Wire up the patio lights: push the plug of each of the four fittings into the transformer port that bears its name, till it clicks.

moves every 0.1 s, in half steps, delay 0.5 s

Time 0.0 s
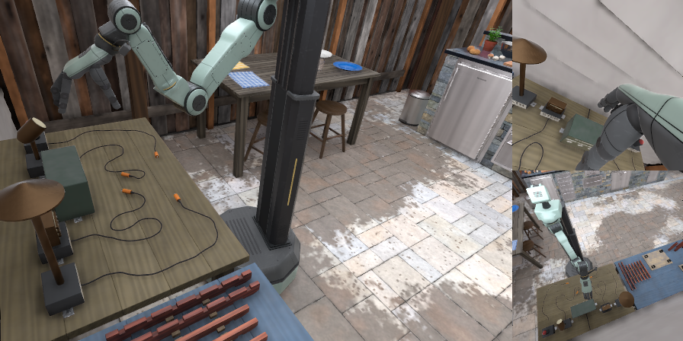C535 R392607465500600500406500465115t519487648i527625649m505626650r484626645e453618518

hold
Rm500498500
Ri497500500m500477498r500488501
Ri495500500m501448482r500451492
Ri493500499m502435455r502430465
Rm502452449r503439437
Rm502479463r504471444
Rm501495485
Rm501498492r500500491
Rm500499494
B500500501
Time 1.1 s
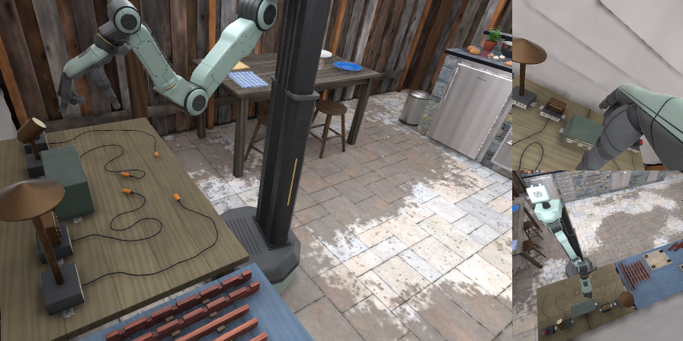C535 R392607465500600500406500465087t519487648i521622649m506563620r483564625e453618518

B500500505
B500500511
B500500517
B500500522
R501500498 B500500527
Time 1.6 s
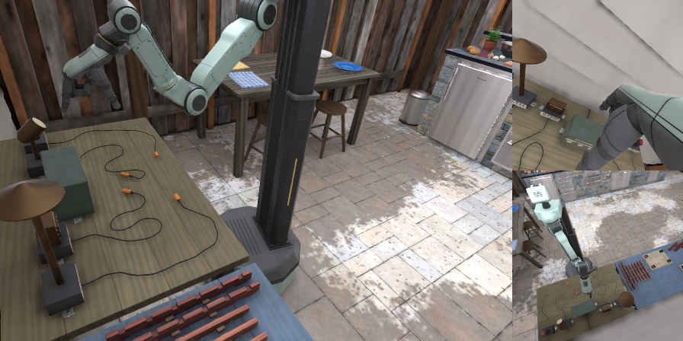C535 R392607465500600500406500465080t520487647i520621650m508552590r487549580e453618518

B500500532
B500500536
R503500500 B500500540
B500500545
B500500549
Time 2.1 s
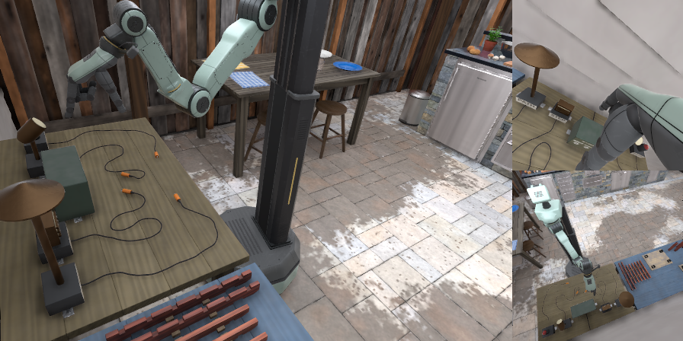C535 R397607459500600500408500461080t520487647i520621650m508552589r487549580e456618515

B500500552
B500500556
B500500559
R502498499 B500500562
B500500564
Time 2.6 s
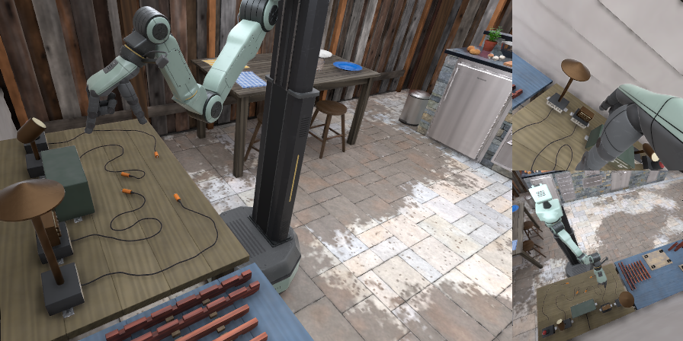C535 R420607440500600500416500446080t520487647i520621650m508552589r487549580e467618506

B500500565
B500500567
B500500569
B500500569
B500500569
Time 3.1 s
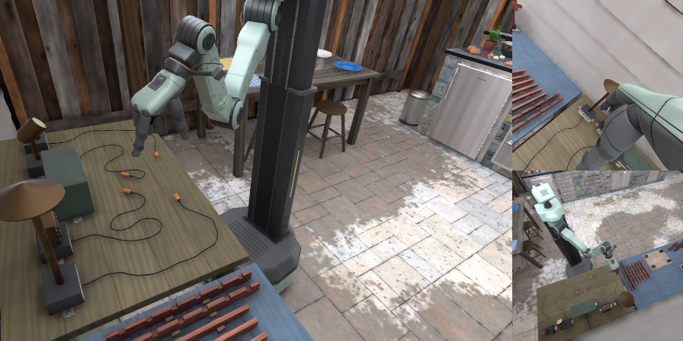C535 R451607422500600500428500430080t520487647i520621650m508552589r487549580e485618495

B500500569
B500500569
B500500567
B500500566
B500500565
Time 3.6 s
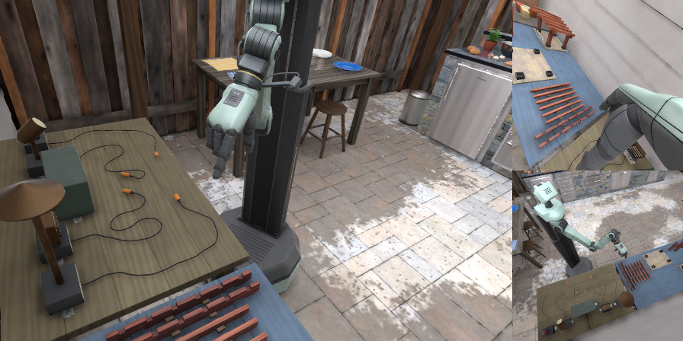C535 R496607408500600500449500414080t520487647i520621650m508552589r487549580e510618488

B500500563
B500500560
B500500557
B500500554
B500500550
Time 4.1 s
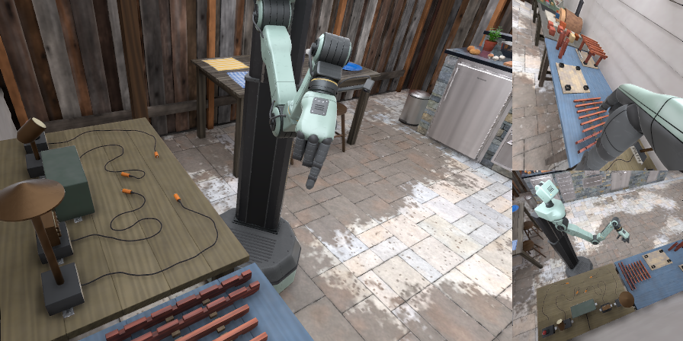C535 R547607407500600500475500403080t520487647i520621650m508552589r487549580e536618488

R498500500 B500500546
B500500542
B500500537
B500500533
R498500499 B500500528
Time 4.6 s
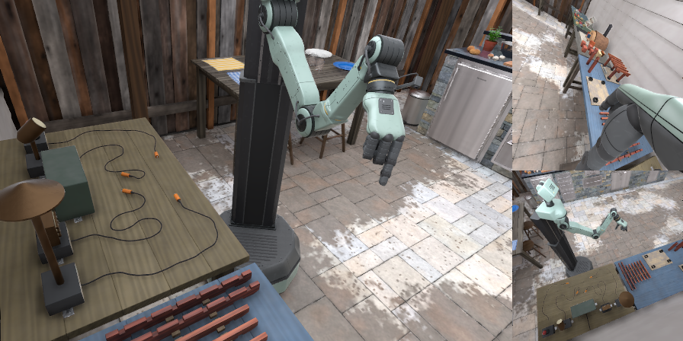C535 R586607417500600500497500400080t520487647i520621650m508552589r487549580e557618493

B500500523
R498500499 B500500518
R496500499 B500500513
B500500508
B501500501
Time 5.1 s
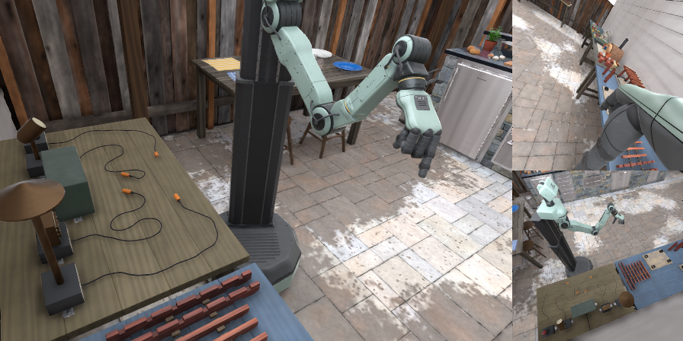C535 R610607427500600500512500401080t520487647i520621650m508552589r487549580e571618499

B508500491
B520500479
B533499467
R498506487 B542498457
B549498451
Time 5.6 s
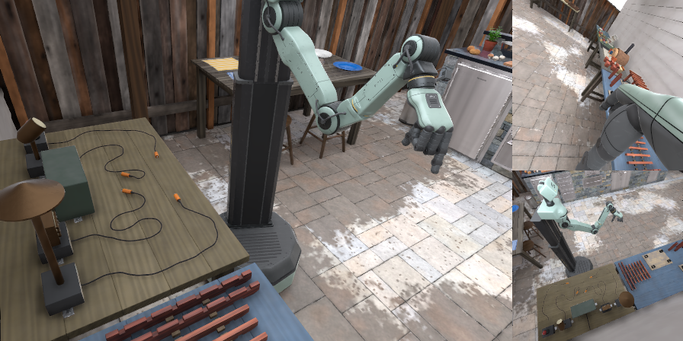C535 R617607432500600500517500401080t520487647i520621650m508552589r487549580e576618502

B553498448
R497498503 B555497446
B552497447
B547498454
B540498462
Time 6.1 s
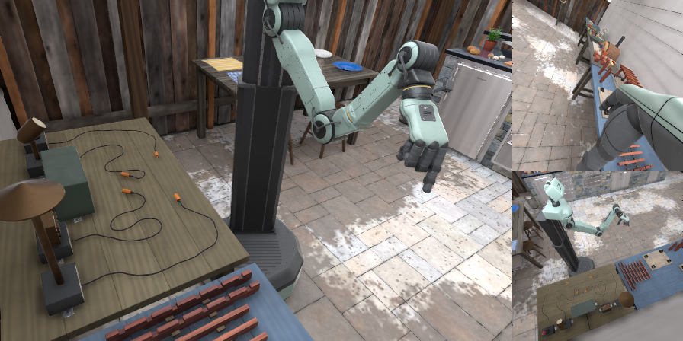C535 R601607406500600500506500400080t520487647i520621650m508552589r487548580e570618484

B530499470
B518499482
R506494508
hold
hold
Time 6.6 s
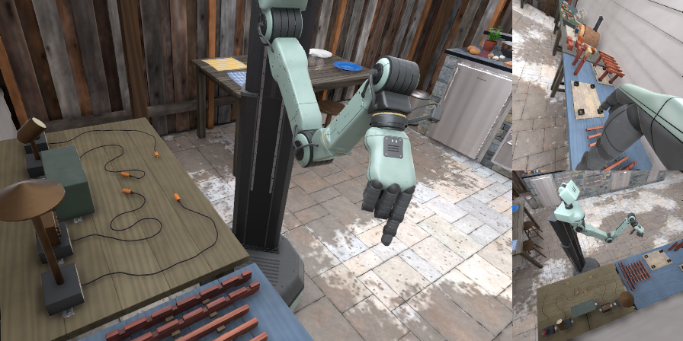C535 R567607367500600500487500401080t520487647i520621650m508552589r487548580e551618449

R500500500
hold
hold
hold
hold
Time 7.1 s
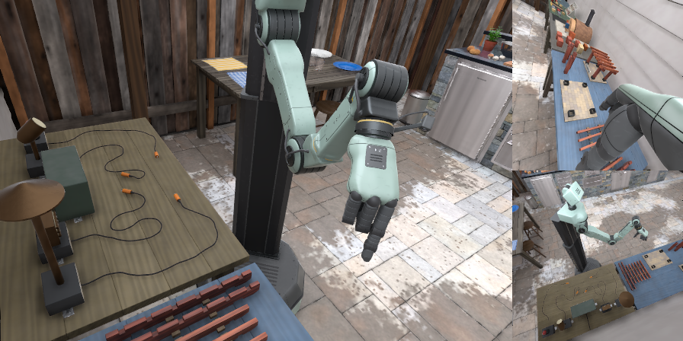C535 R559607359500600500482500402080t520487647i520621650m508552589r487548580e544618439

E497500
E481500
E454500
E421500
E391500
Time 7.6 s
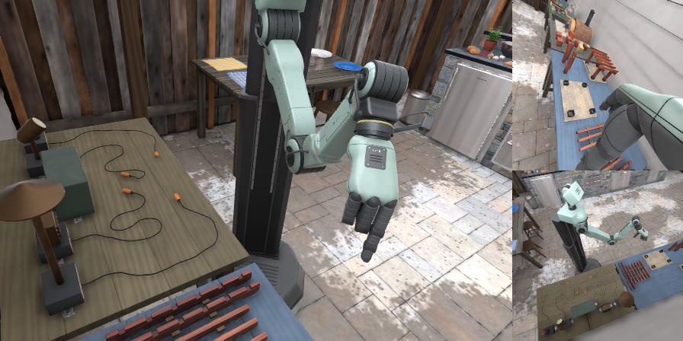C535 R559607359500600500482500402080t520487647i520621650m508552589r487548580e544618439

E368500
E353500
E348500
E353500
E369500
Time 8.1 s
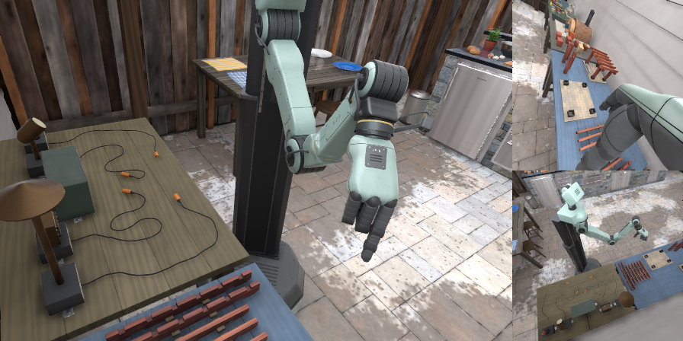C535 R559607359500600500482500402080t520487647i520621650m508552589r487548580e544618439

E394500
E426500
hold
hold
hold
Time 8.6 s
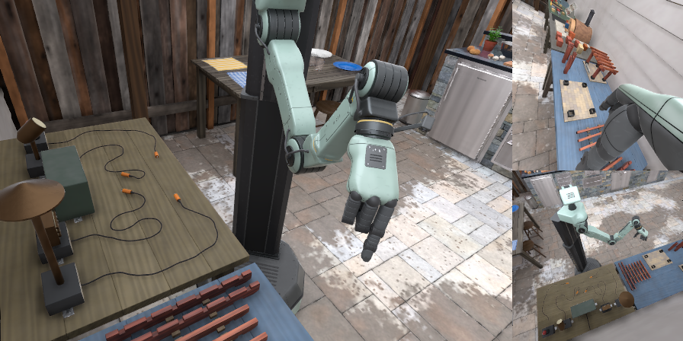C535 R559607359500600500482500402080t520487647i520621650m508552589r487548580e544618439

hold
hold
hold
hold
hold
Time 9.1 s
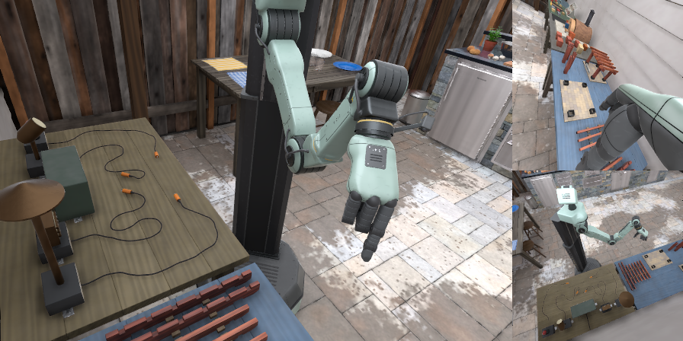C535 R559607359500600500482500402080t520487647i520621650m508552589r487548580e544618439

R500502500
Re499496506
Re498492510
Re497492512
Re495492513
Re494488517
Re493484519
Re493484521
Re493482521
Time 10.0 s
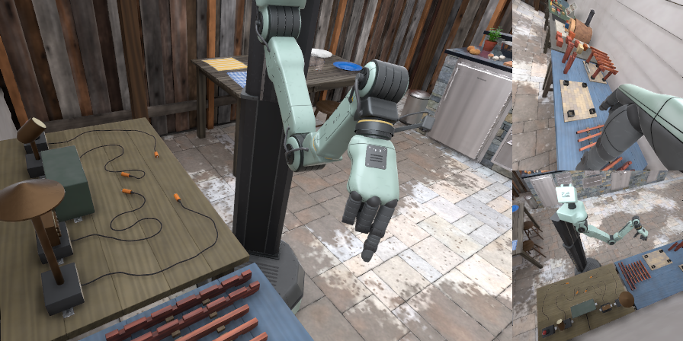C535 R559607359500600500482500402080t520487647i520621650m508552589r487548580e544617440

Re493482521
Re493482521
Re493480521
Re493478521
Re493478521
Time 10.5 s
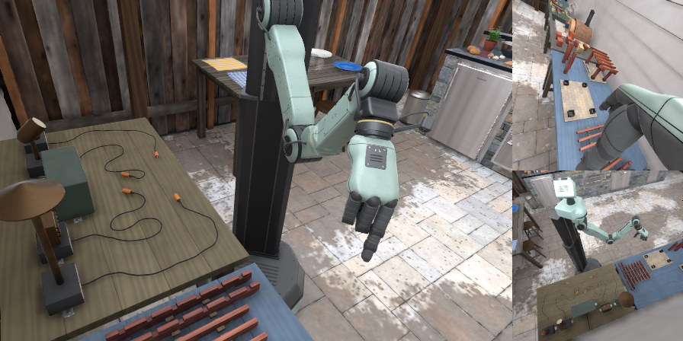C535 R559607359500600500482500402080t520487647i520621650m508552589r487548580e543613444

Re494480517
Re496482516
R500498500e497484514
Re498488510
Re498492508
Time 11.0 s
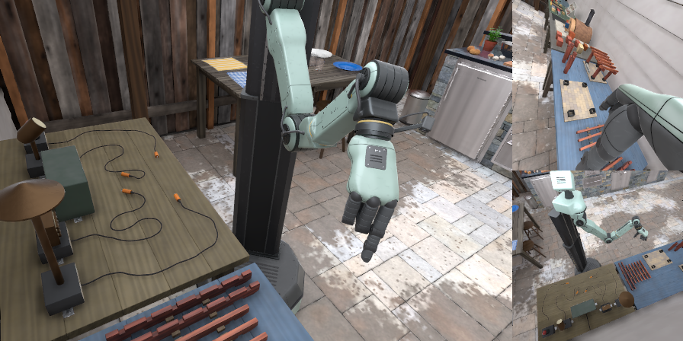C535 R559607359500600500482500402080t520487647i520621650m508552589r487548580e541608450

hold
hold
hold
hold
R482502514500506500500t500501500i500499500
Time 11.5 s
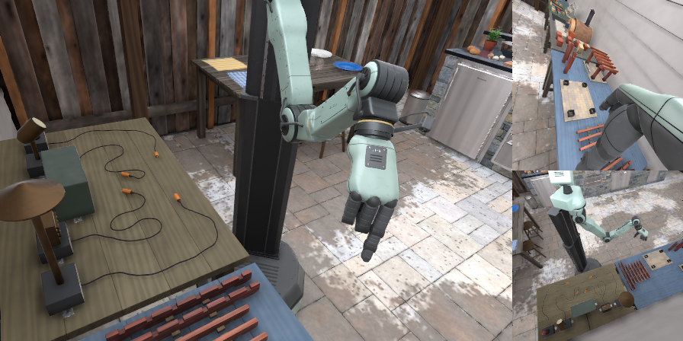C535 R559607359500600500482500402080t520487647i520621650m508552589r487548580e540603454

R461508532500514498500t500505501i500496500
R443514546499520496500t500508501i500494500
R432516558499524496500t500510501i500494499
R425520564499528496500t500510500
R422524565499532498500t500510500i500495499
R425526564499534498500t500511500i500493500
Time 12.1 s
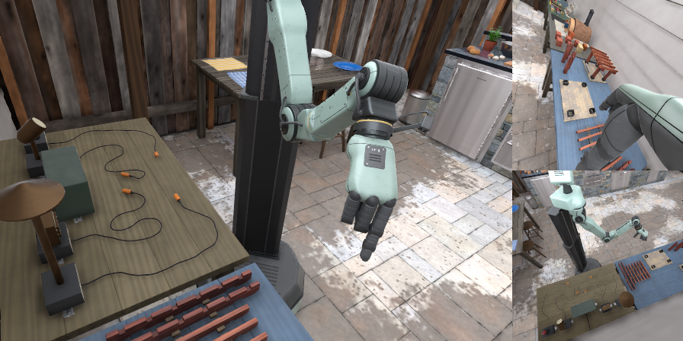C535 R557607360500600500480500402080t520487648i520620650m508552589r487548580e539603455

R427528562500536498500t500510499i499490496
R428530561500536498500t500510493i500489490
R428532561499536498500t501511486i501490485
R430532559499538498500t501510483i502491484
R432532558499538498500t501506487i502491490
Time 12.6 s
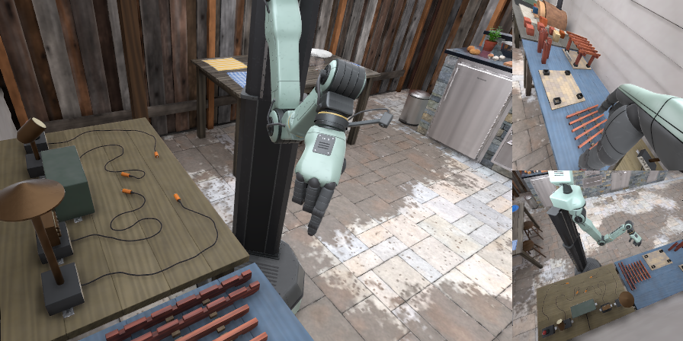C535 R541612374504600498460500408062t520500649i520610650m508552589r487548580e531613469

R435532556498536500500t501506492i501491495
R437534555498536500500t501508497i501490499
R438534553498538500500t501510499i501490500
R440534553498538500500t501508500i501495500
R440534551498536500500t500506500i500495500
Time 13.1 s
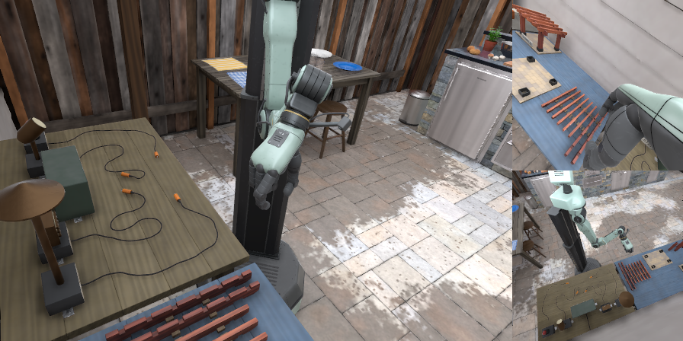C535 R519620392506600494429500429034t521519636i521592635m508552589r487548580e525620485

R443534550498536500500t500506500i500497500
R443534550498536500500t500497499i500497499r500500499
R444534550498536500500t501505497i502490496m500501497r500500497
R445534548498538501500t500499500i500499500m500501500r500500499
R445534548498538501500t500502501i500502501r500500501
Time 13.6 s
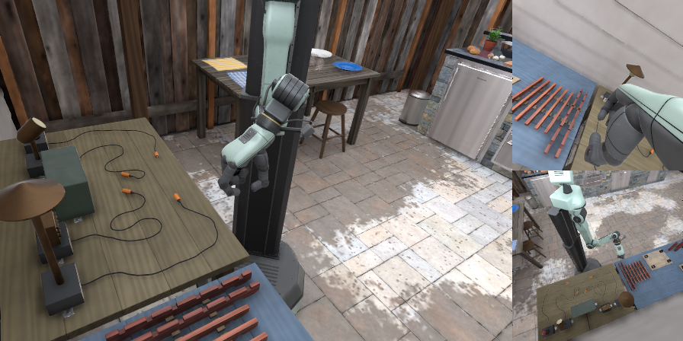C535 R502630407505599489409500458015t522531629i523578631m508552589r487548580e521623500

R445536546500536502500i499504502m500500502
R445536546500536502500t500502501i500502501r500500501
R447536547498536501500t500502500
R448536545498536501500i500501500
R448534545498538501500
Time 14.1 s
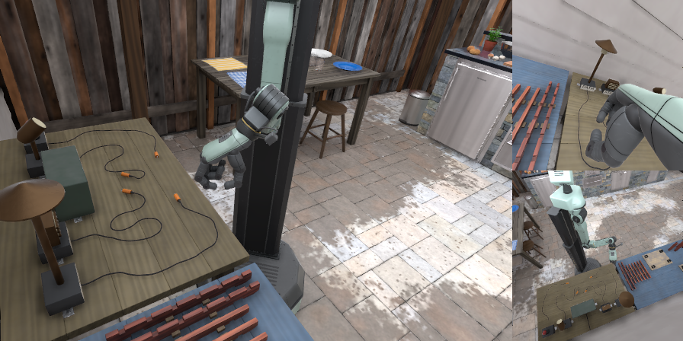C535 R487638420503599485401501489008t523535627i524571629m508552588r487549578e520624512

R450534545497538503500
R450536543499536504500
R450536543500536502500
R448536543498536501500
R451536541497536503500
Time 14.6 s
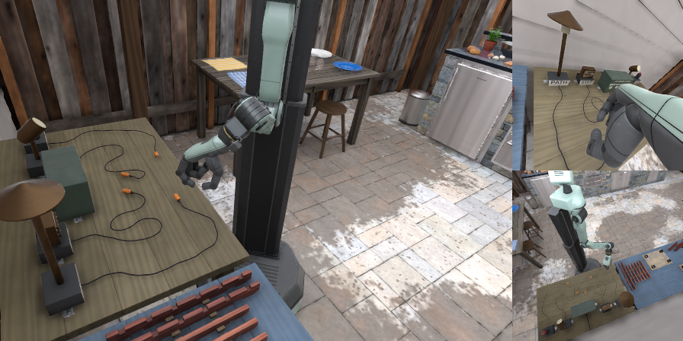C535 R470649434496598482404501527008t523537629i524575631m508553589r487549580e521624518

R451536541499538504500
R451536541499538504500
R451536541499536504500
R451536540499536504500
R453536540499536504500
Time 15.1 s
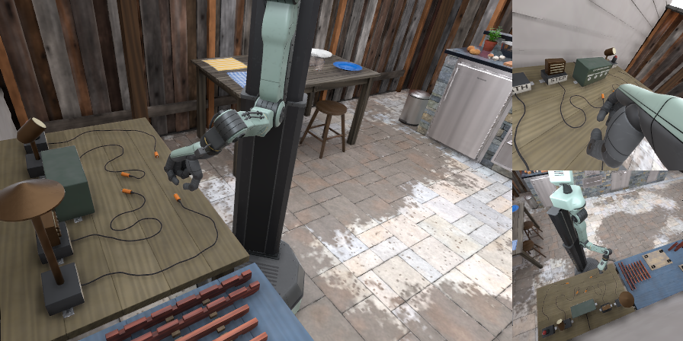C535 R456659446489598483419501559008t523537629i524575631m508553589r487549580e522624519

R453538540500536502500
R451538540500536502500
R451536540501536504500
R452536538501538504500
R454536538499538504500
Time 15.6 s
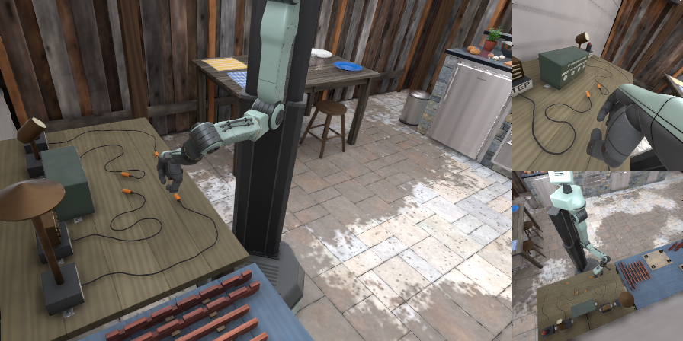C535 R442669458480597486444501583008t523537629i524575631m508553589r487549580e520624514

R454536538499536504500
R454538538501536502500
R454538538501536502500
R454536536501536502500
R457534535501534502500
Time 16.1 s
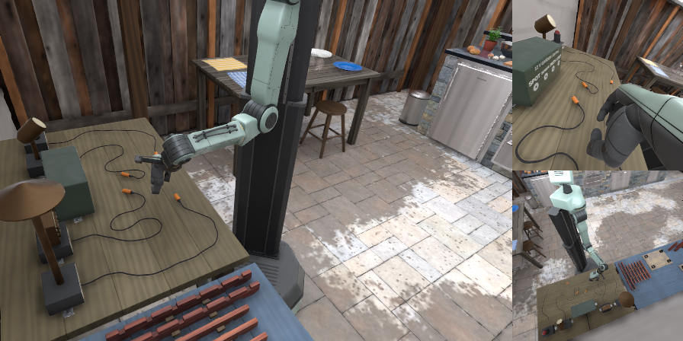C535 R428680469474596494477500597008t523537629i524575631m508553589r487549580e513624507

R459530531501530502500
R477518519500518502500
R494504507500506502500
hold
R502498499
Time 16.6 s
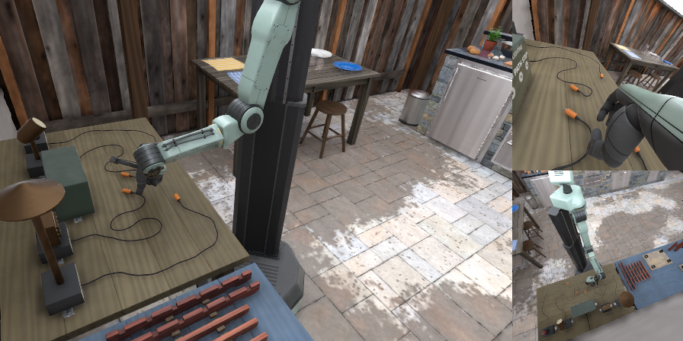C535 R415691481471596503512500599008t523537629i524575631m508553589r487549580e499621498

R498502500500500500500
R488510507500508500500
R482514514500514500500
R487508509500510500500
R495502503
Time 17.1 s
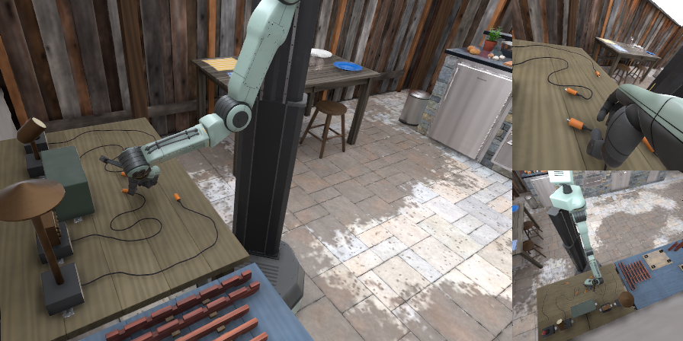C535 R409695485471595508526500596008t523537629i524575631m508553589r487549580e491618495

hold
hold
R500506500
R496514501
R493520502
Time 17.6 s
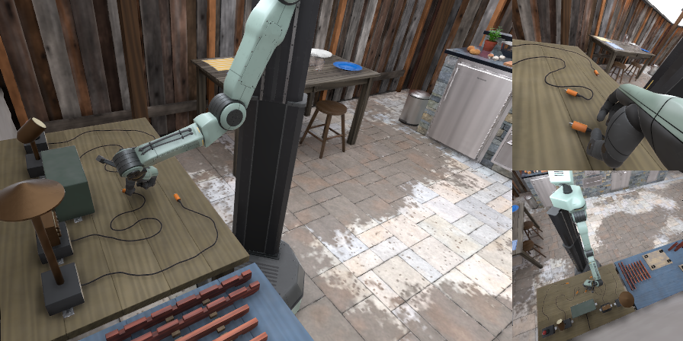C535 R407697487471595510533500594008t523537629i524575631m508553589r487549580e487616494

R495520503500502500500
R496520501
R496518501
R496516501
R496512501
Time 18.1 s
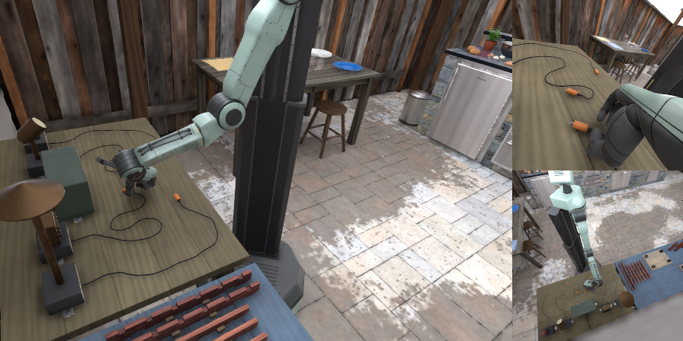C535 R407698487471595510533500594008t523537629i524575631m508553589r487549580e485616493

hold
hold
hold
hold
hold
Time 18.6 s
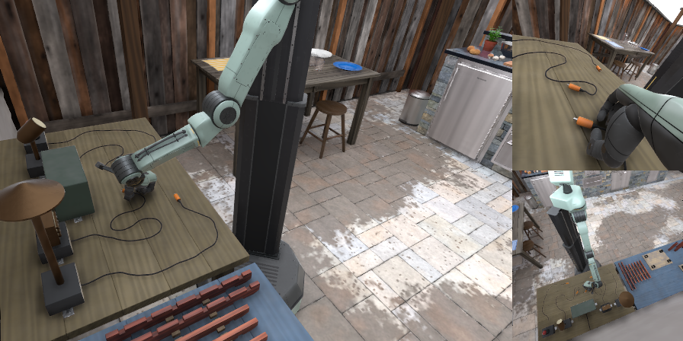C535 R405704488471595510534500594008t523537629i524575631m508553589r487549580e481613491

R500500500i500498500
Rt500503500i500495500
hold
Rt500503500i501495500
Rt500503500i501495500
Ri501495500
Rt499503500i500495500
Rt499503500i500495500
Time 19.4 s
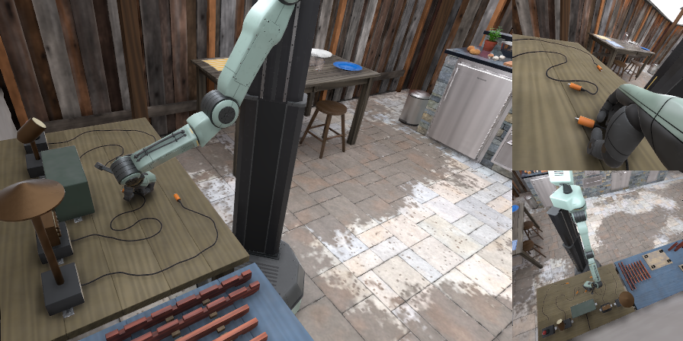C535 R404704488471595510534500594005t522539628i524572631m508553589r487549580e481613491

Rt500500501i499500500
Rt500502499i500497498r500500499
Rt501504498i501495497m500500497r500500497
Rt501506497i502493496m500500496r500500496
Ri501494497
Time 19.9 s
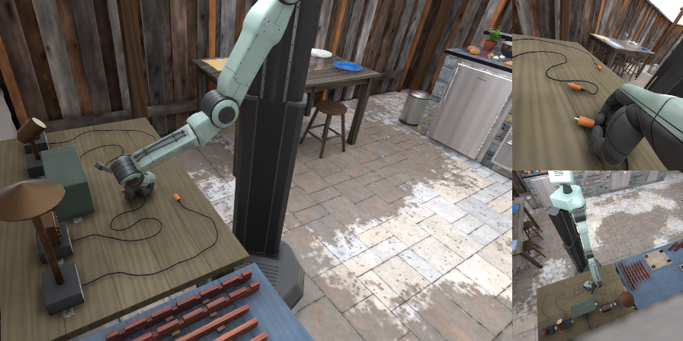C535 R404704488471595510534500594000t523542628i525566631m508553589r487549580e481613491

Rt500504499i500496498m500500496r500500496
Rt500502499i500498499m500500496
Rm500500496r500500497
Rm500500497r500501497
hold
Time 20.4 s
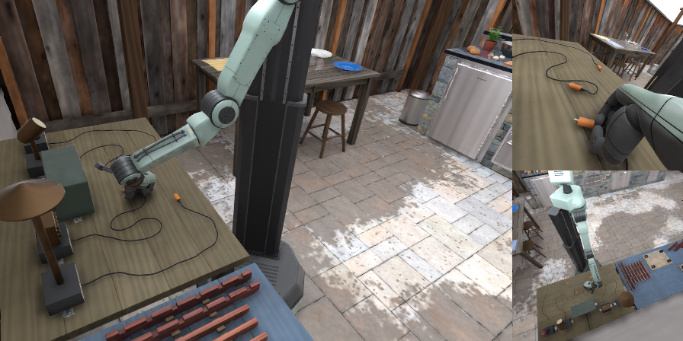C535 R405704488471595510534500594000t522543628i525564630m508553587r487549577e481613491

R500492502500496500500
R497482503500492500500
R489476512502486500500
R478472521502482500500
R465474535500478502500i500497499
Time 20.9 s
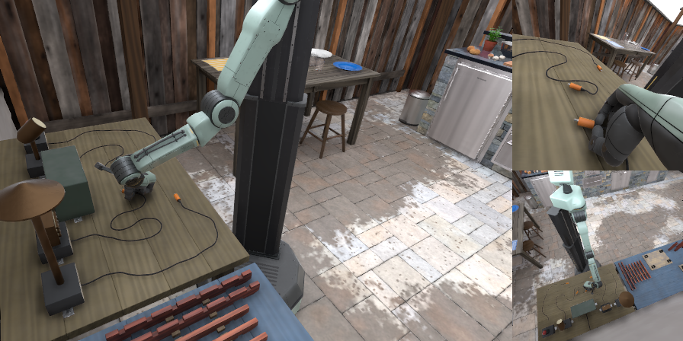C535 R404704488471595510534500594000t522543628i525564631m508553581r487549572e481613491

R450476545500474502500
R442480554501470502500
R437482557501468502500t501504499i501496498r500501500
R434484558500468502500m500501498r500501499
R434482558499468504500t501505498i501495497m500501497r499501498
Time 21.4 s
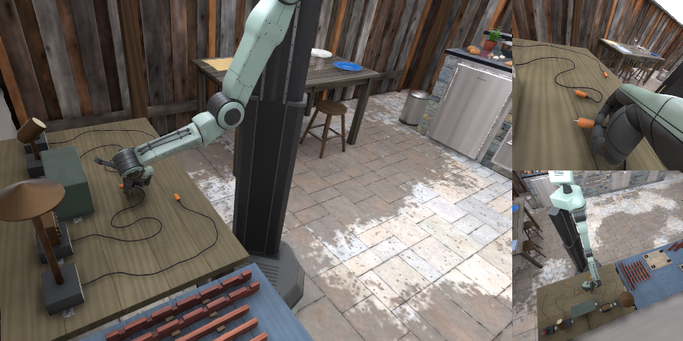C535 R402700490470595508524499597000t522543628i525564631m508553581r487550571e485616495

R435482554501468504500t501506498r499501497
R437486548501470504500i501494497m500500498
R442490535499474504500m500500498
R450494521500476502500
R462498505501480502500
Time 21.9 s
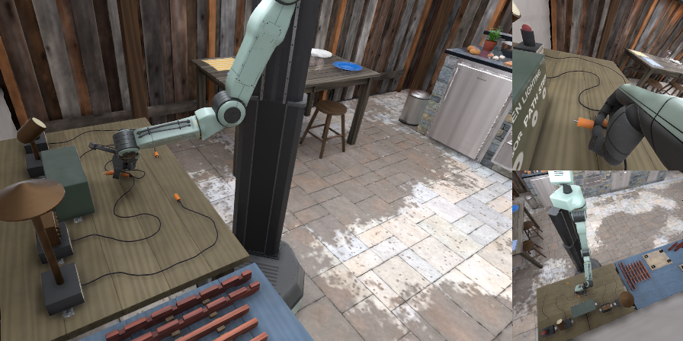C535 R384694506469595497493500600000t522543628i525564631m508553579r487550571e487618503

R474500496501486502500
hold
R498500500t501504498i501495498
Rt500503499i500497499m500500501r500500501
R500500500m500500503r501499502
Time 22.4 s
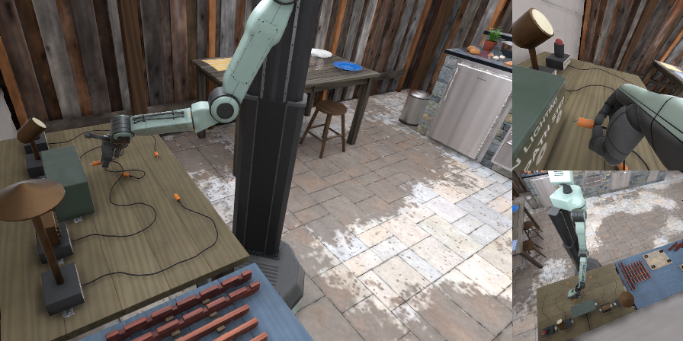C535 R370691515469594490469500595000t522544629i525564631m508554576r486551568e483617508

hold
R497500497m500499503r500499502
R493500494
R489500493
R489500493
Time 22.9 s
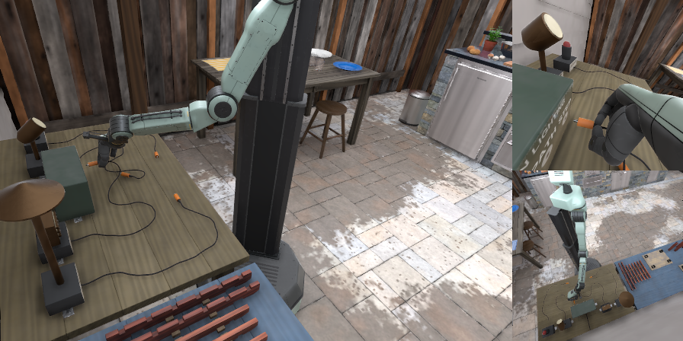C535 R366691515469594488464499593000t522543629i525564631m508554576r486551568e481616508

R487498493
R487498493
R489498493
R491498494
R489498493498502500500
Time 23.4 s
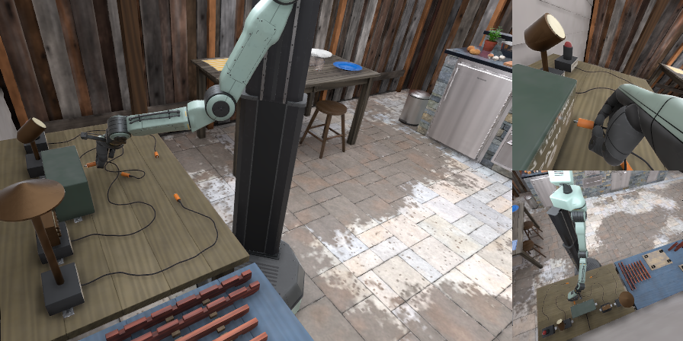C535 R364691513469594488464499593000t522543629i525564631m508553580r486550571e479615508

R488498491t501504498i501496497
R486496488500500500500t502505498i501495497
R482496487i501494497m500501498r500501499
R481496487t503505499r500501498
R482496487t504506498i502493496m500501497
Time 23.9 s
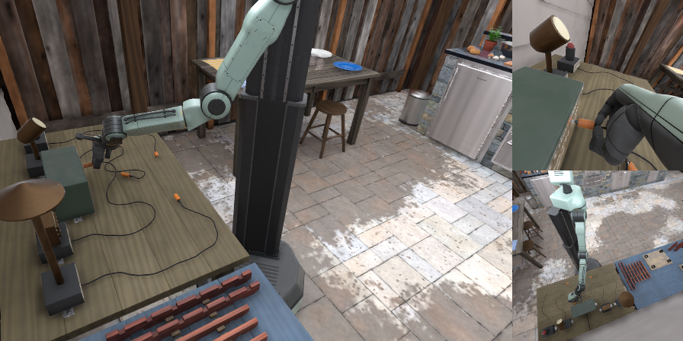C535 R362691512469594488464500593000t521543629i525564632m508553580r486550571e476614507

R483494486i502492496r500501498
R481494485
R481496483m500500499
R483496484
hold
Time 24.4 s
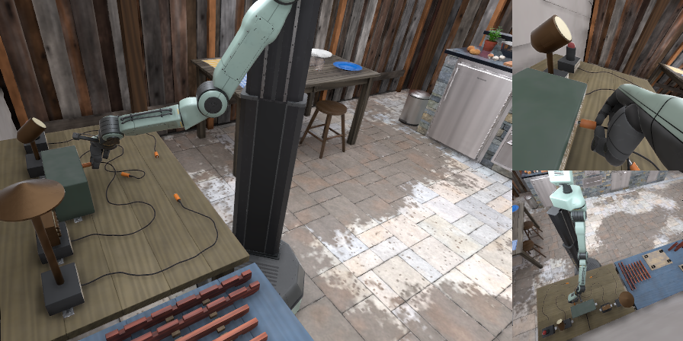C535 R360691511469594489465500594000t518545628i525565632m508553578r486551569e473612506

hold
R487494487
R489494487
R492496490
R492498492
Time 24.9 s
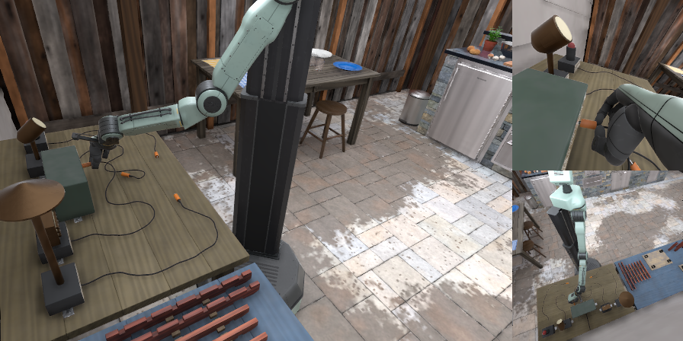C535 R360691511469594489465500594000t518545627i526565632m508554576r486552568e472611505

R490498491
R488496489
R485494486
R481494483
R480494483
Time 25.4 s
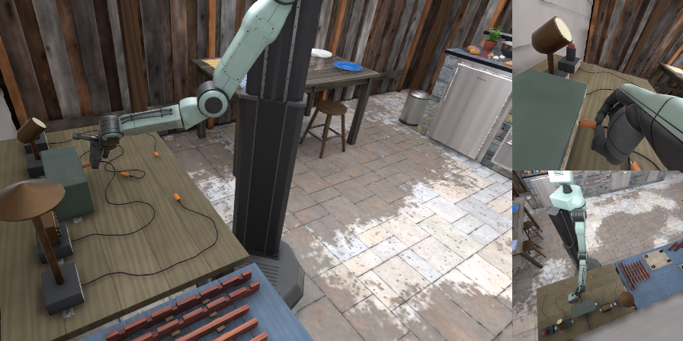C535 R360691511469594488465500594000t519545628i526565632m508554576r486552568e473612506

R480494481
R483496484
hold
hold
R488494491t505504499i501493496m500500501
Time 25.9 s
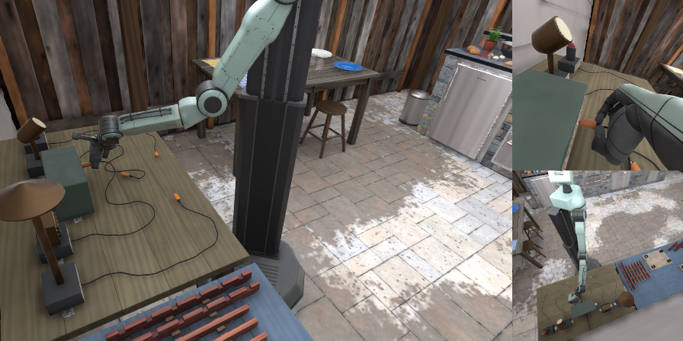C535 R360691511469595489465500594000t518545627i526566632m508554576r486552568e472612505

R493496494t504500500i500499497m500499506r500498505
R497498497t504496501i499505498m500501509r501497508
R500498498t503494501i499507499m500499511r500498507
R500498498t504494501i499507499m500499508r500499507
R500498498t504494501i499504500r500499505
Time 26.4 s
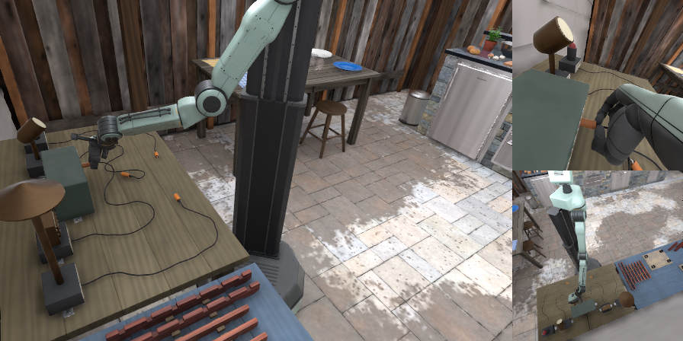C535 R360691510469594488465500594000t519545628i526566632m508554576r486552568e471611505

R503490503t502498501
R509480506t500500501
R520474509500504500500t499501500
R531474508500508500500t499499499i500501500
R544480505500516498500
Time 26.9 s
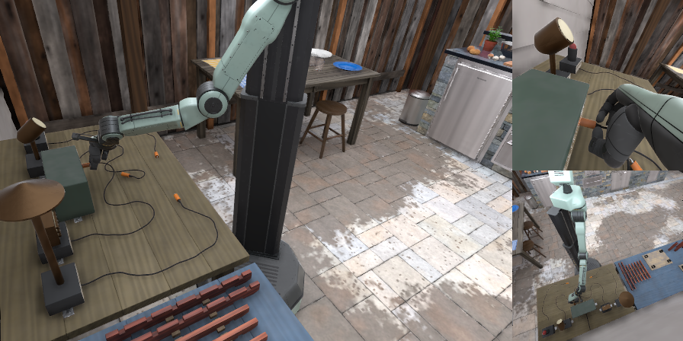C535 R360690510469594488464500593004t522540628i524573630m508552589r486549577e473612505

R555488501500524498500t500499500
R562500499500530498500i500501500
R566508500500532498500
R566516500500534498500
R562524501500536498500
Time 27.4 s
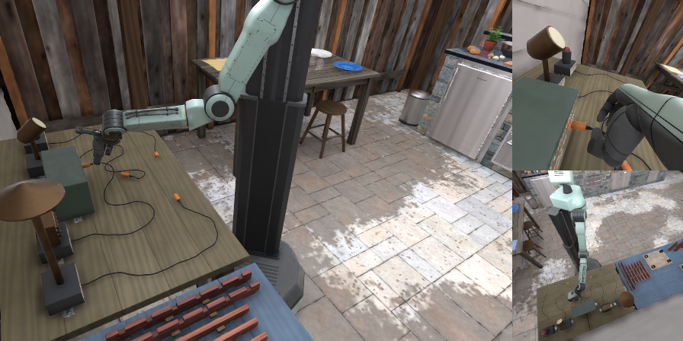C535 R364685512468594489467500594005t522539629i524574630m508552589r487548580e479615506

R554530499500536498500
R550536498500536498500
R546538499500534498500
R541536500500530498500
R533528500499524498500
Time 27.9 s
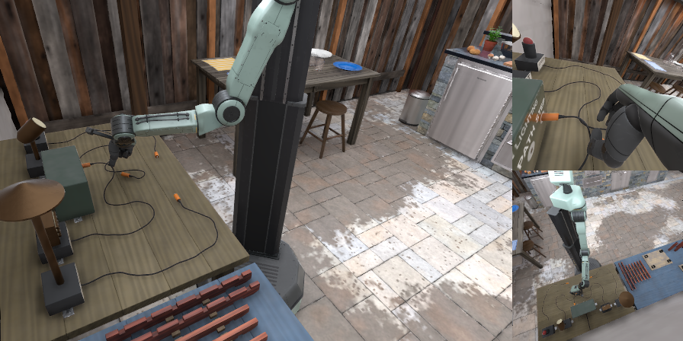C535 R382686512468595499497500600007t522538629i524575630m508552589r487548580e487618505

R525520500499518498500
R513510499500510498500
R504504499500504498500
R500500500
hold
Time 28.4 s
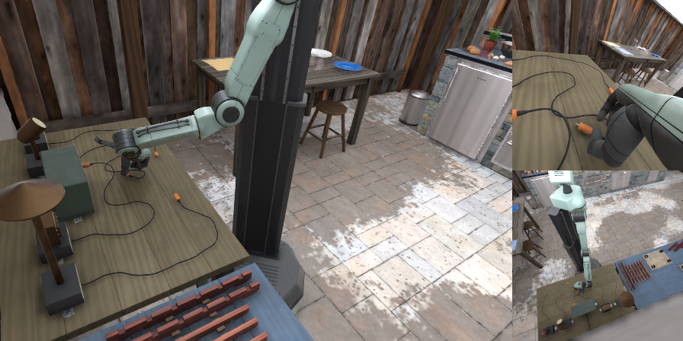C535 R394695512469595509526500597007t522538629i524575630m508552589r487548580e486618503

R500500502
R496508501500502500500
R492516500500506500500
R489522502500506500500
R491526502500504500500
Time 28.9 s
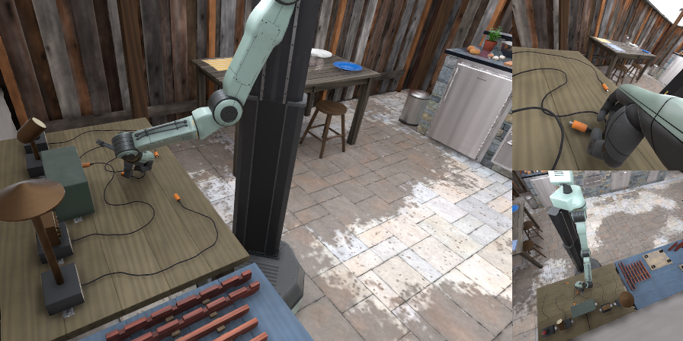C535 R397698512471595511535500594007t522538629i524575630m508552589r487548580e484617502

R493522502
R495516503
R498508501
hold
hold
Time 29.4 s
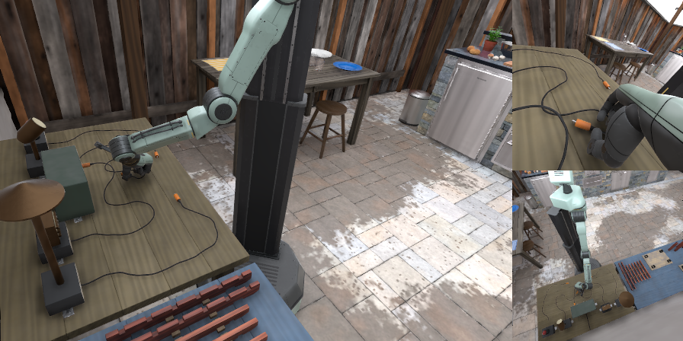C535 R396702513471595512538500593007t522538629i524575630m508552589r487548580e480615501

Rt500503500i500497500
Rt499504500i500495500
hold
Rt500503500i501495500
Ri501495500
Rt500502500i500495500
Rt500503500i500495500
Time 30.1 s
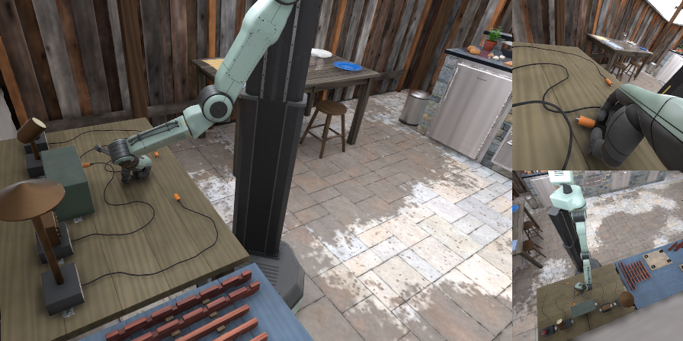C535 R395704513471595512538500592006t523538628i524575630m508552589r487548580e476613500

Rt500503500i499500500
Rt500501500i500498499
Rt500503498i501495497m500500497r500501497
Rt500505498i501493497m500500496r500500496
Rt500504498i501495497
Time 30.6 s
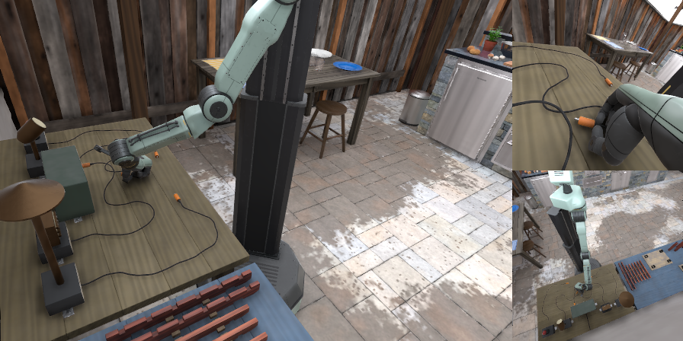C535 R395704513471595512538500592000t522543628i525568631m508552589r487548580e476613500

Rt500502499i500497499m500500496r500500497
Rm500500496r500500497
Rm500500496r500500497
Rm500501497r500501497
hold
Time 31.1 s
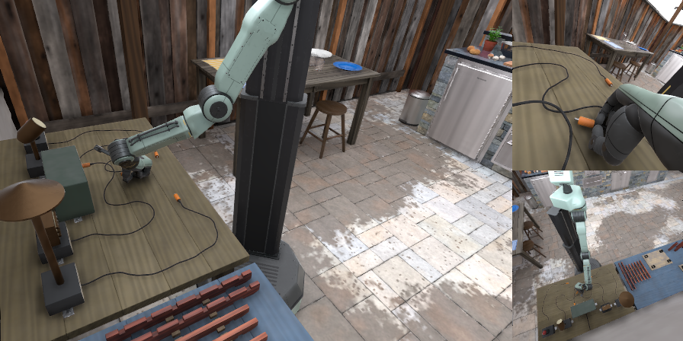C535 R395704513471595512538500592000t522544628i525565630m508552587r487549577e476613500

R500496498
R500484498500494500500
R500470492500486500500
R501458480500480502500
R502450466500474502500
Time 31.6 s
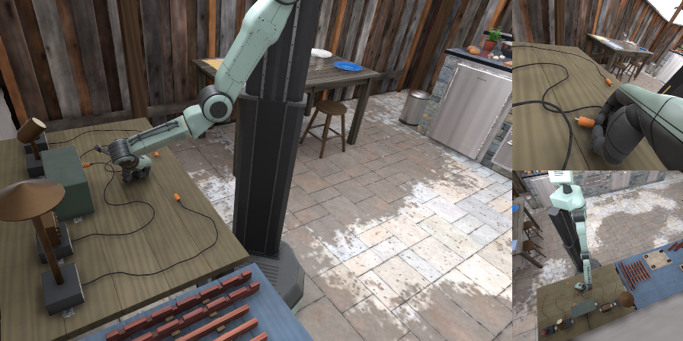C535 R395704513471595512538500592000t522544628i525565631m508552581r487549573e476613500

R502446451500468502500t501503499i501497498r500501500
R503448439501464502500t501504499i501496498m500500499r500501499
R502456435501464502500m500500498r500501498
R502468433500462502500t501505498i501495497m500500497r500501497
R502480433500462502500t500506498i501494497m500501497
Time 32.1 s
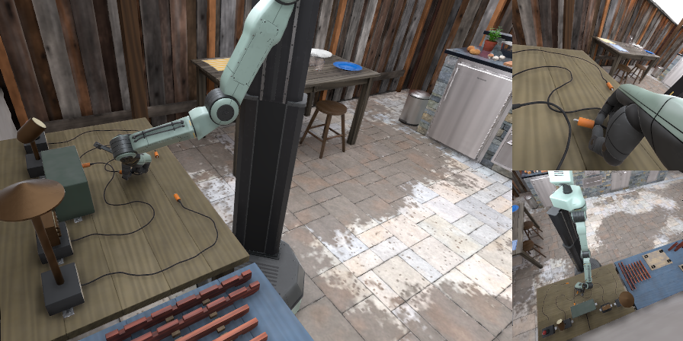C535 R395698511470595509530500596000t522544628i525565631m508553580r487549572e483616502

R499494436500464502500r500501498
R494504441498466501500t500505498
R488514450498470501500t501506497m500500499
R480522462500476502500
R478524474500482502500
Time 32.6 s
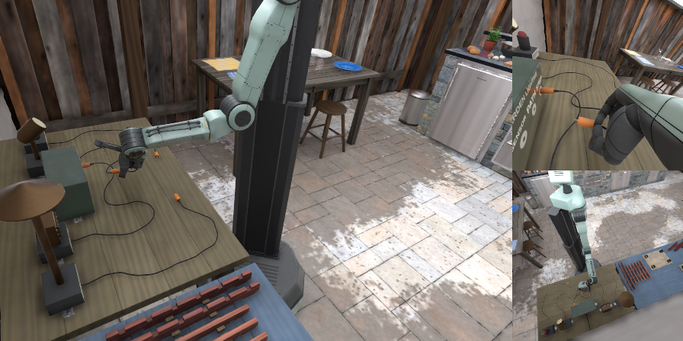C535 R395686494468595499497500600000t523544628i525565631m508553579r487551570e495620502

R480522483498488500500
R486516490498492500500
hold
Rt501505498
R500498500t500503499i500496498
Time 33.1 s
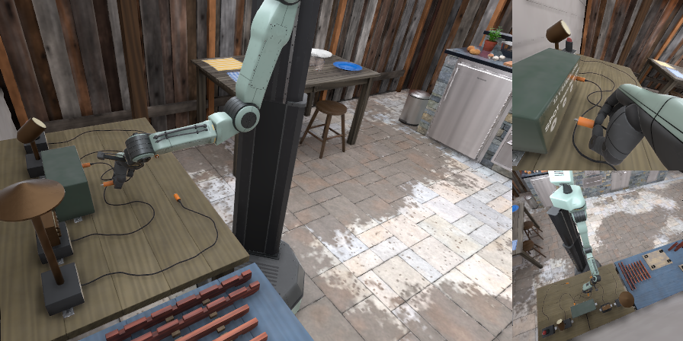C535 R393688479468594489468500595000t522544628i525565631m508554576r486552568e498621501

Ri500497499m500499502r500499501
R498500500m500499503r500499502
R495500497m500499504r500499503
R491500496
R489500493
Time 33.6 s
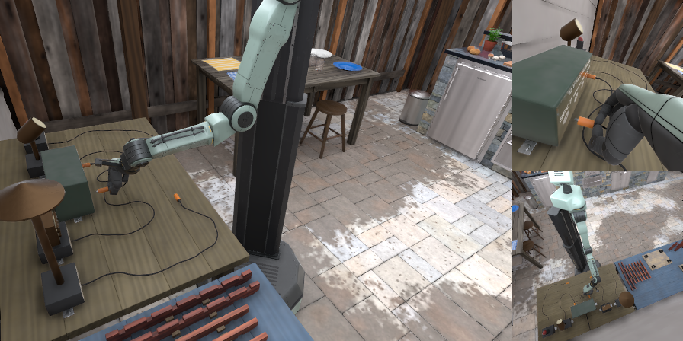C535 R390691476469594487461500592000t523544628i525565631m508554576r486552568e496620500

R489500493
R489500493
R489498493
R489498493
R489498493
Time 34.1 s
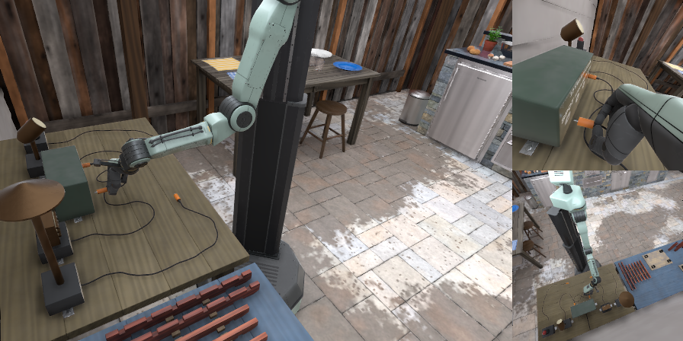C535 R389691476469594487461500592000t522544629i525565631m508553580r487551570e494620499

R488496491i501496498r500499501
R486496488t502504498i501495497
R484498488m500500499r500500499
R482498487t502505498i501494497m500501497r500501498
R481494485500498500500t503505498r500501497
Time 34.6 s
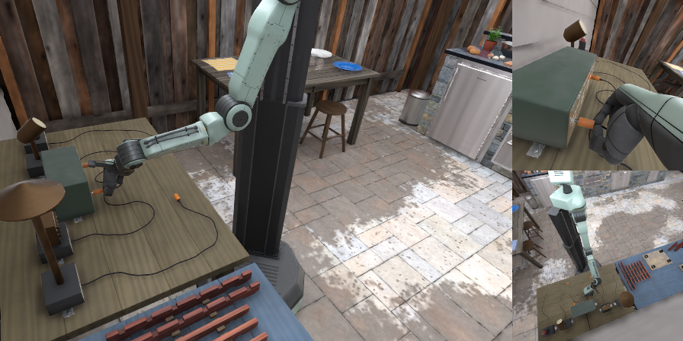C535 R386691474469594487462500592000t522544629i525565631m508553580r487551571e491618497

R481494485t504505498i501492496m500501497
R481494485r500501498
hold
hold
hold
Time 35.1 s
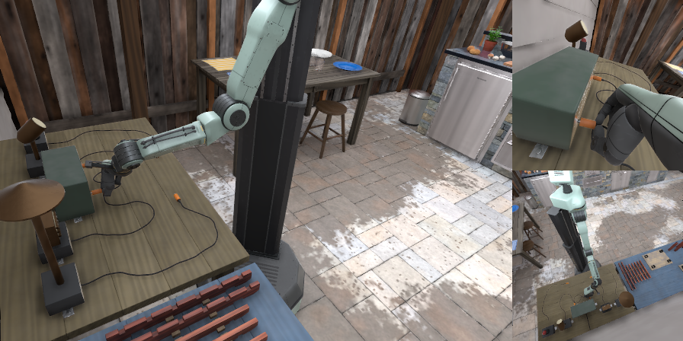C535 R385691473469594487462500592000t520545628i525566631m508553580r487550571e489617496

R487496486
R492498490
R495498495
R497496495
R495496495
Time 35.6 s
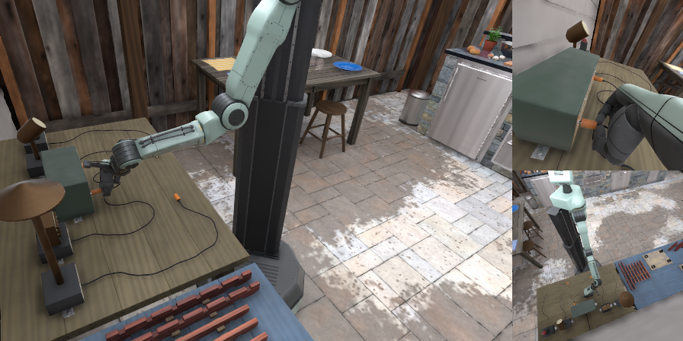C535 R384691473470594487462500592000t518546627i525566632m508554576r486552568e488617496

R492496492
R490496489
R486494488
R484494488
R483494486
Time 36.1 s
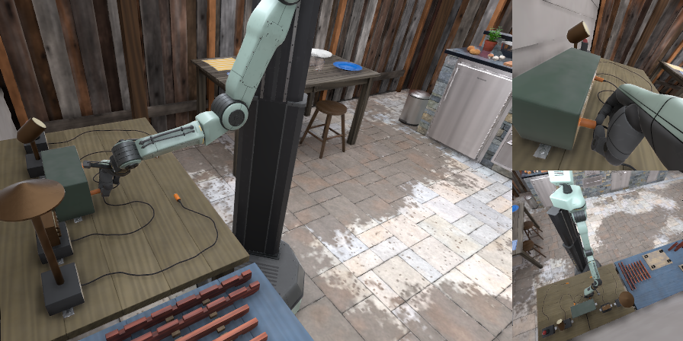C535 R383691472469594487461500592000t519545628i525566632m508554576r486552568e488617496

hold
hold
R488494491t505504499i502494496m500500501r500500501
R491496494t504500500i500499498m500499506r500498505
R494498499t504496501i500505499m500498509r500497508
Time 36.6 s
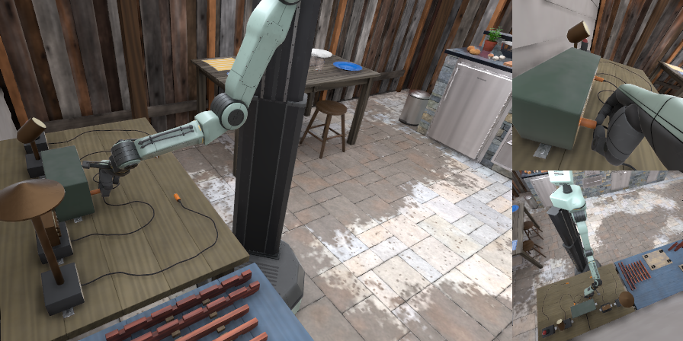C535 R383691472470595487461500592000t518546628i525566632m508554576r486552568e487617495

R498498501t504494501i499507499m500500508r500499507
R500498502t504494501i499507499m500500504r500499507
R500498500t505495501m499500505r500499505
R502488500i500501500
R505478503t504496502
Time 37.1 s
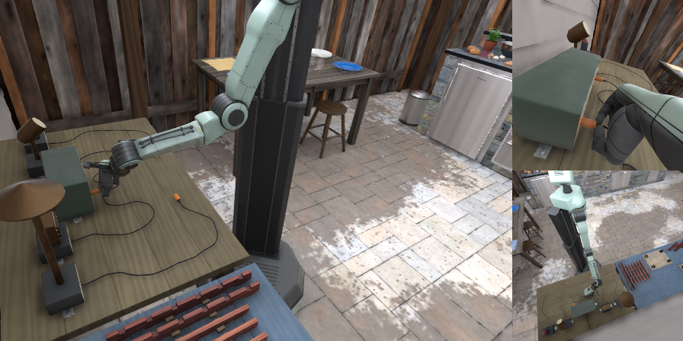C535 R383691472470594487461500592000t519545627i525567631m508553579r487550571e488617495

R511474515500496500500t501499501
R516472529500490500500t499499500i500501500m500500501
R520478546500484500500t498500499
R519486558500476500500
R516496570502470499500
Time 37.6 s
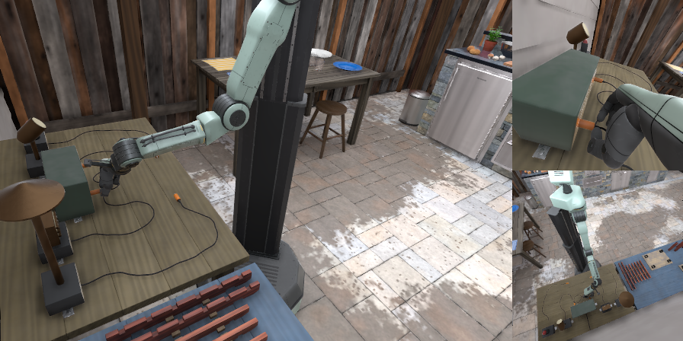C535 R384689473469594487461500592006t523538629i524574630m508552589r487548580e489618496

R514502576502466500500
R514504578500464500500
R516504576500466500500
R515506574500468500500
R514508569502468500500
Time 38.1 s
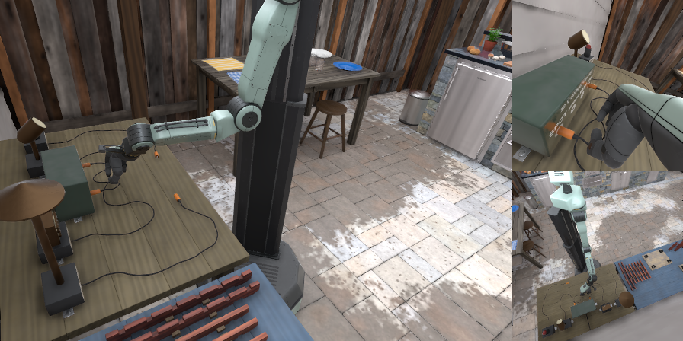C535 R388683484472594482447501585007t522537629i524575630m508552590r487548580e500622505

R513508565502470500500
R512510561502472500500
R510512558502472500500
R512514559500472500500
R512514561500474500500
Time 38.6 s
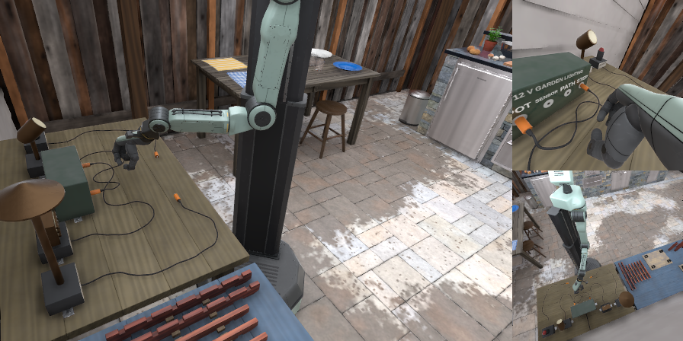C535 R392685504480595474423501563007t522537629i524575630m508552590r487548580e514624514

R512514561502472500500
R512514561502470500500
R511514564502470500500
R514516569502468499500
R515518574500466498500
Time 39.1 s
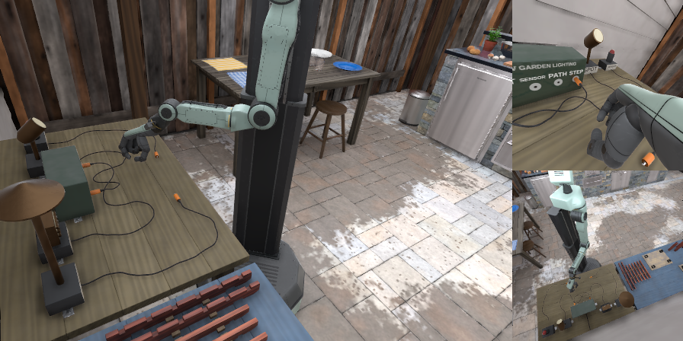C535 R396688521488595470408501540007t522537629i524575630m508552590r487548580e517624515

R514518576500464500500
R514516576502464500500
R513514573502466500500
R513514565502468499500
R510512552502474499500
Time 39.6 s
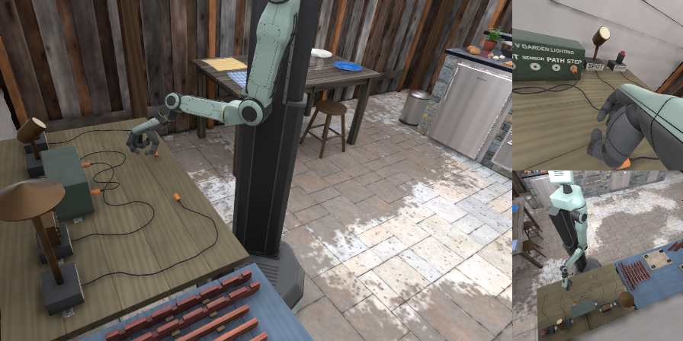C535 R400692539497595469401500512007t522537629i524575630m508552590r487548580e510624520

R507508537500482498500
R505502520500492500500
R501500506502498500500
hold
hold
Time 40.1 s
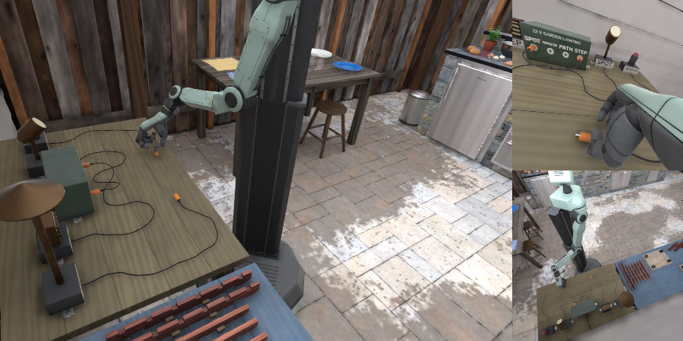C535 R404697558506595469402500480007t522537629i524575630m508552590r487548580e495619534

R500508498
R501518494
R502526492500498500500
R504526493
R501522494
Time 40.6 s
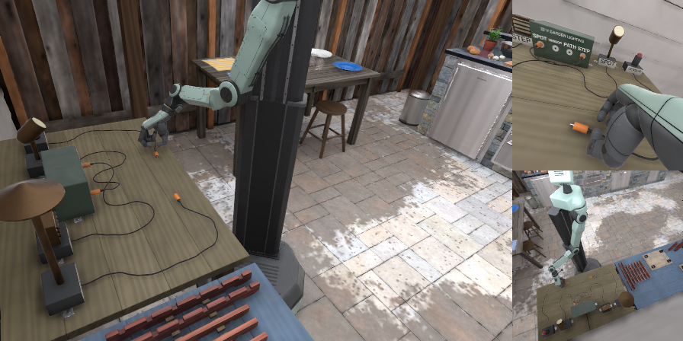C535 R405697562508595470403500474007t522537629i524575630m508552590r487548580e491617540

R501516496
R500508498
hold
R500502498t500501500i500498500
Rt500504500i500495500
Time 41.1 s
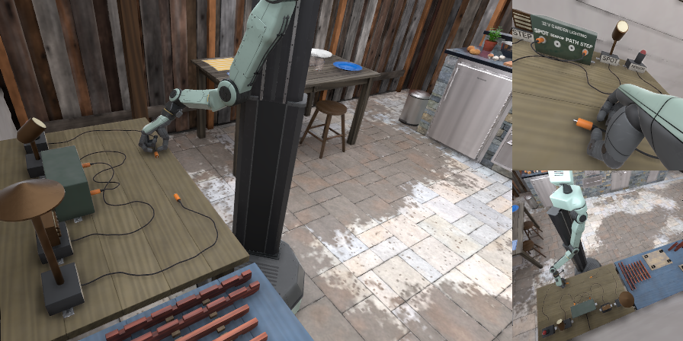C535 R405702561508595470404500473007t522537629i524575630m508552590r487548580e490616540

hold
Ri500495500
Rt500502501i501495500
Rt500502501i501495500
Rt500503500i501495500
Rt499504500i500495500
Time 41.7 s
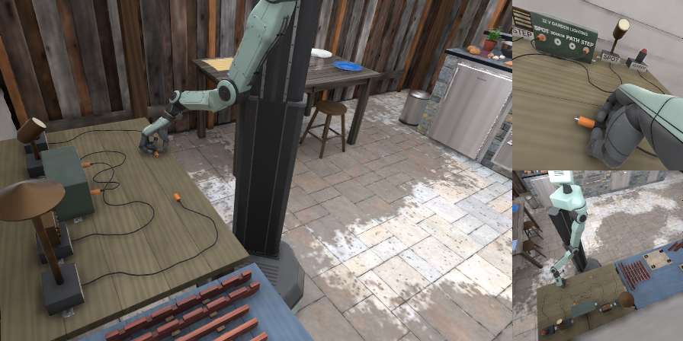C535 R405704560508595470404500474004t522539628i524572631m508552590r487548580e489616540

Rt500499500i499500500
Rt500502499i500497498m500500499r500500499
Rt500505498i501495497m500500497r500500497
Rt500506498i501493497m500500496r500500496
Rm500500496
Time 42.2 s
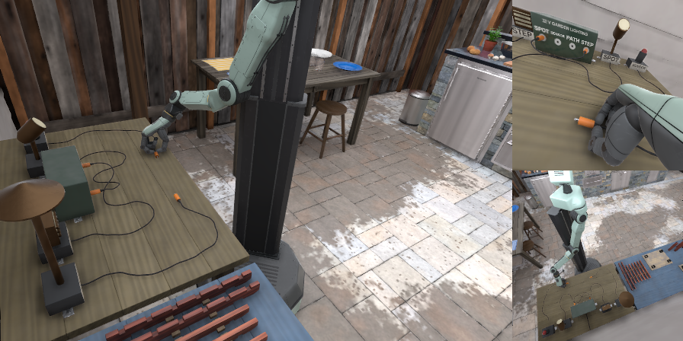C535 R406704560508595470404500473000t523543628i525566631m508552590r487548580e489616540

Rm500500496r500500496
Rt501506498m500500496
Rm500500496r500500497
Rm500500496r500501497
R500500500
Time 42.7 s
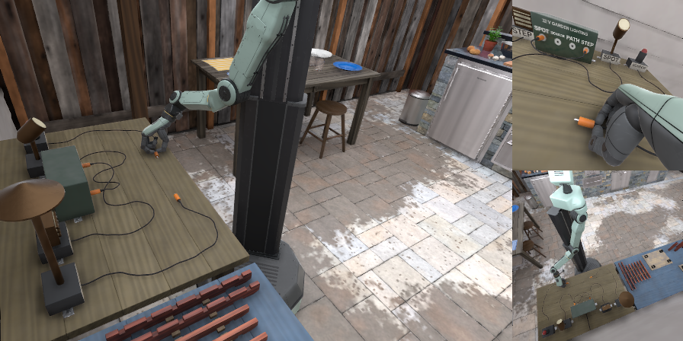C535 R406704560508595470404500473000t522543628i525564630m508552586r487548576e489616540

R500492498500504498500m500500496r500501497
R499482496500508498500t500505498r500501497
R497474487500516500500t500503499i501496498m500501498
R496470474500522500500i500497498m500501500r500501500
R494472457500528500500i501497498m500501502
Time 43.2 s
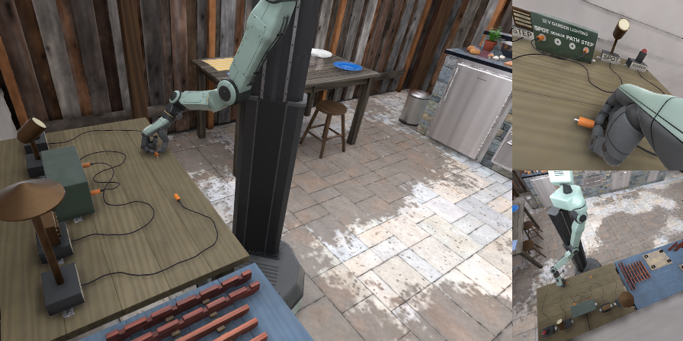C535 R406704560508595470404500474000t522544628i525564631m508552581r487548572e489616540

R491474446500532502500t501504498i501496498
R489478437498534501500t501505498m500500501
R488480433498536500500i501495497m500500499r500501499
R488480433500536500500t501506498i501494497m500500498
R487480435500534502500t501506497r500501498
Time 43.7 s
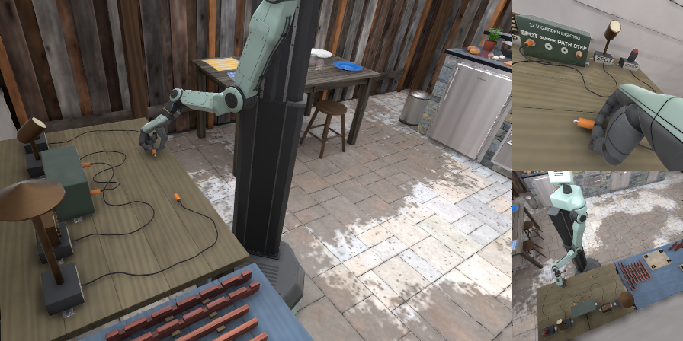C535 R405698556505595470401501487000t522543629i525564631m508553577r487550569e496619534

R489482437498532501500m500500498
R488484441498532501500
R489486444498530501500i501494497
R489488446498528501500
R491492446498528501500
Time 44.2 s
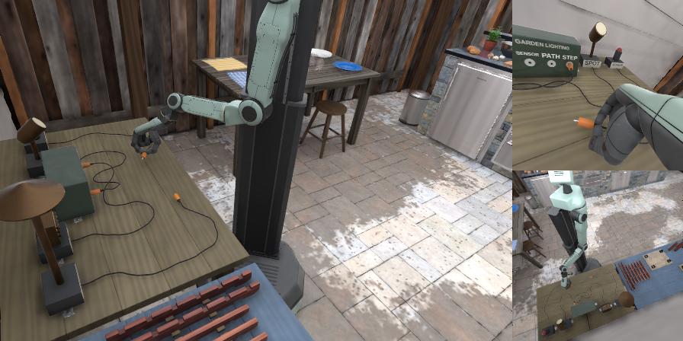C535 R401693540496595469402501517000t522544628i525564631m508554578r487551569e510624520

R491492446498528501500
R491492446498528500500
R489492446498528500500
R487492443500530500500
R488494441500532500500
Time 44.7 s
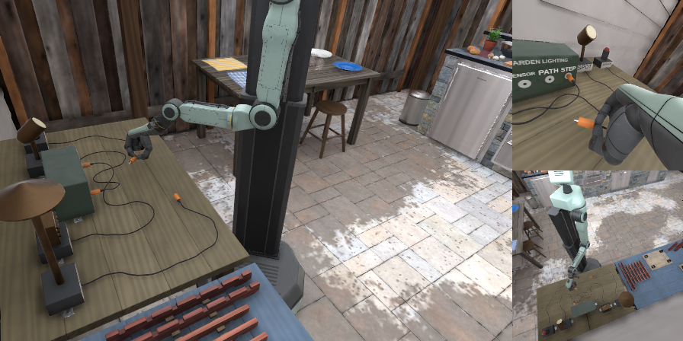C535 R398689524486595471411500545000t522544628i525564631m508554576r487552567e518624515

R486494439498532501500
R482496438498532501500
R476504445498532500500
R472510454498530500500
R468516463500524500500
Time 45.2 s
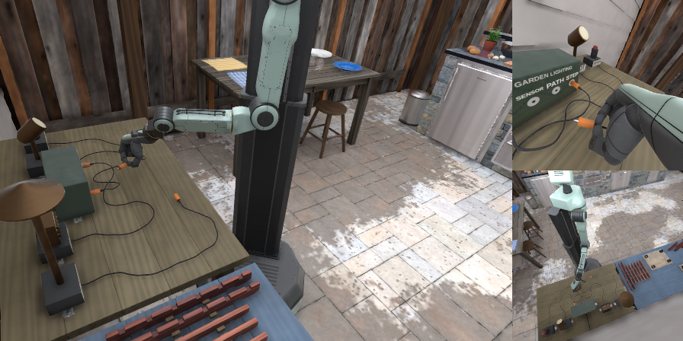C535 R394686508477595476428500570000t522544628i525564631m508554576r487552567e517624514

R466520471500520498500
R472520481500516498500
R479514487500512500500
R489506493t501505498m500501500
R499500498i501495497
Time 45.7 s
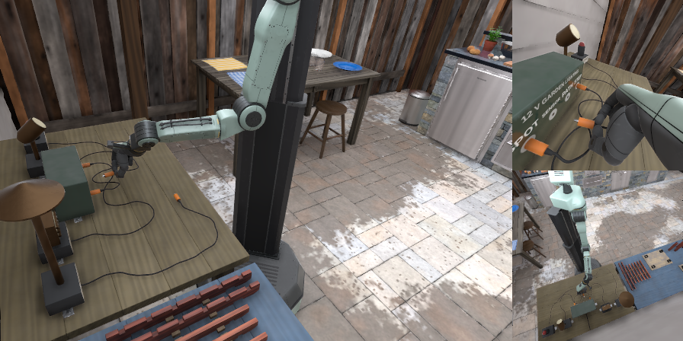C535 R388687493470594483452500588000t522544628i525564631m508553576r487552567e504623509

Rt500503499i500497498m500500501r500500501
Rm500499503r500499502
Rr500499503
R496500499500502500500m500499503r500499503
R493500496
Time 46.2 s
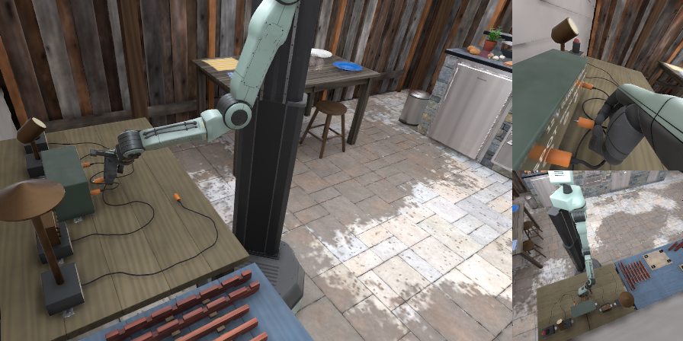C535 R381691489469594487462500593000t522544629i525564631m508554576r487552567e492619503

R489500493
R489500493
R490498491500502500500
R490498491
R489498493
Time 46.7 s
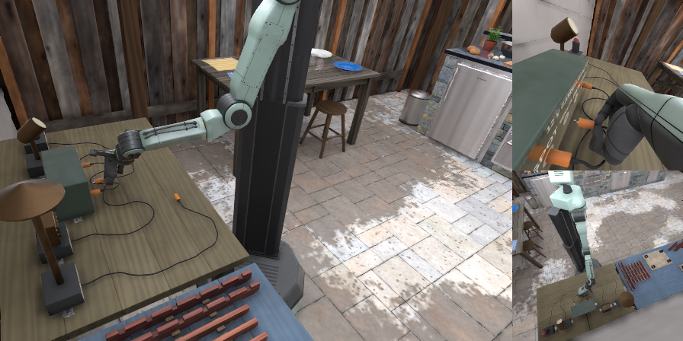C535 R381691489469594487463500593000t522544629i525564631m508553579r487550571e492619502

R489498493
R490498491
R488498491i501495498
R486496488t502504499r500500499
R483496486t503504498i501494497m500501498r500500498
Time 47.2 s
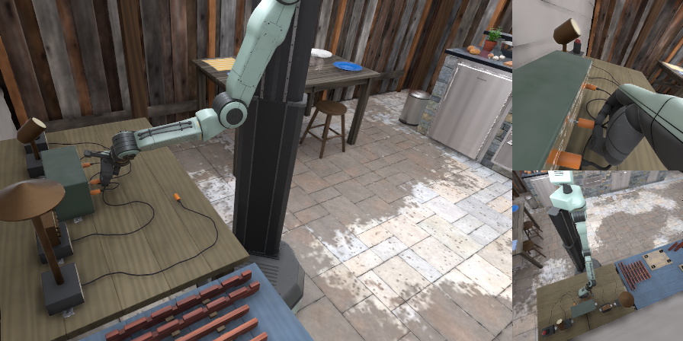C535 R379691487469594488464500593000t522544629i525564631m508553580r487550571e488618500

R481496485t504505498r500501497
R481494483i502492496m500501497
R483494486
R481494485
R481494485m500500499
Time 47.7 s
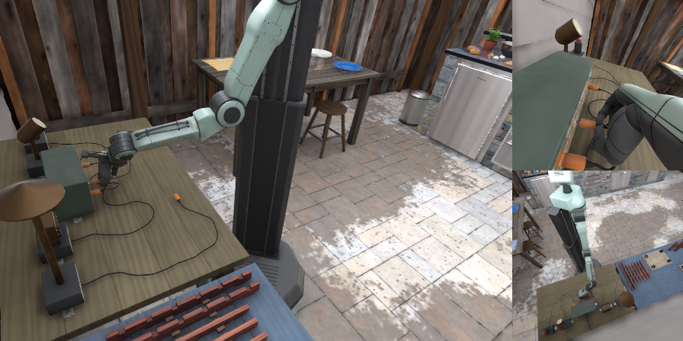C535 R377691486469594488464500593000t519544628i525565632m508553580r487550571e486617499

hold
hold
hold
hold
hold
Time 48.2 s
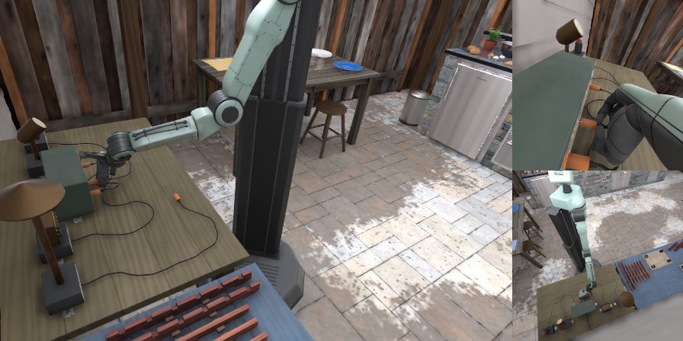C535 R376691485469594488464500593000t518545628i525566632m508554576r487551568e484616498

R492496492i501493496m500500501
R495498495t504500499i500499497m500499506r500498504
R497498497t503496500i499505498m500499510r500499508
R500498500t503494501i499507499m500501509r500498511
Rt503494502i498507500m500500507
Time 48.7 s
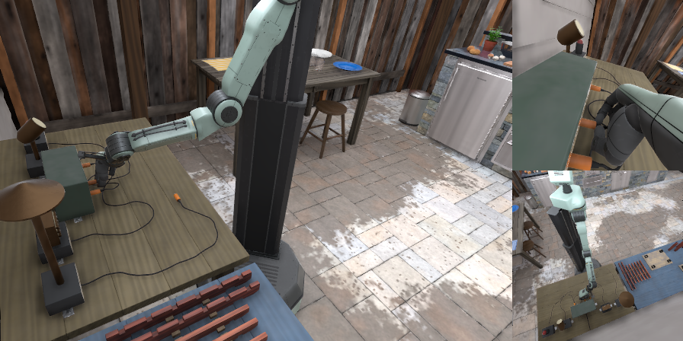C535 R375691485469594488464500593000t519545628i525566632m508554576r487551568e483616498

R500498500t504495502i499504500m500500503r500499504
R503490503m500500502
R511480505t501500500m500500502
R525472506500504500500t499501500
R542472504500508500500t499499500i500501500
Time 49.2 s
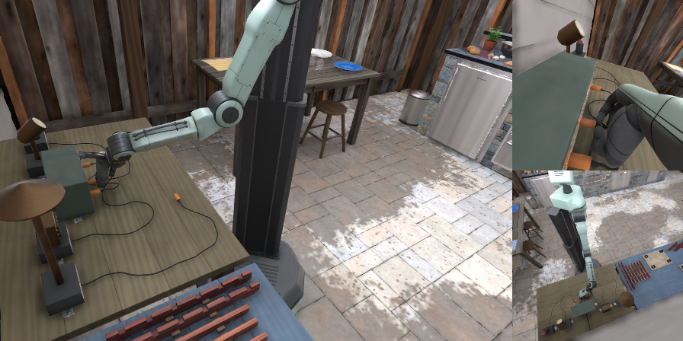C535 R376691485469594488464500593000t520543627i525570630m508553585r487550576e485616499

R564480501500512500500t499495500i499505500
R581490497500518498500t500492500i499508500
R593498492500524498500t500490501i499510500
R602506488500526498500t500491500i499509500
R604514488500526498500
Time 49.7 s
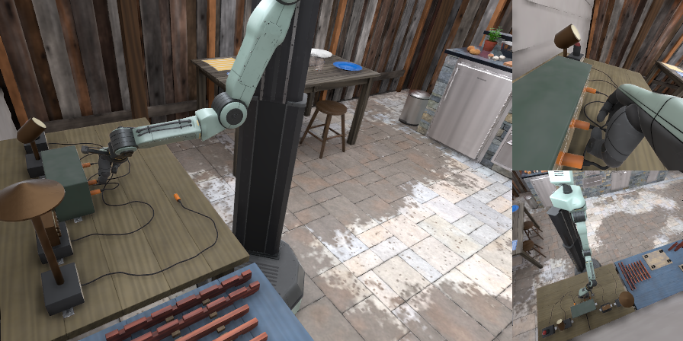C535 R380686486468594488466500594005t523539629i524574630m508553589r487549580e488618500

R601518490500526498500
R599524489500526498500
R599528489499524496500
R599530489499524496500
R597530489500524498500
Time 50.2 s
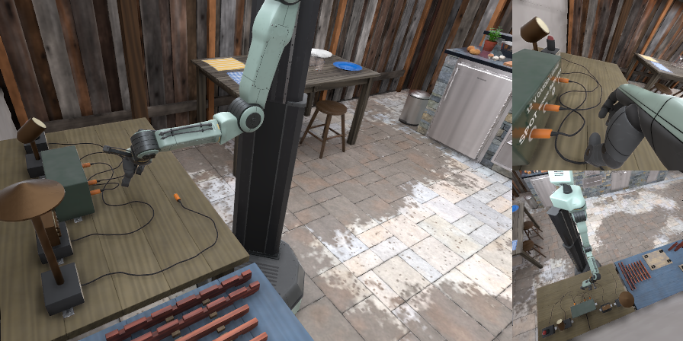C535 R403685484467594495485500599023t522527629i522585630m508553589r487549580e502622503

R593530490501524496500
R586528492499522496500
R569524494499518498500
R553518494499514498500
R530510497
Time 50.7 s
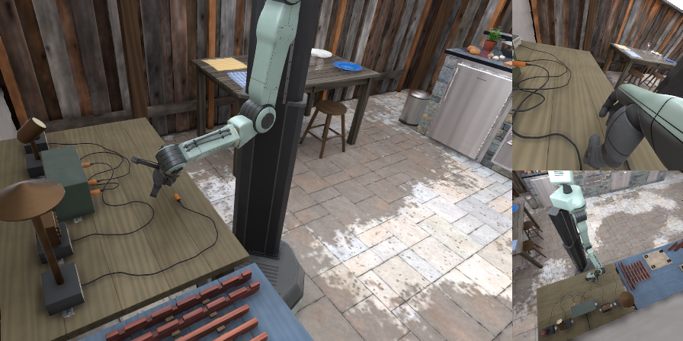C535 R431691482467594502508500600025t522526629i522587630m508553589r487549580e512624507

hold
hold
R498500500500502498500
hold
hold
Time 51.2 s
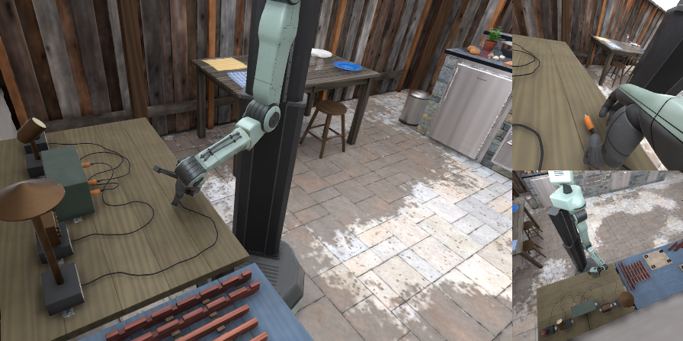C535 R450697480469595507524500597025t522526629i522587630m508553589r487549580e516624510

R498510500500498500500
R494518501
R489524502500496500500
R489526502
R494522501
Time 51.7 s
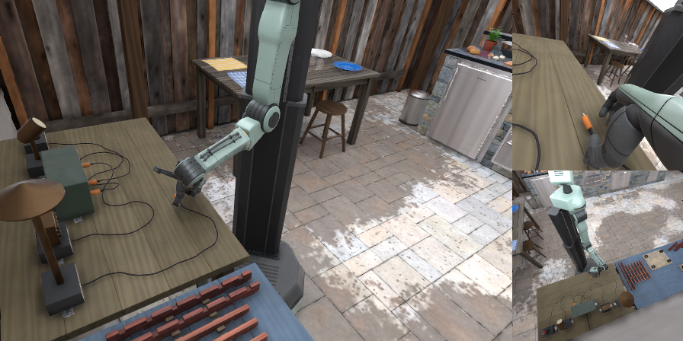C535 R450697480470595508525500597025t522526629i522587630m508553589r487549580e516624509

R498516500
R502510500
hold
hold
Rt500502500i500499500
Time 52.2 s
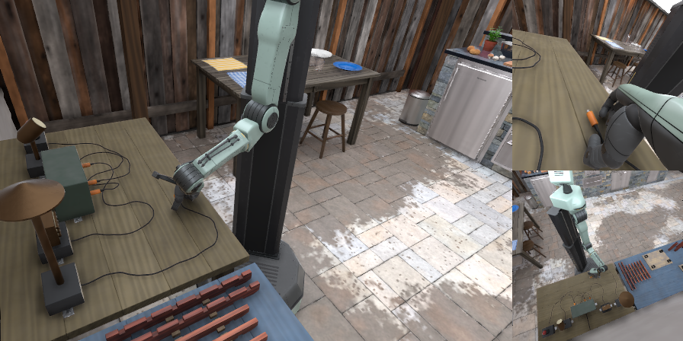C535 R448703480470595507523500597025t522526629i522587630m508553589r487549580e515624508

Rt499505500i500496500
hold
Ri500496500
R500502502i501496500
Ri501496501
Rt500502501i500496501
Rt500503500i500496500
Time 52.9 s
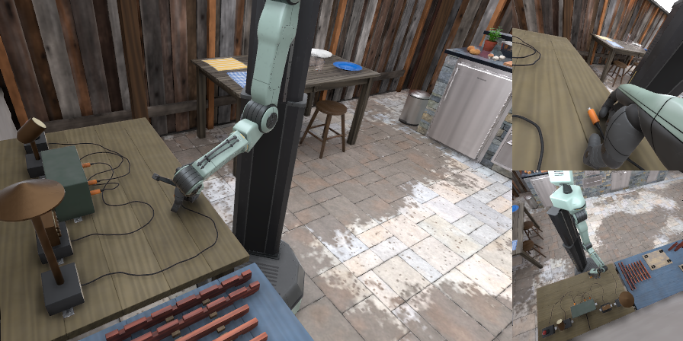C535 R448704480470595507523500597025t523526628i522587630m508553589r487549580e514624507

Rt500504500i500495500
Rt500504500i501495500
Rt500504500i501495500
Ri501495500
Rt499503500i500495500
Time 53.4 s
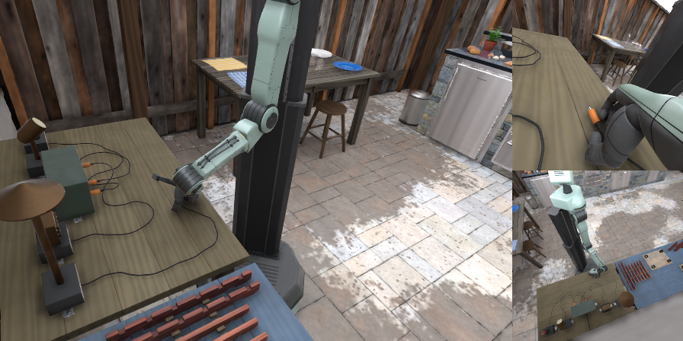C535 R448704480470595507523500597017t522530628i524580630m508553589r487549580e514624507

Rt499503500i500495500
Rt499504500i500495500
Rt500501501i500500499
Rt500501500i500498499m500500499
Rt501503499i501497498m500500497r500500497
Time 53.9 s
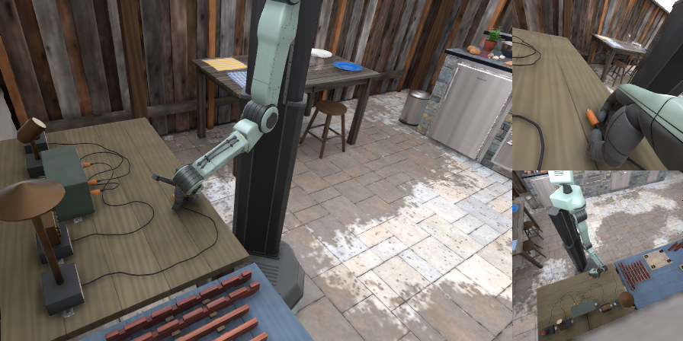C535 R448704480470595507523500597008t523535628i524572631m508553589r487549580e514624507

Rt501505498i501494498m500499496r500500496
Rm500500496
Rm500500496r500500497
Rt500501500i500499500m500500496r500500497
Rt500501501i500499501m500500496r500500497
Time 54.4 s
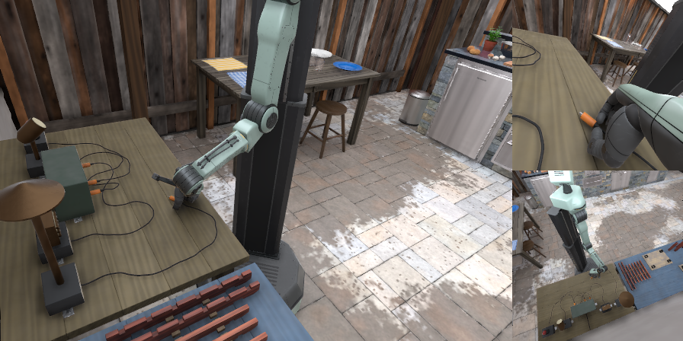C535 R448704480470595507523500597003t522539628i525568630m508553589r487549580e514624507

Rm500500497r500501497
Ri500498500
Rt500502499i501497499
Rt500503499m500500499r500501499
Rr500501499
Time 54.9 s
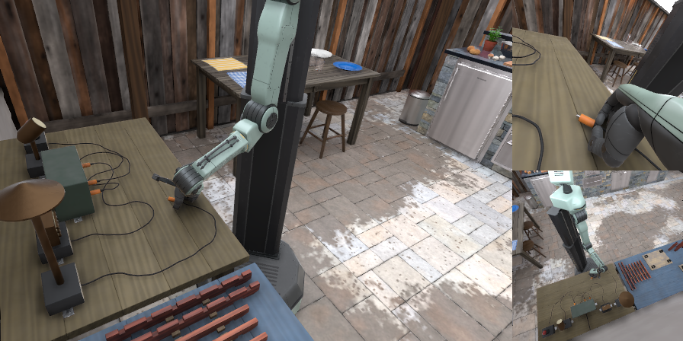C535 R448705480470595507523500597000t523542627i525564629m508553584r487549575e514624507

Rt500502500
R500500500t500503499i500497499
R500492502500496500500
R495482503500492500500t500503499
R482472508500488500500m500500501r500500501
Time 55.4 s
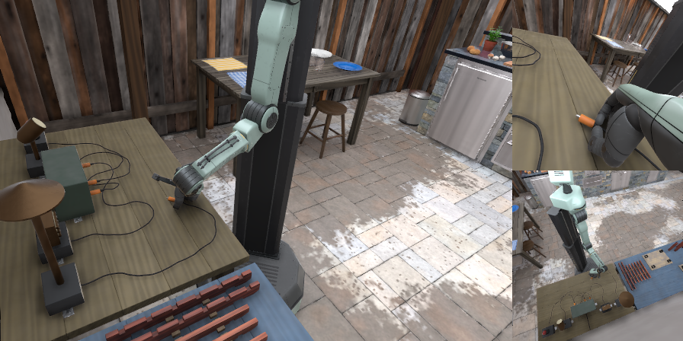C535 R448705480470595507523500597000t523542628i525564630m508553580r487550571e514624507

R465468516500484500500
R447468524500480502500r500499501
R431470530500478502500
R421472536501478502500t500504499i500496498m500500499r500500499
R415472537501478502500i501496498m500501498r500501498
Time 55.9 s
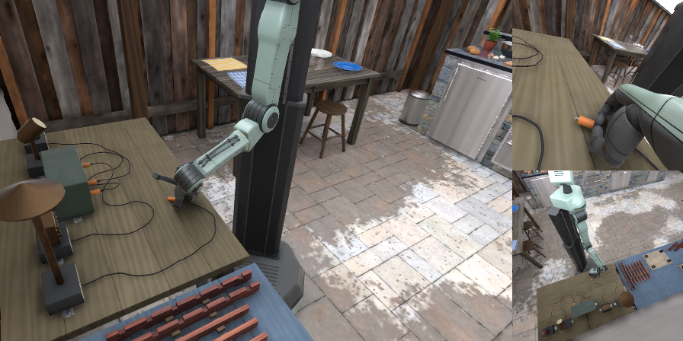C535 R447703481470595506520500598000t522542628i525563630m508553580r487551571e516624509

R413474536501476504500t501505498i501495498m500501497r500501497
R412476538501476504500t501506498m500501497
R414480539501478504500i501494497r500501498
R412482538501478504500
R410484538500476502500t501506498m500500499
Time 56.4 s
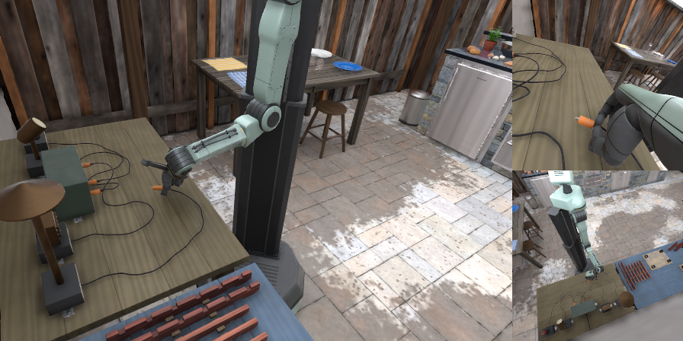C535 R434695486470595500504501600000t522542628i525563630m508553580r487550572e517624512

R410486538500476502500
R413490536501478504500
R418494531501478504500
R426500517499480504500
R435508505500484502500
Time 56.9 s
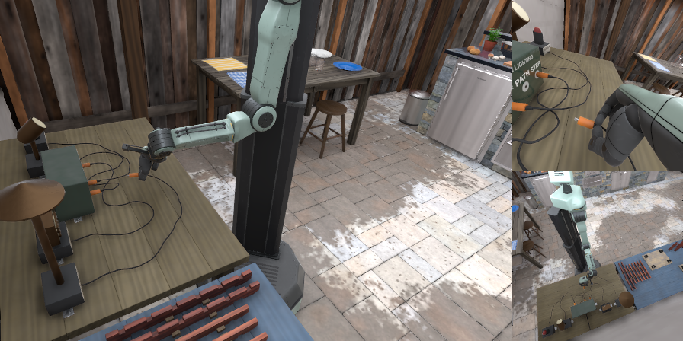C535 R408688498469595493480501598000t522543629i525563631m508554577r487552568e512624511

R447516491500488502500
R457520481500490502500
R467520482500492502500
R477514486500494502500
R490508491500496500500
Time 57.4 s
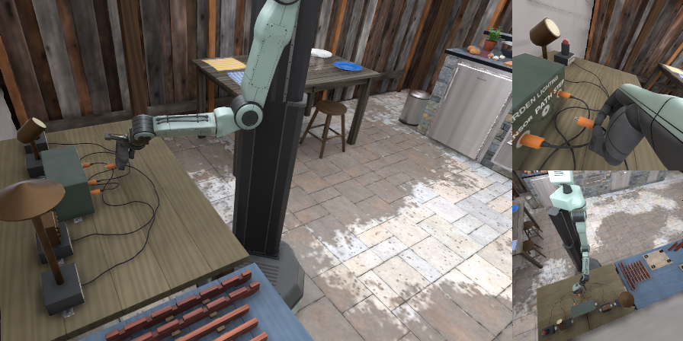C535 R385686506470594486459501591000t522543629i525563631m508554576r487552568e501622510

Rr500500499
Rt500504498i500496498
Rt500503499i500497499m500500502r500499502
Rm500499503r500499503
R496498499500502502500m500499504r500499503
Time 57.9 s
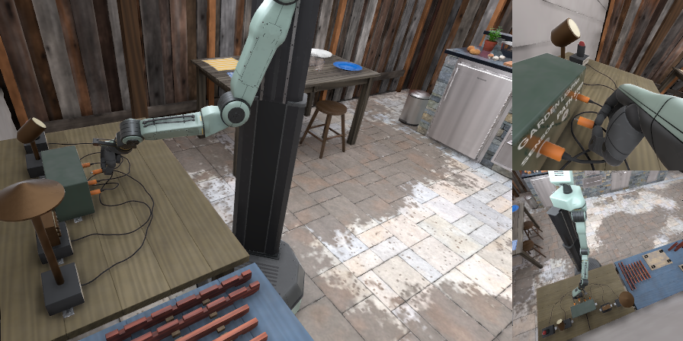C535 R374691503471594483451500587000t522543629i525563631m508554576r487552568e491620508

R493498496500504502500i501496498r500499502
R489500493500504500500
R489500493500504500500
R490498491
R490498491
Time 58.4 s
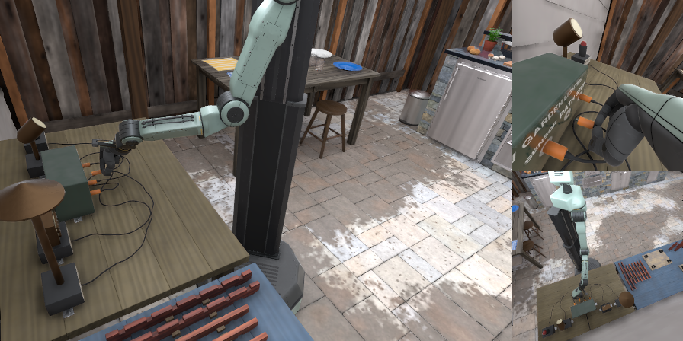C535 R374691502471594483450500587000t522543629i525563631m508554577r487551569e490619507

R489498493
R489498493
R490498491
R488496489t501504498
R484496488t501505498i501495497m500500499
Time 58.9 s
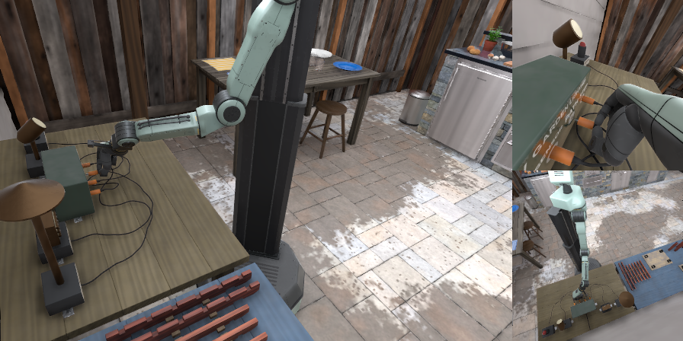C535 R371691500470594484453500588000t522542629i525563631m508553580r487550571e487618506

R483496486500500500500m500501498r500501498
R481494485t501506497i501494496m500501497
R479492485i501493496r500501498
R478492482t502506497m500500498r500501498
R478492480
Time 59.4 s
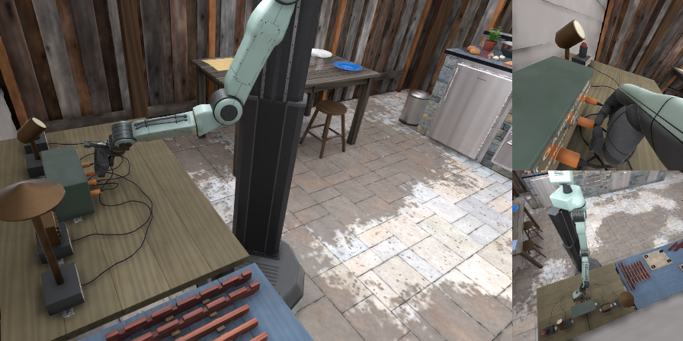C535 R369691499470594484453500588000t521543629i525563631m508553580r487550571e484617505

hold
hold
R486496490
R491498494t501503498i501496497m500500503r500499502
R494500499t501499500i500504499m500498508r500499506
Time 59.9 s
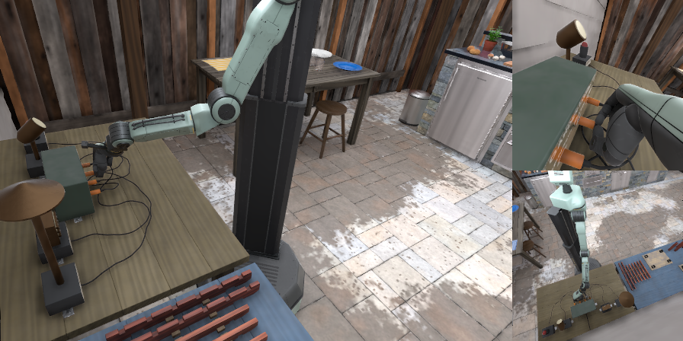C535 R368691498470594484454500589000t521544628i525564631m508554577r487551569e482616504

R500500502t501496500i499509499m500499510r500497511
R500500502t501495501i499509500m500500505
R501500502m500500503r500499506
R505490505m499500503
R510480509m499500505r500500501
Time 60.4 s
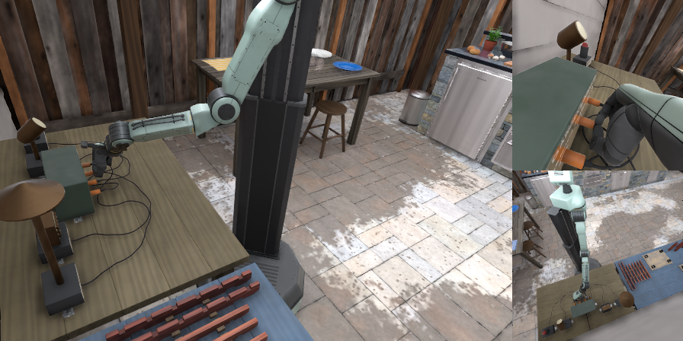C535 R368691498470594484454500589000t521544628i525564631m508554577r487551568e483616504

R518472513500498502500m500500503
R525468516500494502500t500499500i500501500
R536466523499490504500t500496500i499504500
R547468528497486503500t500492501i499508500
R552474531497482505500t500489502i499510500
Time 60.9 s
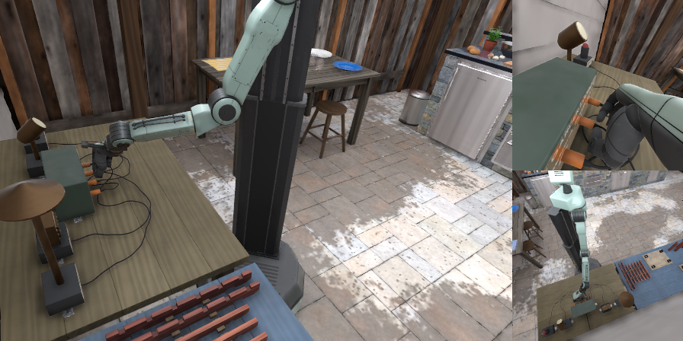C535 R368690498470594484453500588005t522539629i524574630m508552586r487549579e484617505

R552478533497480505500t500489501i499511500
R544484529497482505500t500492501
R532488520497486503500t499496499
R516494510
R503498503
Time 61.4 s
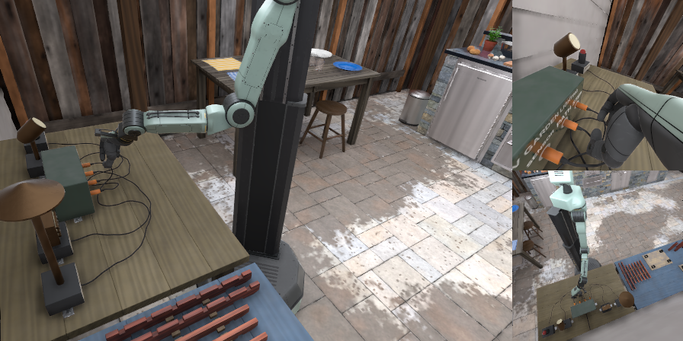C535 R376682504469593481447500585011t522535629i523578631m508552589r487549580e497622510

R500500500500500500500
R500500500
Rt501500499
hold
hold
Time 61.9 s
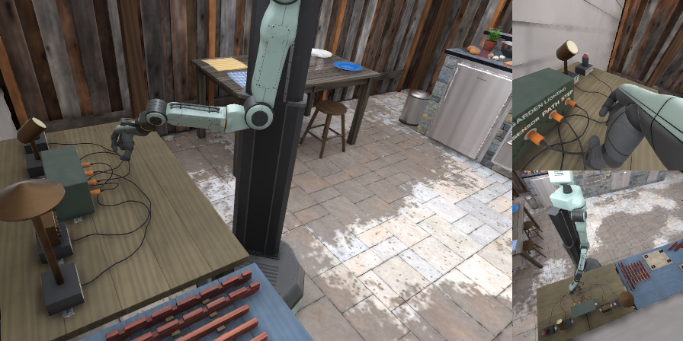C535 R387677510469591474436500577027t522524630i522589631m508552589r487549580e512624514

hold
hold
hold
hold
hold
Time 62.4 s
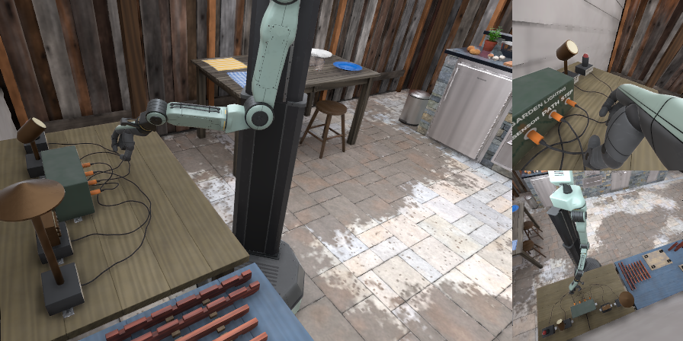C535 R387677510469591474436500577027t522524629i522589631m508552589r487549580e513624514

hold
hold
hold
hold
hold
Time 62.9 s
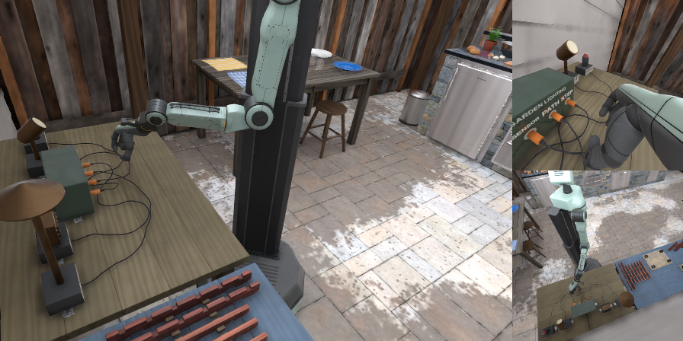C535 R387677510469591474436500577027t522524628i522589631m508552589r487549580e512624514

hold
hold
hold
hold
hold
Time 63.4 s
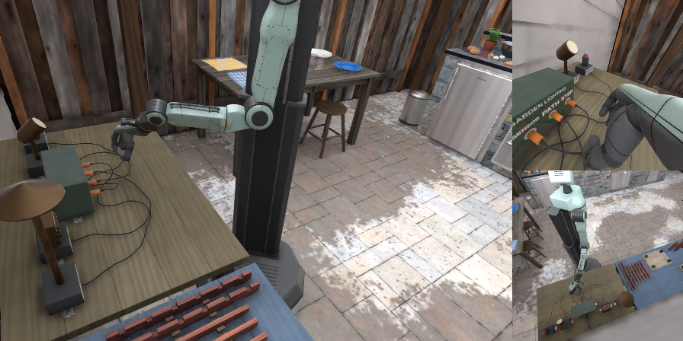C535 R387677510469591474436500577027t522524628i522589631m508552589r487549580e512624514

done
